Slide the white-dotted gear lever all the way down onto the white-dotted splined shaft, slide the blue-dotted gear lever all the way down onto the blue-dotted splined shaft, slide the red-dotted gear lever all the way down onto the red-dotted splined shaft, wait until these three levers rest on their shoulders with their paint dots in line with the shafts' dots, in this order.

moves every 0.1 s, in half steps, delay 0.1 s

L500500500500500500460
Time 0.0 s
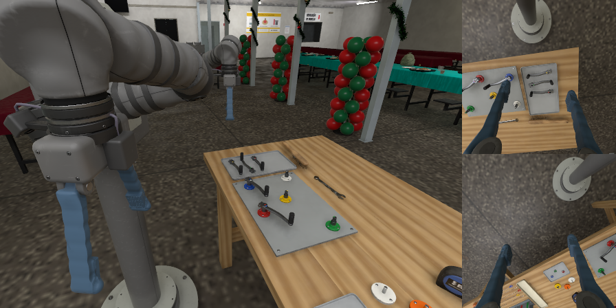C527 R464567304500600500508500600124e480524383 L499580493500600500497500600124e466536567

L502502496500494500460
L504506488500482502460
L510514476500464504500
L516522464498444506460
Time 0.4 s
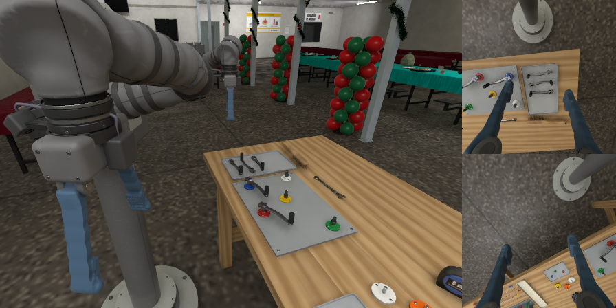C527 R464567304500600500508500600124e480524383 L500581491499600500488500599087e468536565

L520528454496428508460
L522530448496420510460
L522532444494416510460
L522532444494414508460e534554462
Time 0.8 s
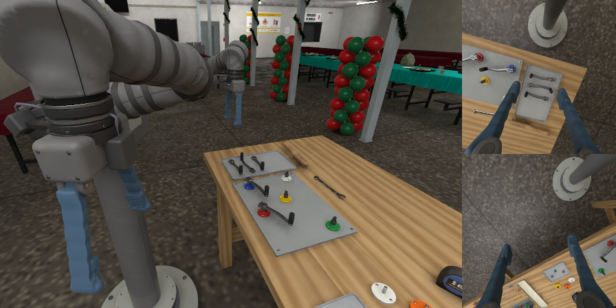C527 R464567304500600500508500600124e480524383 L503586483494600497447500585075e474542559

L522534444492414506460
L524534444492414506483
L524534442490414504500
L526532442490414504500
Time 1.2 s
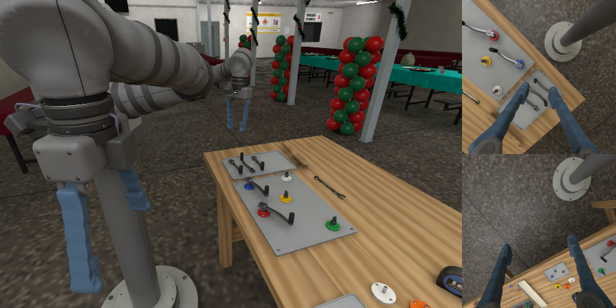C527 R464567304500600500508500600124e480524383 L507592473494599489413500549032e479552553

L526532444490414502500
L526532444490414500500e512568468
L526532444490414498500
L524532444488412498500
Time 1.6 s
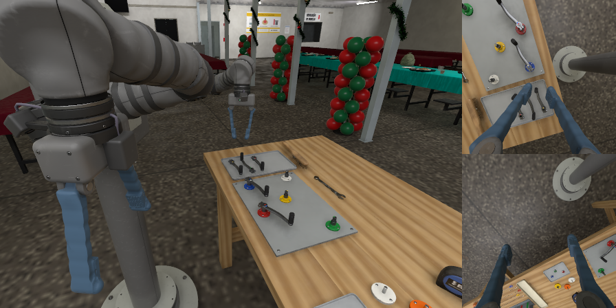C527 R464567304500600500508500600124e480524383 L512597464500598482400500500032e481562547

L526532444488412496500
L526532444488412496500
L528532444490414494500e512524464
L528530444492414494500e516500466
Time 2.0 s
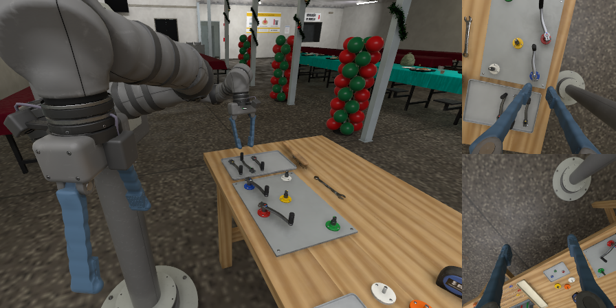C527 R464567304500600500508500600124e480524383 L516603454512597479413500451032e483571541

L528532446492414492500e520480466
L526532446492414492500e524472458
L526532448494414490500e526464450
L526530448494414490500e530456438
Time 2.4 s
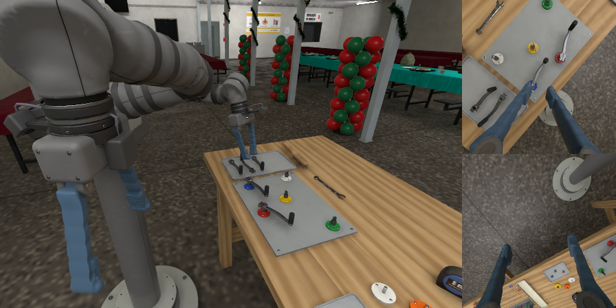C527 R464567304500600500508500600124e480524383 L521608445525596485447501415032e486566534

L526530448496414490500e532450426
L526530450496412488500e530444412
L526532450498412488500e529442400
L524532450500414488500e525440386
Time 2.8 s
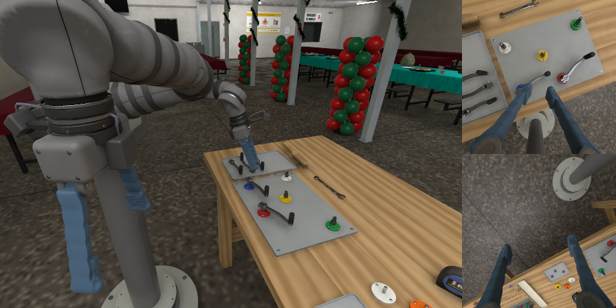C527 R464567304500600500508500600124e480524383 L525613436535594499495501400032e492558520

L524532452502416490500e517440378
L522530454502418490500e509444374
L522530464502432492500e501456390
L520530476502450492500e496472418
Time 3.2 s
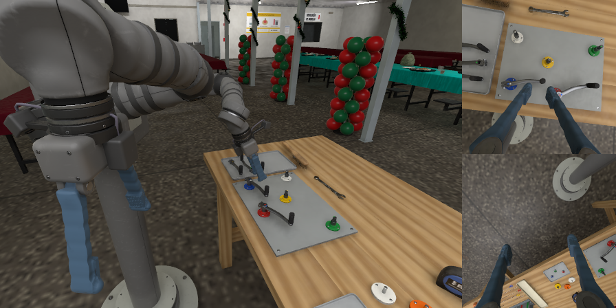C527 R464567304500600500508500600124e480524383 L529619429536591518541502409032e493548499

L514524488500472496500e496486452
L508516496500486498500
hold
hold
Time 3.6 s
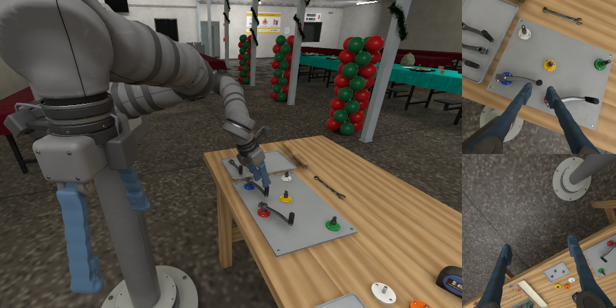C527 R464567304500600500508500600124e480524383 L531622427535591523552501415032e493547493

L500500500
hold
L500502500
L506514504
L512530508500502500494
L520550514
L524562516e500524504
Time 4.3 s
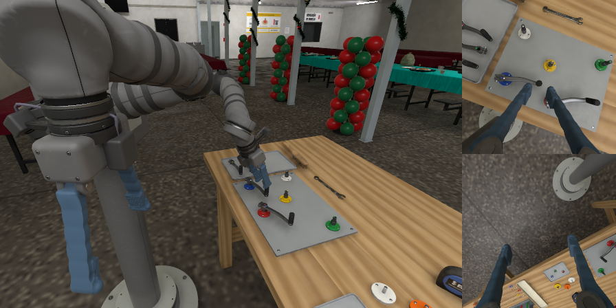C527 R464567304500600500508500600124e480524383 L532625428535591523552501415032e493549493

L522556514e500518502
L516542510
hold
hold
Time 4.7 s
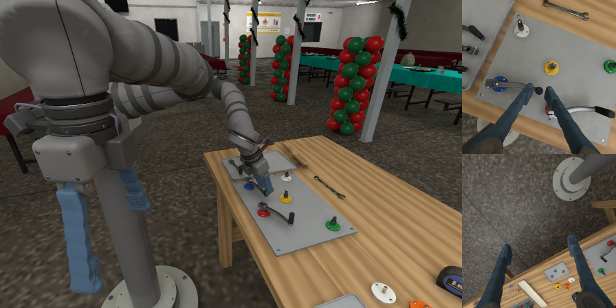C527 R464567304500600500508500600124e480524383 L535634430535591523552501414026e493552493

L502502500
L500500500500500498474
hold
hold
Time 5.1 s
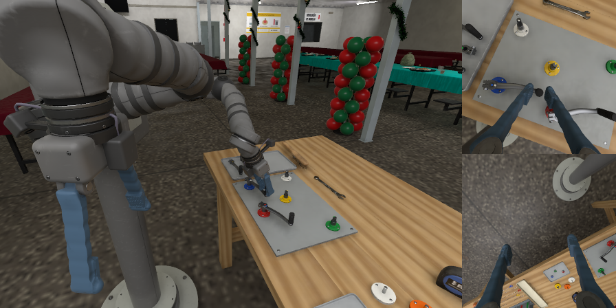C527 R464567304500600500508500600124e480524383 L535634430536591523552501414026e493552493

hold
hold
hold
hold
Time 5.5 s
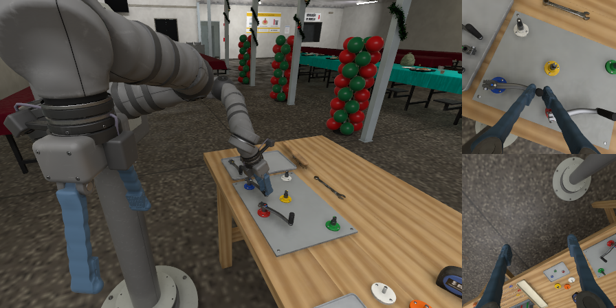C527 R464567304500600500508500600124e480524383 L535634430536590523552501414015e493552493

hold
L500498500502500502500
L500496498
L500492498
L502488498502500502500
L502484500
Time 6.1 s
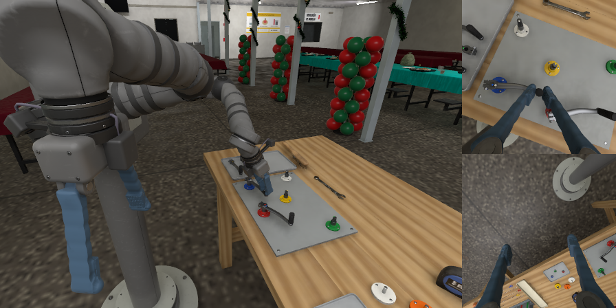C527 R464567304500600500508500600124e480524383 L535634430535591523552502414015e493552493

L502482498
L500480498
L500480498
L502476498498500498500
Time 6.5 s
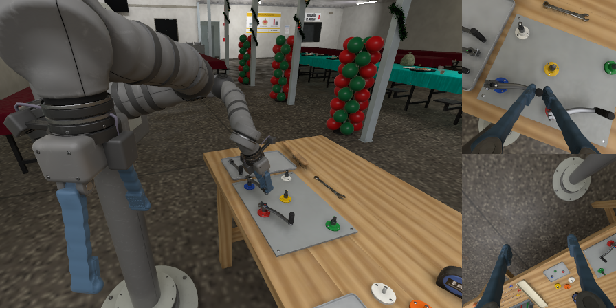C527 R464567304500600500508500600124e480524383 L535631430535591524552503414015e493550493

L502474500496500498500
L500478498
L498488500
hold
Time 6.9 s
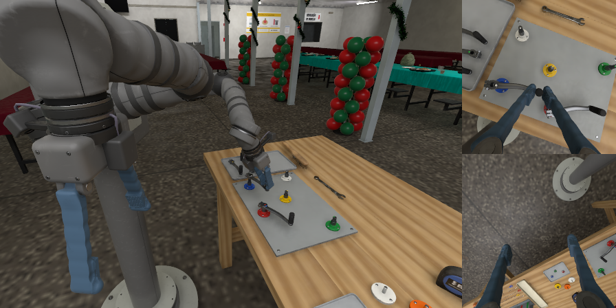C527 R464567304500600500508500600124e480524383 L535627430536591522552500414015e493548494

L500498500502500500500
hold
hold
L502486504500506500500
L504474508500514500500
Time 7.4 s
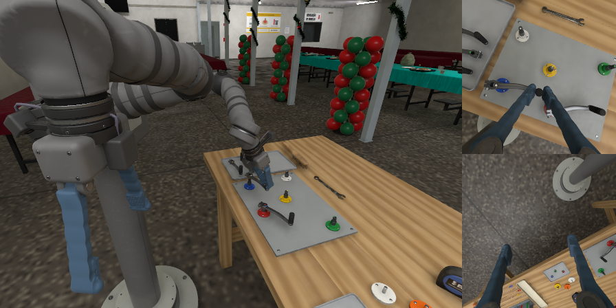C527 R464567304500600500508500600124e480524383 L535627430536591522552501414015e493547494

L510472518500536500500
L516482530502556500500
L520492538502574502500
L522498542502580502500
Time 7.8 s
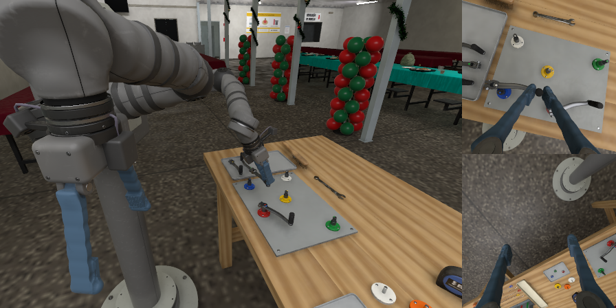C527 R464567304500600500508500600124e480524383 L537624433541590514531501405015e493545506

L522500542502584500500
L522500544502586500500
L522500544500586500500
L520500544500584500500
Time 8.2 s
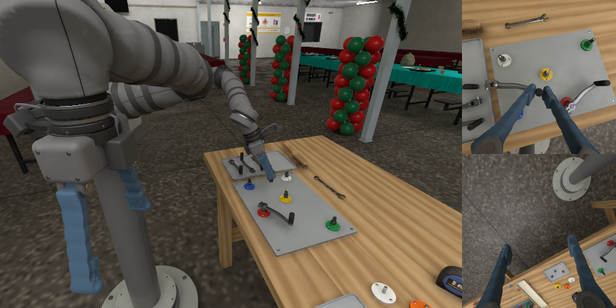C527 R464567304500600500508500600124e480524383 L541624440542590494482502402015e491546525

L518504542500582500500
L518510538502574498500
L514520528500552498500
L506530514
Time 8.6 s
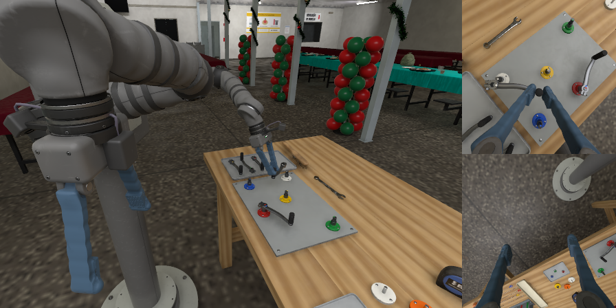C527 R464567304500600500508500600124e480524383 L545625447535590476440502420015e487548538

L502526504
hold
hold
hold
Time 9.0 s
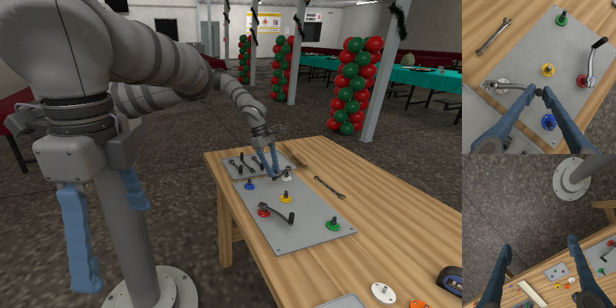C527 R464567304500600500508500600124e480524383 L545629448534590473435502424015e486551538

hold
L498504502502500500500
L498508502
L498510502
L500510502
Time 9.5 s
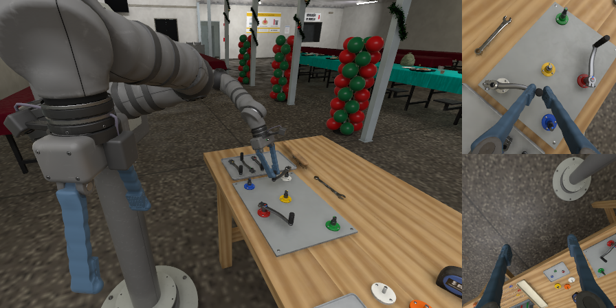C527 R464567304500600500508500600124e480524383 L545630448534590474435502424015e486551538

hold
hold
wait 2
L500500502
hold
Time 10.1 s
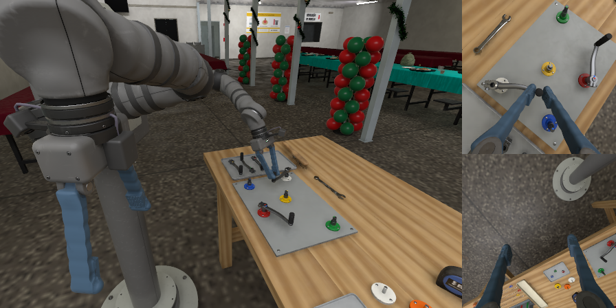C527 R464567304500600500508500600124e480524383 L545631449534590473434502424015e486551538

L500504502
L500506502500500500500
hold
hold
hold
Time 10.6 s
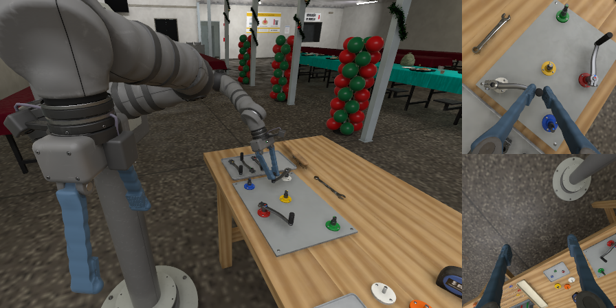C527 R464567304500600500508500600124e480524383 L545631449534590473434502425015e486552538

L500502502500500500500
L498502502500502500500
L498506502
L498512502
L498516502
L500516502
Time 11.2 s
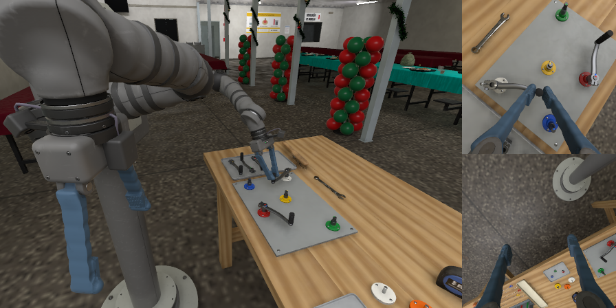C527 R464567304500600500508500600124e480524383 L545632449534590473434502425015e486553539

hold
L498514504
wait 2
L500502502498498504500
L504492500494496506500
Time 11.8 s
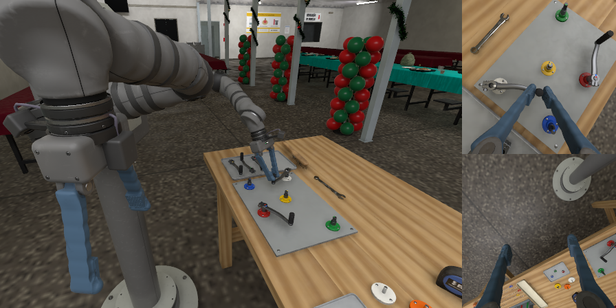C527 R464567304500600500508500600124e480524383 L545633448534590472434502425015e486553539

hold
L504496500
L502502500
L502504500
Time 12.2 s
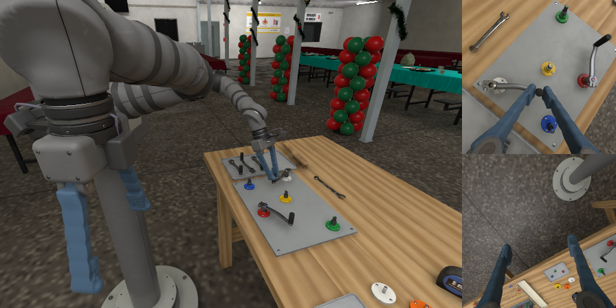C527 R464567304500600500508500600124e480524383 L545632448532590471435499424015e486554539

L502504500500498500500
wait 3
L502498500498498500500
L502496500498498502500
hold
L502500500
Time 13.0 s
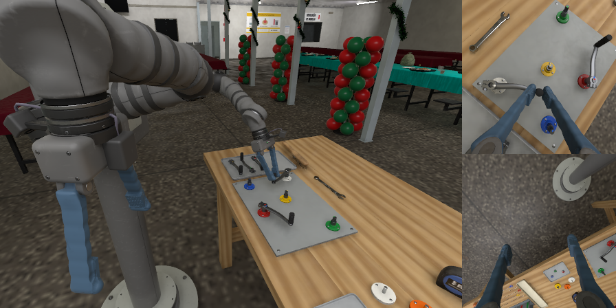C527 R464567304500600500508500600124e480524383 L545632448532590471435498424015e486554539

L502502500498498500500
L502506500
hold
hold
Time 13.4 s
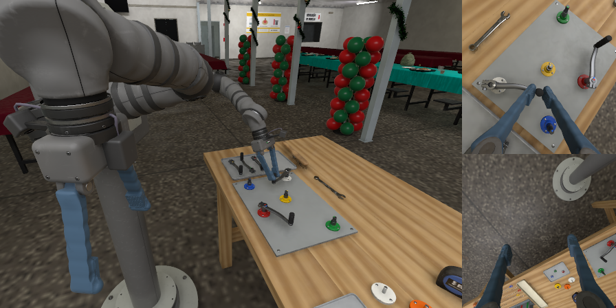C527 R464567304500600500508500600124e480524383 L545632448532590470436498423015e486554539

L500500500498500500500
L498496502496502500500
hold
L498500502
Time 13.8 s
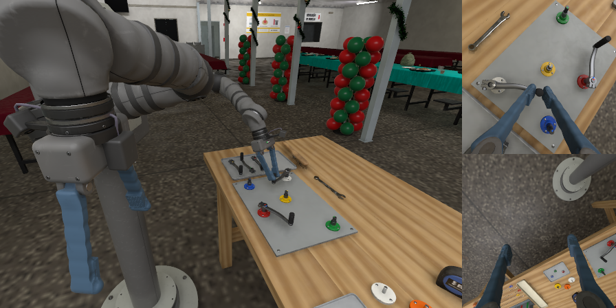C527 R464567304500600500508500600124e480524383 L545632448532589468435496424015e485555540

L500502500
L500506500
hold
hold
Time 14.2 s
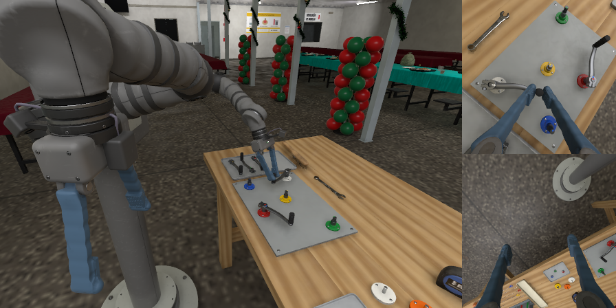C527 R464567304500600500508500600124e480524383 L545633448532589468435496424015e485555540

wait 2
L498500502498502500500
L498504502
L498508502
hold
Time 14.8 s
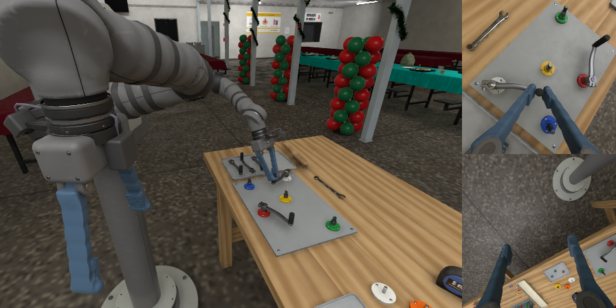C527 R464567304500600500508500600124e480524383 L545633448532589467435496425015e485555541

hold
hold
hold
L498498502500502504500
L496494502500504506500
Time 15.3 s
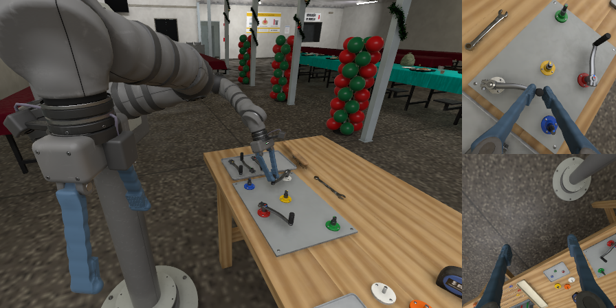C527 R464567304500600500508500600124e480524383 L544634449531589467434496425015e485556541

L496496502
L498498502
L498500502
L498502502
L498504502
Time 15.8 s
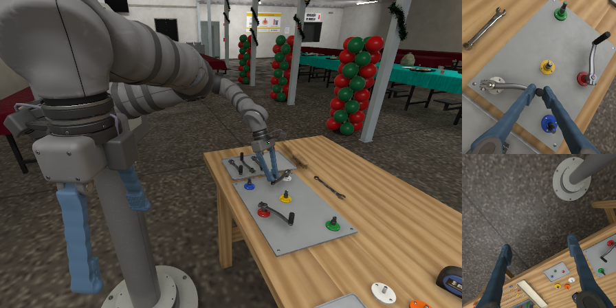C527 R464567304500600500508500600124e480524383 L544634449529590467433494426015e485556541

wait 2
L500502502500498502500
L502502500500496502500
hold
L502504500
hold
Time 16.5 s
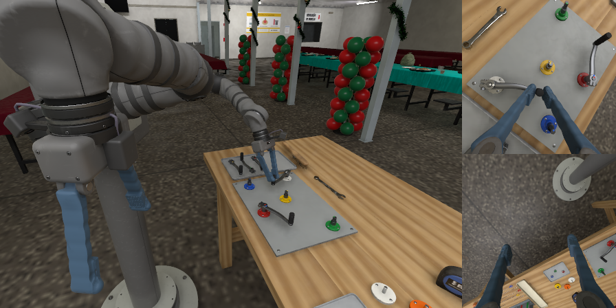C527 R464567304500600500508500600124e480524383 L545634449529590467434494425015e485556540

hold
L500504500500500500517
hold
hold
hold
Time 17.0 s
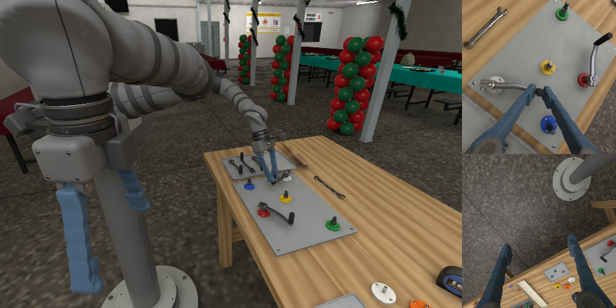C527 R464567304500600500508500600124e480524383 L545634448530590468435495425015e485556540

hold
L500500500
L498490502
L492474508e496478512
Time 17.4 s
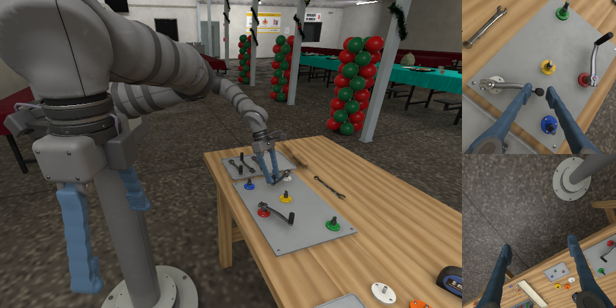C527 R464567304500600500508500600124e480524383 L545635449529590468435494425032e485556540

L486450520
L478428536502500502500
L472422560504500506500
L463434590508500510500
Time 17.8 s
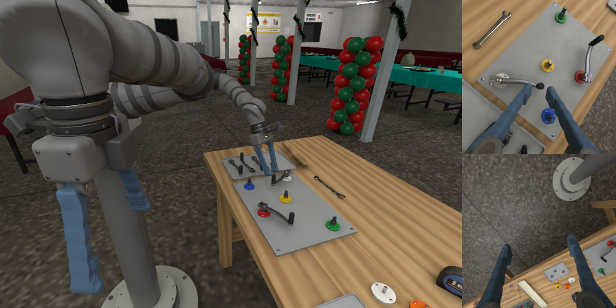C527 R464567304500600500508500600124e480524383 L541624454529590468435494424032e483549546

L455450612512500512500
L451460626514500512500
L449464628514500514500
L449464630514500514500
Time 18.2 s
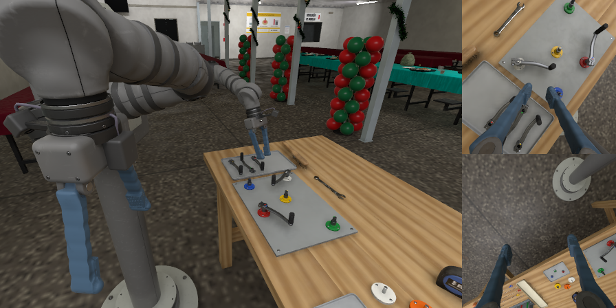C527 R464567304500600500508500600124e480524383 L534617473524594475435496424032e474543559

L449464630514500514500
L449464630516500514500
L449466630516500514500e432468558
L449466630516500516500
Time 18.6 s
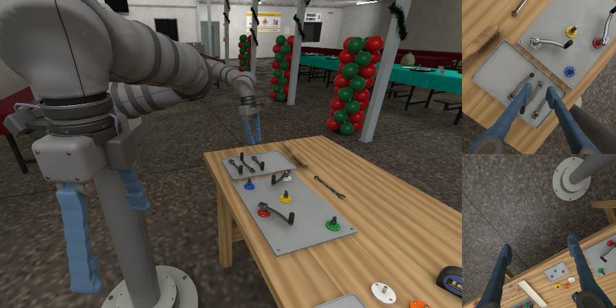C527 R464567304500600500508500600124e480524383 L527611492518597481436497424032e465539568

L449464630514500514500
L449464630514500514500
L449464630516500514500
L449464630516500514500
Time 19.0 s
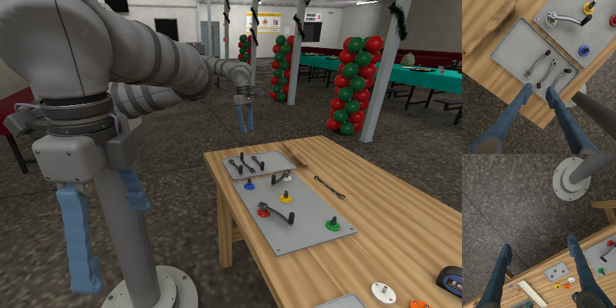C527 R464567304500600500508500600124e480524383 L518604517510599490436498423032e450536580

L449464628516500514500
L451466624514500514500
L459470606512500512500
L470478582510500510500
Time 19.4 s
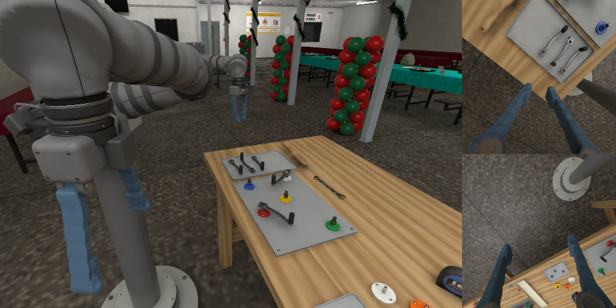C527 R464567304500600500508500600124e480524383 L510598537503600497436500423032e439536586

L480486554508500508500
hold
hold
hold
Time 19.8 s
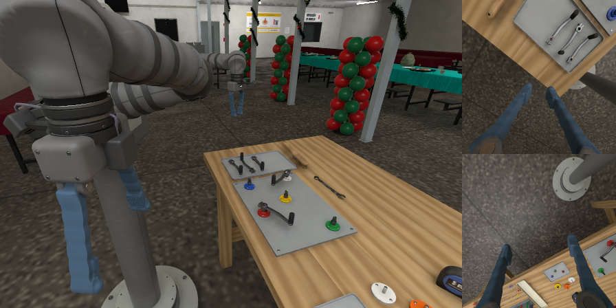C527 R464567304500600500508500600124e480524383 L508597544500600500436500423032e436536587

hold
hold
R498500498
R494502496498500502500
R488502492498500506500
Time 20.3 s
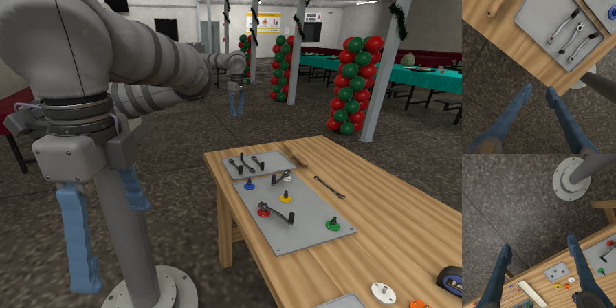C527 R464567304500600500508500600124e480524383 L508597544500600500436500423032e436536587

R480504488496500510500e506522490
R470504482494498514500e508530486
R462504476492498518500e510540482
R452502472492498522500e510546478
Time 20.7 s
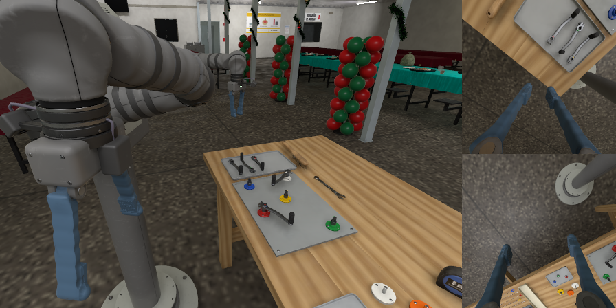C527 R459567301493600497507504600124e481528381 L508597544500600500436500423032e436536587

R446500468490498526500e510554474
R438498468490498532500e510564472
R432492466488498536500e508572468
R426486466488498540500e506580466
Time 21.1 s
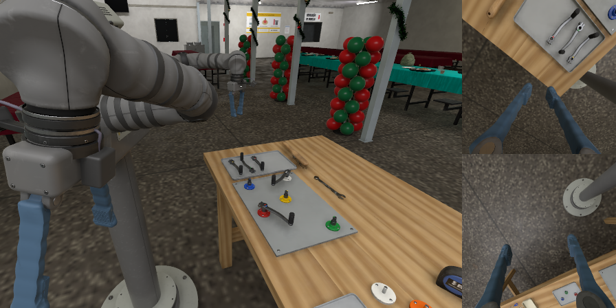C527 R449567296476597491505511599124e483538376 L508597544500600500436500423032e436536587

R424480466486496544500e502588462
R422470468486496550500e498596460
R422460472486496554500e492604458
R424450476488496560500e486610456
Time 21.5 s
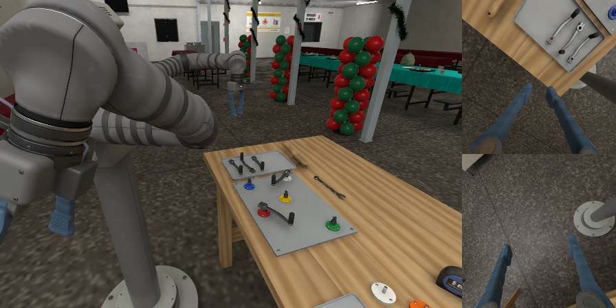C527 R436562290451586483498519598124e483553369 L508597544500600500436500423032e436536587

R430440482488496564500e478614454
R440430490488496568500e470620452
R452420498488496572500e460624450
R466414508490498576500e450624450
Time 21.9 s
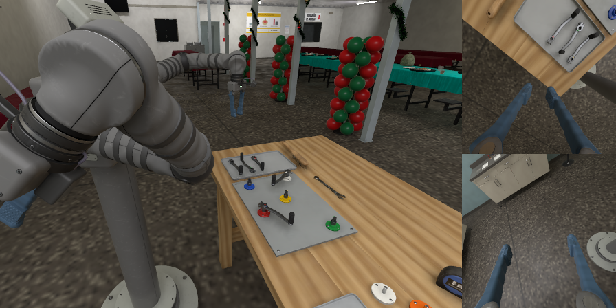C527 R425551288424560476488523597124e479572361 L508597544500600500436500423032e436536587

R482410518490500580500e440624448
R502408528492502582500e428624448
R524410540492504586500e416620446
R546418552489506588500e406616445
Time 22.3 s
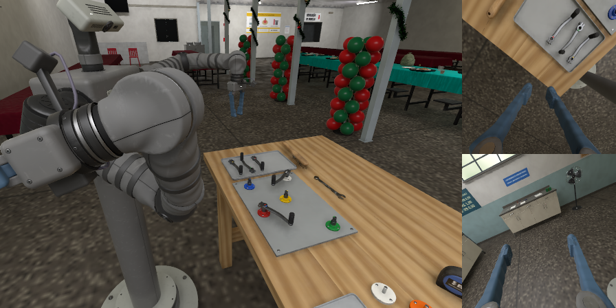C527 R424536292405518474477519595124e468593353 L508597544500600500436500423032e436536587

R570428564487510592500e394612447
R592436583481516598500e384604447
R617440611465524606500
R655448645445528618500e368584447
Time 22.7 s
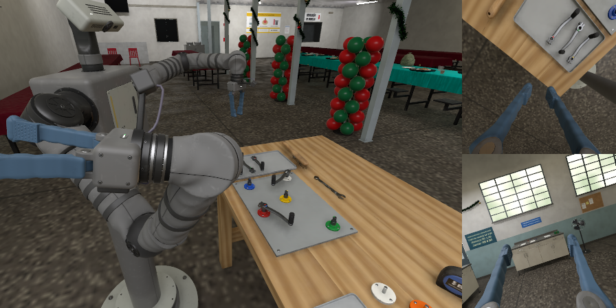C527 R438524305409462482475515596124e449611345 L508597544500600500436500423032e436536587

R705474681423528634500e360572447
R761528713409524647500e360556447
R803594744403522649500e384534449
R805638762409524629500
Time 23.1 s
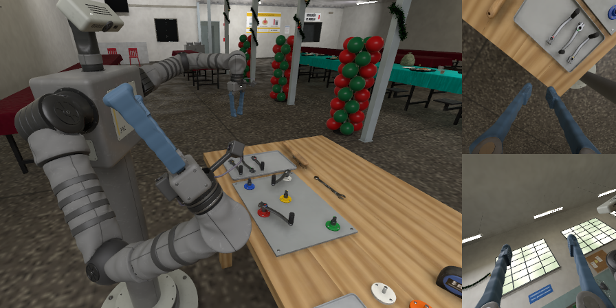C527 R478525338465409523467536587124e428621337 L508597544500600500436500423032e436536587

R768646766415526596500
R723640757420526564500e538466478
R683640743420526542500e558456482
R649648727418528526500e562448480
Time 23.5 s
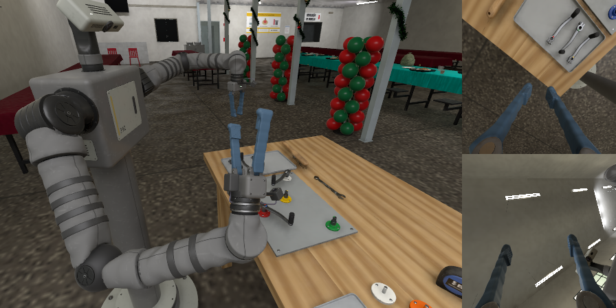C527 R519549381510424564457555572124e431617334 L508597544500600500436500423032e436536587

R607648713410526505500e564440478
R557634694400520477500e566426470
R509614666392508449500
R479598630392498429500
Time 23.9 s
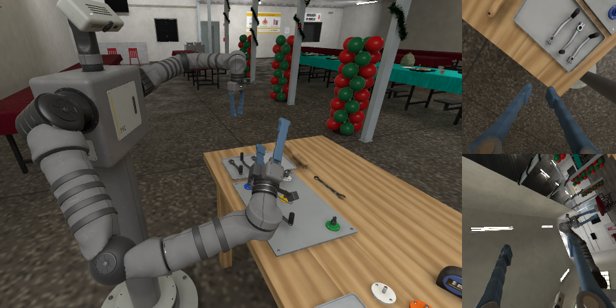C527 R532573415516465592470587538124e442607332 L508597544500600501436500423032e436536587

R468592588394490421500
R472592550398484419500
R484592512404482421500
R498590482408480427500
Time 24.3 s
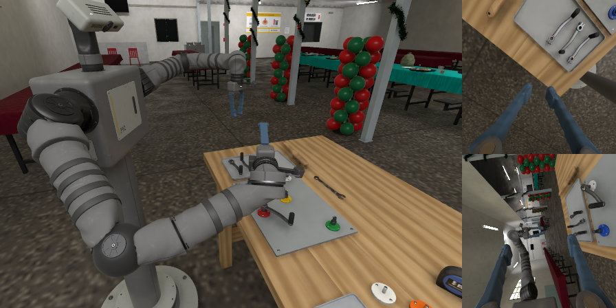C527 R528589427506518598513597481124e451591325 L508597544500600500436500423032e436536587

R510584458414480432500
R520572440420482438500
R526562426426482444500e514414472
R532554416432484450500e508420474
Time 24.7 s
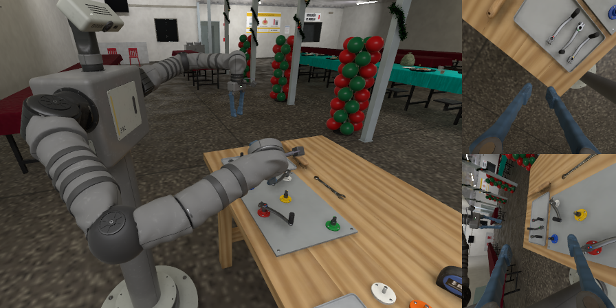C527 R530602418511559580549567444124e454577320 L508597544500600500436500423032e436536587

R537546408436488456500
R541542406442490460500
R541536406448494466500
R539532410454496472500
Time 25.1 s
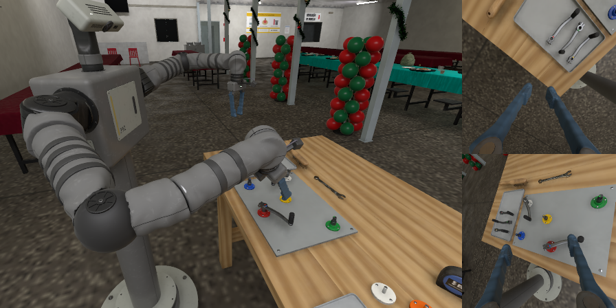C527 R536610403523579557565531431124e454567317 L508597544500600500436500423032e436536587

R536526414460498476500e492464484
R530522424468498480500e492470486
R524518436474500484500e492476488
R518514450480500490500
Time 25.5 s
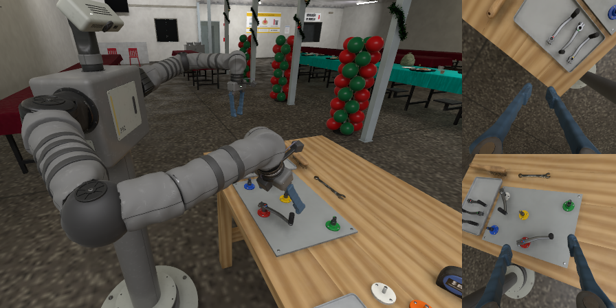C527 R541614389533585541569508428124e452562314 L508597544500600500436500423032e436536587

R512510466486500492500
R508506480
hold
hold
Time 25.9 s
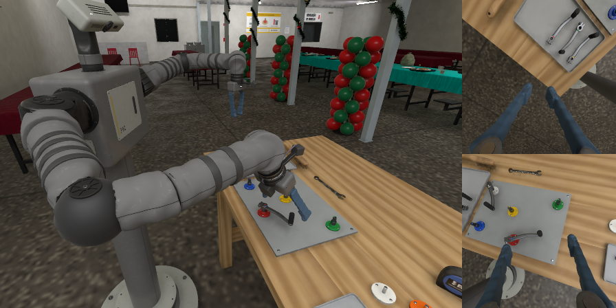C527 R543615385536586535569501428124e452561313 L508597544500600500436500423032e436536587

R500500500
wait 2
R506512506500500500460
R512528512498502500460
R520552522498502500460
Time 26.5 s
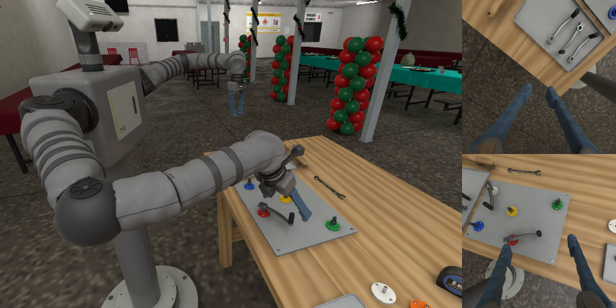C527 R544617385536587535569501427124e452561314 L508597544500600500436500423032e436536587

R528568528
R530578530
R530576530500500500460
R524560524500500500460
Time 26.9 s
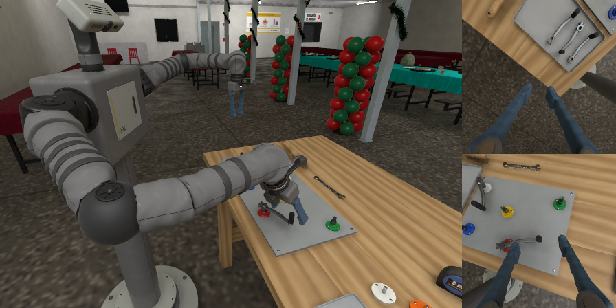C527 R548629390535587534568501427073e457567320 L508597544500600500436500423032e436536587

R516542516500500500460
R510524508500502498469
hold
hold
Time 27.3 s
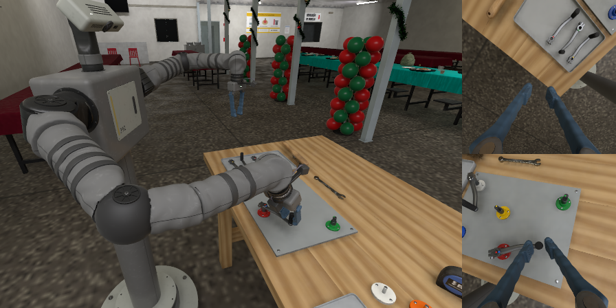C527 R550635392536587534568501427026e459570323 L508597544500600500436500423032e436536587

R500500502500500500474
hold
hold
hold
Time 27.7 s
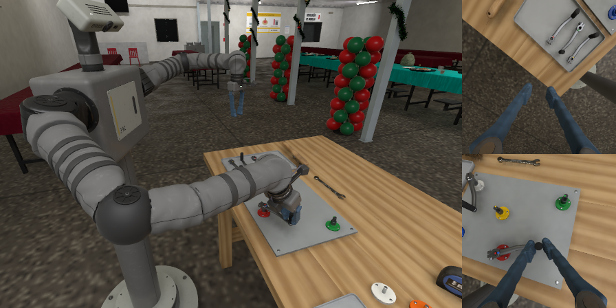C527 R551635392536587534568501427015e459570323 L508597544500600500436500423032e436536587

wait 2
R500498500502500502500
R500496500
R500492500504500504500
R500488500
R500484500
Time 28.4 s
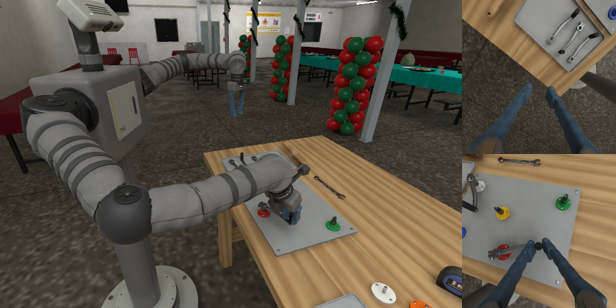C527 R551634392535587535568503427015e459570323 L508597544500600500436500423032e436536587

R500482500
R500480500
R500480500
R500476500500500500500
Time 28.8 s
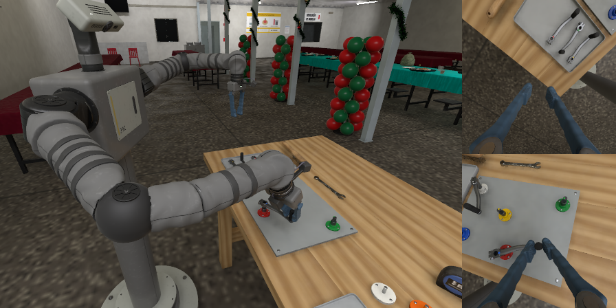C527 R551631392535587535568503427015e459568323 L508597544500600500436500423032e436536587

R496470506
R488464530498504498500
R476462560498510498500
R461472592498514498500
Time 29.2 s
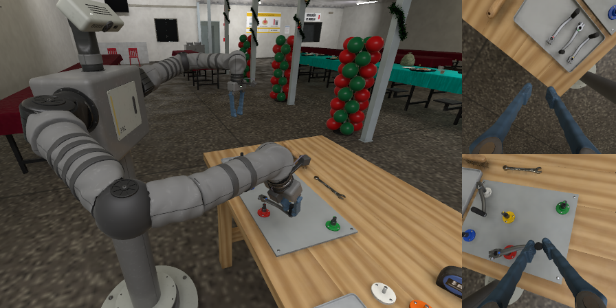C527 R549625396536587534566502425015e460566323 L508597544500600500436500423032e436536587

R453486612500518500500
R449496622500518502500
R449500626502520502500
R451504620502518502500
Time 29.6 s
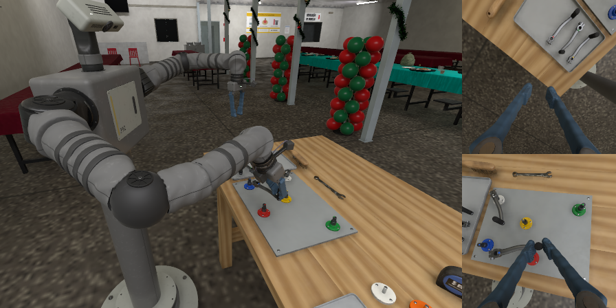C527 R541624416540587529558501418015e466566330 L508597544500600500436500423032e436536587

R455510608502516502500
R470522574500510502500
R482532538500506500500
R494526512
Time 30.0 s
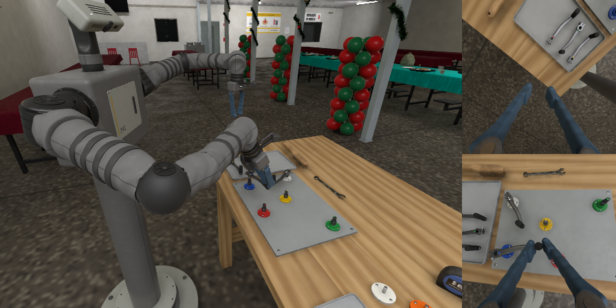C527 R536627430541587526551501414015e471568339 L508597544500600500436500423032e436536587

R498514502502500500500
hold
hold
hold
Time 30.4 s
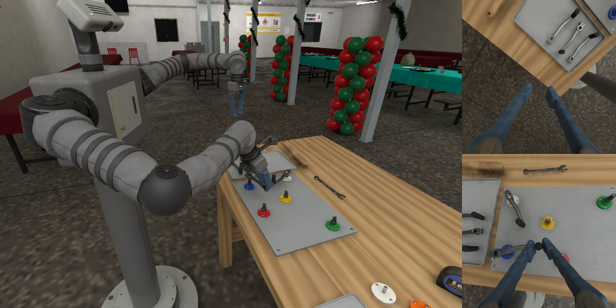C527 R536629430541587526551502414015e471569339 L508597544500600500436500423032e436536587

R500504498
R500508498
R500512498502502498500
R498512500
R498508500
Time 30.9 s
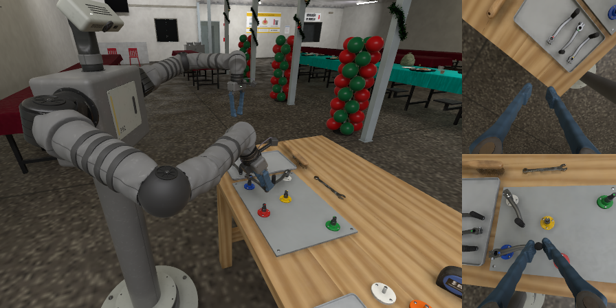C527 R536630430542587527551502414015e470571339 L508597544500600500436500423032e436536587

R500504500500500500500
hold
R500498500
hold
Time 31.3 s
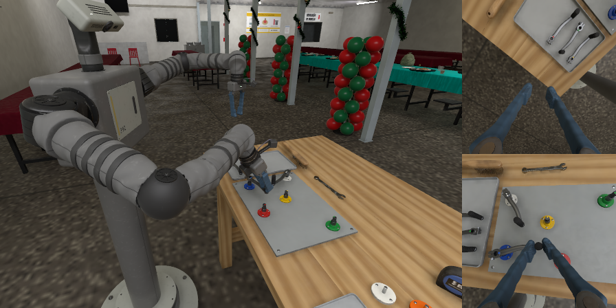C527 R536631430542587526551501414015e470571339 L508597544500600500436500423032e436536587

hold
R500502500498500498500
R500504500496500498500
R500508500494500496500
R500510500494500496500
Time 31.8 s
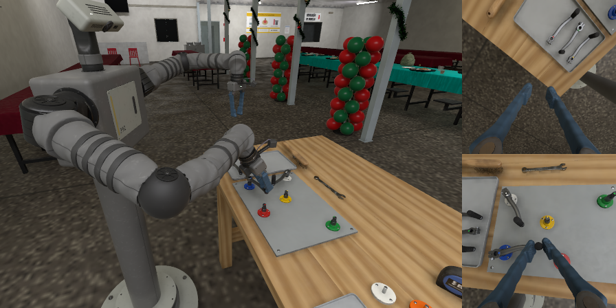C527 R536632430543587525551499414015e470571339 L508597544500600500436500423032e436536587

R500514498
R500514500496500498500
R500514500
R500512500
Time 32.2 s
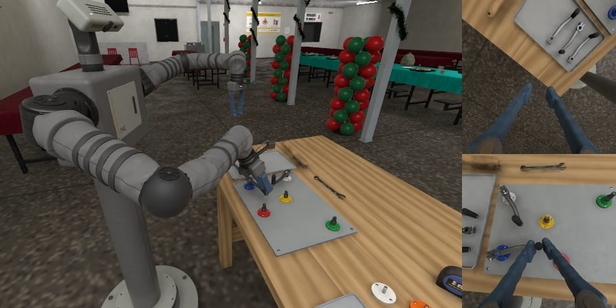C527 R536634430545587523551497414015e471571340 L508597544500600500436500423032e436536587

hold
hold
R500504500
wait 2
R500504500498500500517
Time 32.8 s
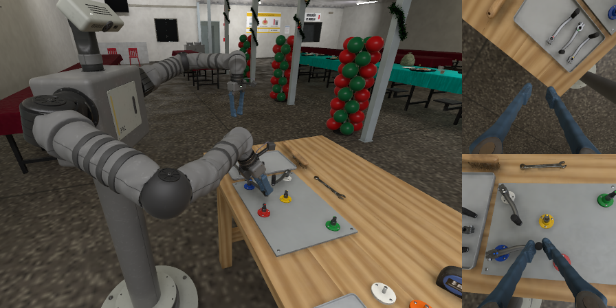C527 R536635430545587523551497414015e470572340 L508597544500600500436500423032e436536587

hold
hold
hold
R500500500
hold
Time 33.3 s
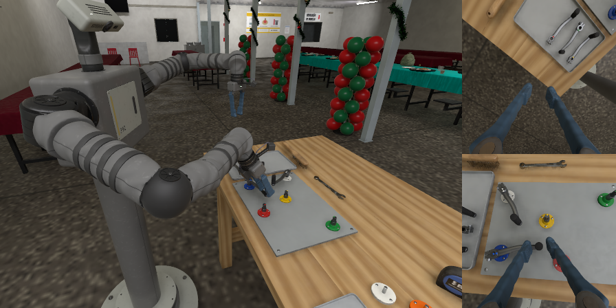C527 R536635430544587522551496414033e471572340 L508597544500600500436500423032e436536587

R498496500
R492484496
R486468494
R482444506500502500500
R480432526500504500500
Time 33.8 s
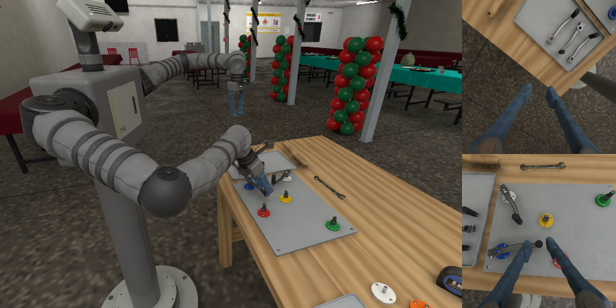C527 R534631430545587522550496414033e471569339 L508597544500600500436500423032e436536587

R482444566502510500500
R483466602502514502500
R485488626502518502500e549482620
R487496636502518502500e549464634
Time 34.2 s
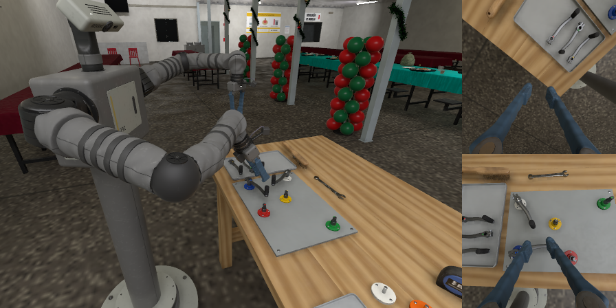C527 R531623444546587520544497410033e477565351 L508597544500600500436500423032e436536587

R487498636502520500500e543448642
R487498636502520500500e533440646
R487498636502520500500e521450650
R487502634502518500500e507460650
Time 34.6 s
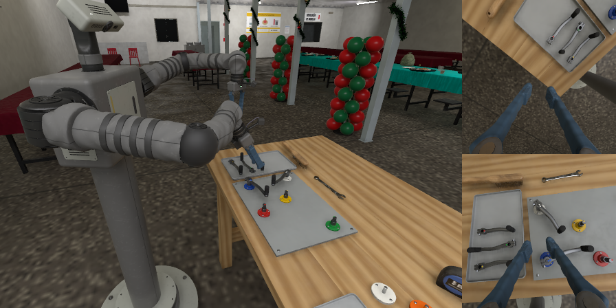C527 R529623467547587515534498406033e483557375 L508597544500600501436500423032e436536587

R495514624502516500500e497476642
R505528606502514500500
R516536574
R518538540
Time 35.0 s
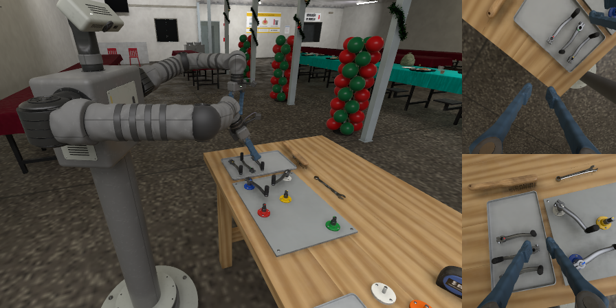C527 R530627485548587511525499403033e483555397 L508597544500600500436500423032e436536587

R514526516
hold
hold
hold
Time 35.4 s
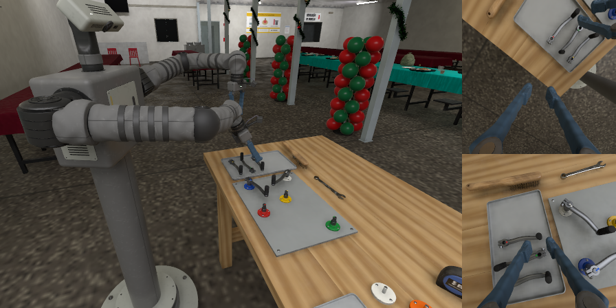C527 R532630487548587512525499403033e482557400 L508597544500600500436500423032e436536587

hold
R510514502
R518528504500500500494
R530546506
R534554506502502500500
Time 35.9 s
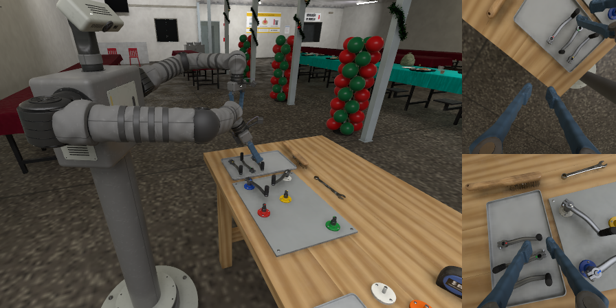C527 R533633488548587512525499403033e481560401 L508597544500600500436500423032e436536587

R532550506
R522540504502500498500
R512522504
hold
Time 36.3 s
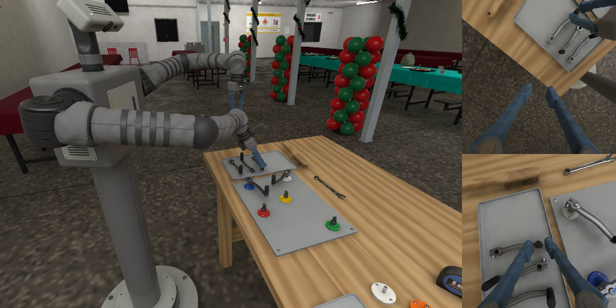C527 R538641489548587512524500403027e480566404 L508597544500600500436500423032e436536587

hold
R502500500500500500474
hold
R500500500
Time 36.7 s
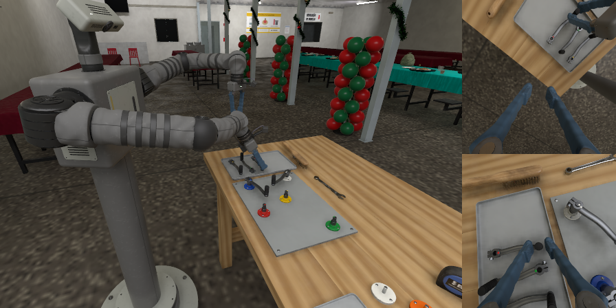C527 R539641489549587512525500403027e480566404 L508597544500600500436500423032e436536587

hold
hold
hold
hold
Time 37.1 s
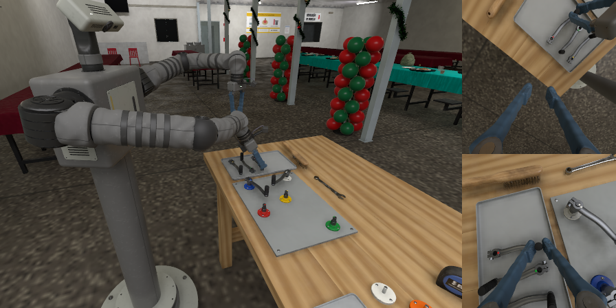C527 R539641489549587512525500403015e480566404 L508597544500600500436500423032e436536587

hold
R500486500
R500466500
R500434500
R500410498
R502394482500498500500
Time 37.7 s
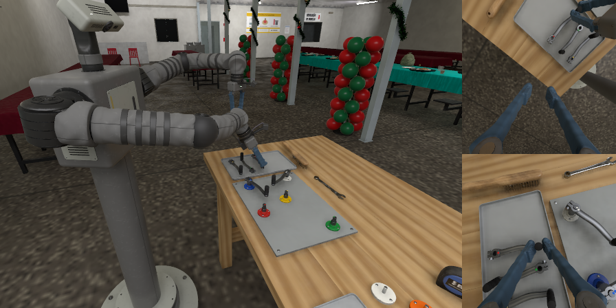C527 R539635489549586512525500403015e481560403 L508597544500600500436500423032e436536587

R504396462500494500500
R510424426500490500500
R515458396502484502500
R519486376502482502500
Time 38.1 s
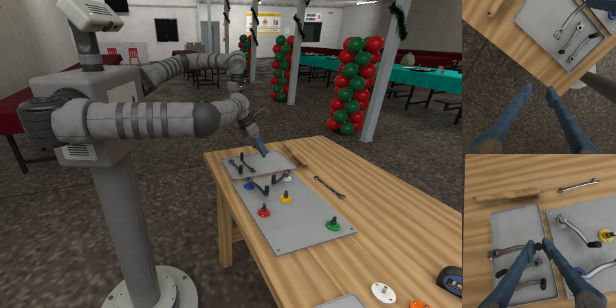C527 R539619481549586514529499404015e484551390 L508597544500600500436500423032e436536587

R519496368502480502500
R517500368500480500500
R517502368500482500500
R519502368500482500500
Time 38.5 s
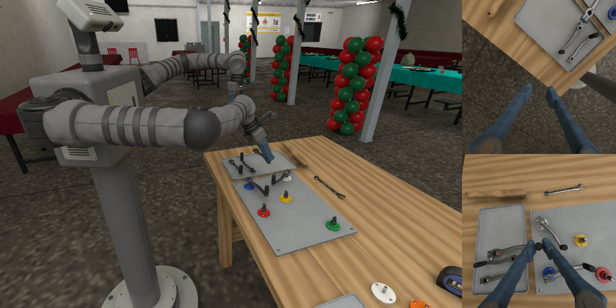C527 R542618462547586520538500408015e483551372 L508597544500600500436500423032e436536587

R519502368500480502500
R519500368500480502500
R517500368500480502500
R519500368502482500500
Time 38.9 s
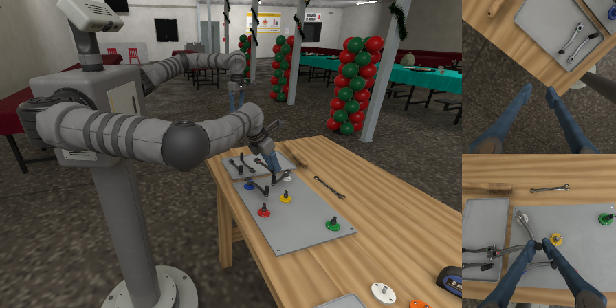C527 R545619437543586525550500413015e476552346 L508597544500600500436500423032e436536587

R517500368502480500500
R519500366502480500500
R519500366500480500500
R519502368500482500500
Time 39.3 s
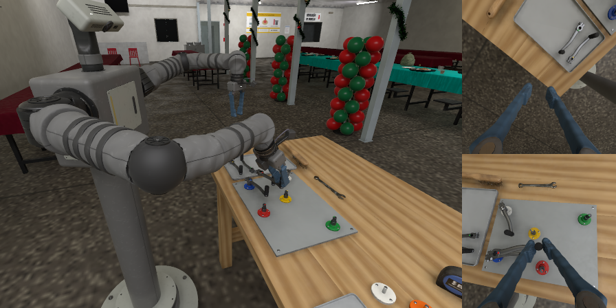C527 R548619415540586531560501420015e467553330 L508597544500600500436500423032e436536587

R517506376500482500500
R513526402500486502500
R508546432500490502500
R504556466
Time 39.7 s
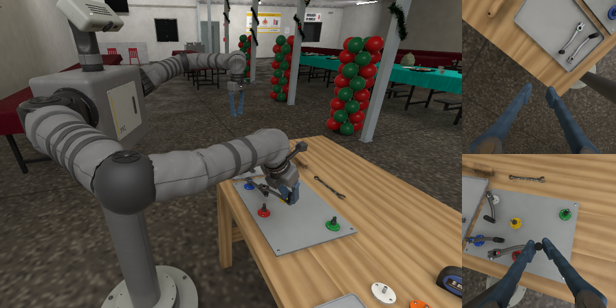C527 R550620397537586534567501426015e461555322 L508597544500600500436500423032e436536587

R502548484
R500530496
R500514498
R500504500
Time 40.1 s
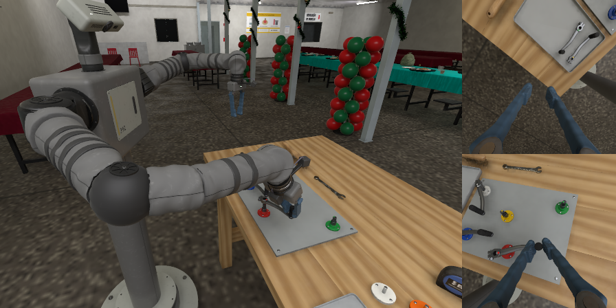C527 R550629392536587535568501427015e460559322 L508597544500600500436500423032e436536587

hold
hold
R500504502500500498500
R502508502
R502512502500498498500
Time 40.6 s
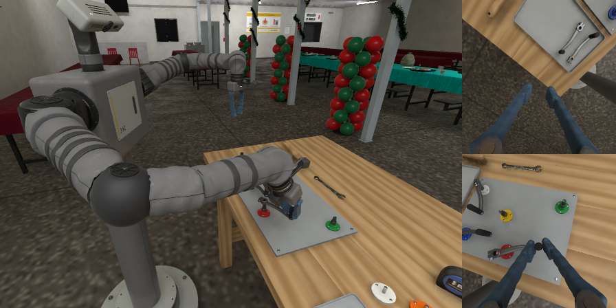C527 R551629393536586535568500427015e460559322 L508597544500600500436500423032e436536587

R502510500
R500506500
hold
hold
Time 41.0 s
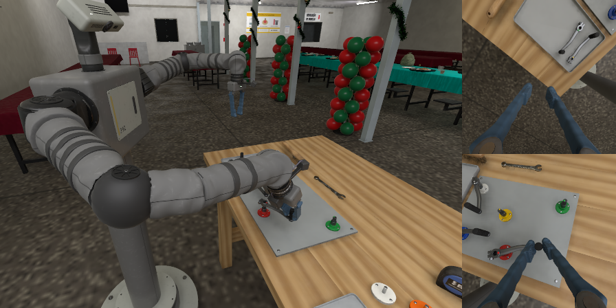C527 R551631393537586535569500428015e460560322 L508597544500600500436500423032e436536587

hold
R500502500498500498500
R500504500496500496500
R500508500496500496500
R500512500496500496500
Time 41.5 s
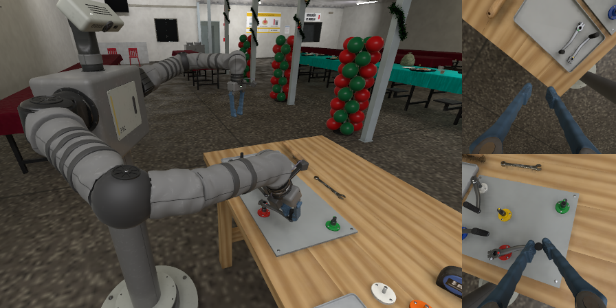C527 R551631393538586534569498427015e460560322 L508597544500600500436500423032e436536587

R500516500496500496500
R500514500496500496500
R500512500
R500512500
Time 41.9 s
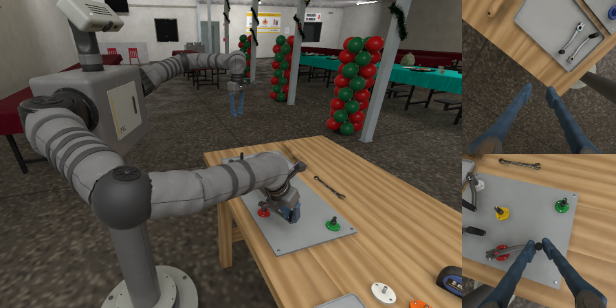C527 R551634393540586531569495427015e460561322 L508597544500600500436500423032e436536587

hold
hold
hold
hold
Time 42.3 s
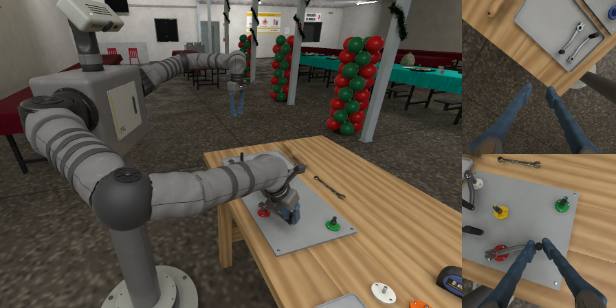C527 R551635392540586532569495427015e460562322 L508597544500600500436500423032e436536587

R500502500498500500517
hold
hold
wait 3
R496494498
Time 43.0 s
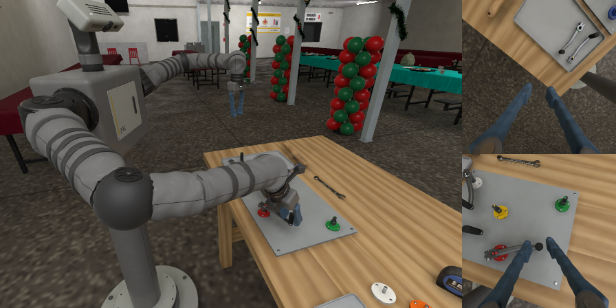C527 R551635393540586531569495427033e460561322 L508597544500600500436500423032e436536587

R490482494
R484458488
R480430482
R470412474
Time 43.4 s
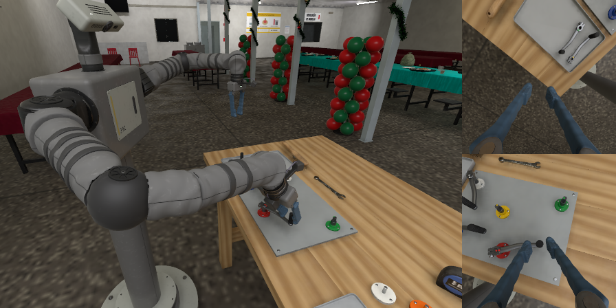C527 R549629391540586531569494427033e458559319 L508597544500600500436500423032e436536587

R456406462
R446410452
R442416450
R448432456e446462456
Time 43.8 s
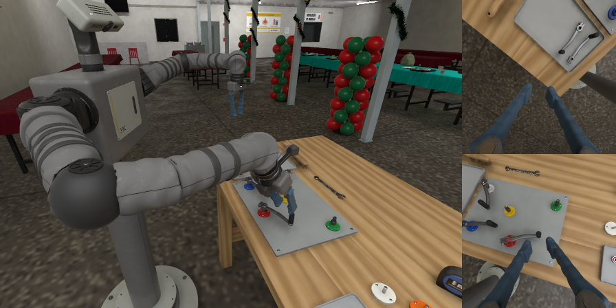C527 R541614384541586531568494427033e450551311 L508597544500600500436500423032e436536587

R460450466
R474468478
hold
hold
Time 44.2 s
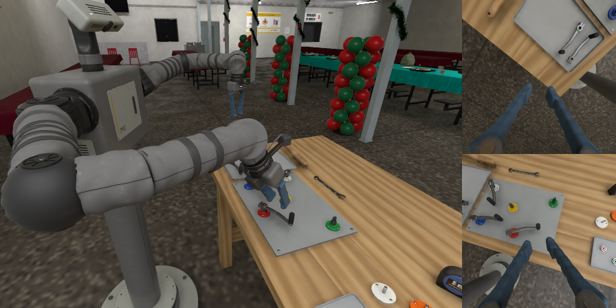C527 R535607380540586531568494427033e444547307 L508597544500600500436500423032e436536587

R498500500500500500500
R500500500
hold
hold
hold
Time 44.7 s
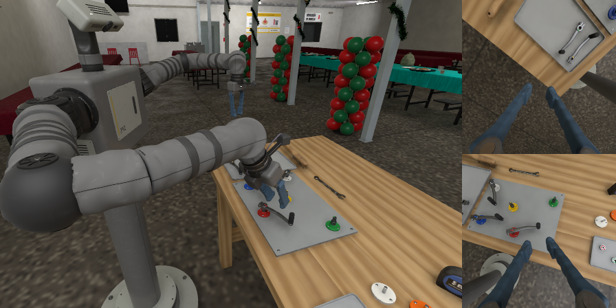C527 R535607379540586531568494427033e444547307 L508597544500600500436500423032e436536587

R500500500
hold
hold
hold
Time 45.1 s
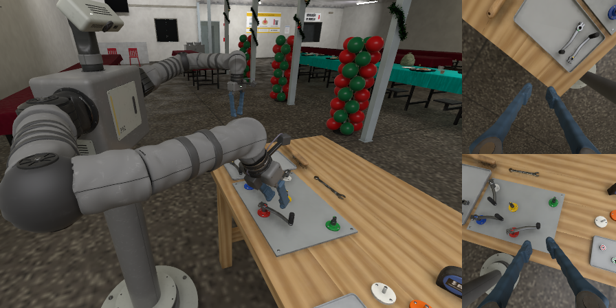C527 R535607379540586531568494427033e444547307 L508597544500600500436500423032e436536587

hold
hold
hold
hold
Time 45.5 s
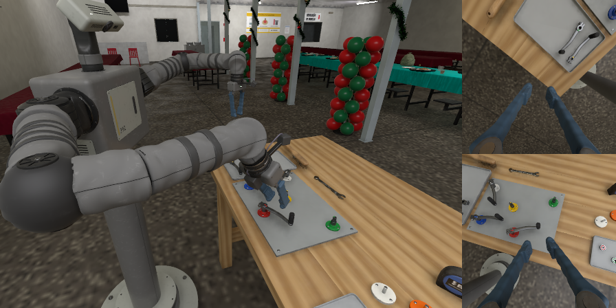C527 R535607379540586531568494427033e444547307 L508597544500600500436500423032e436536587

hold
hold
hold
hold
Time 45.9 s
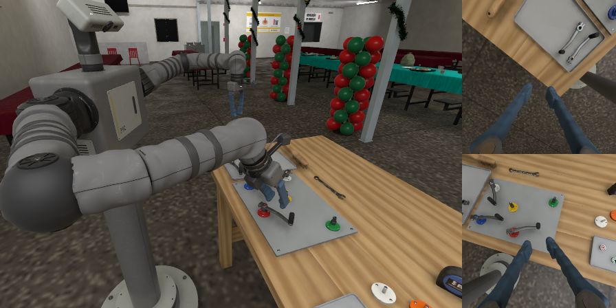C527 R535607379540586531568494427033e444547307 L508597544500600500436500423032e436536587

done
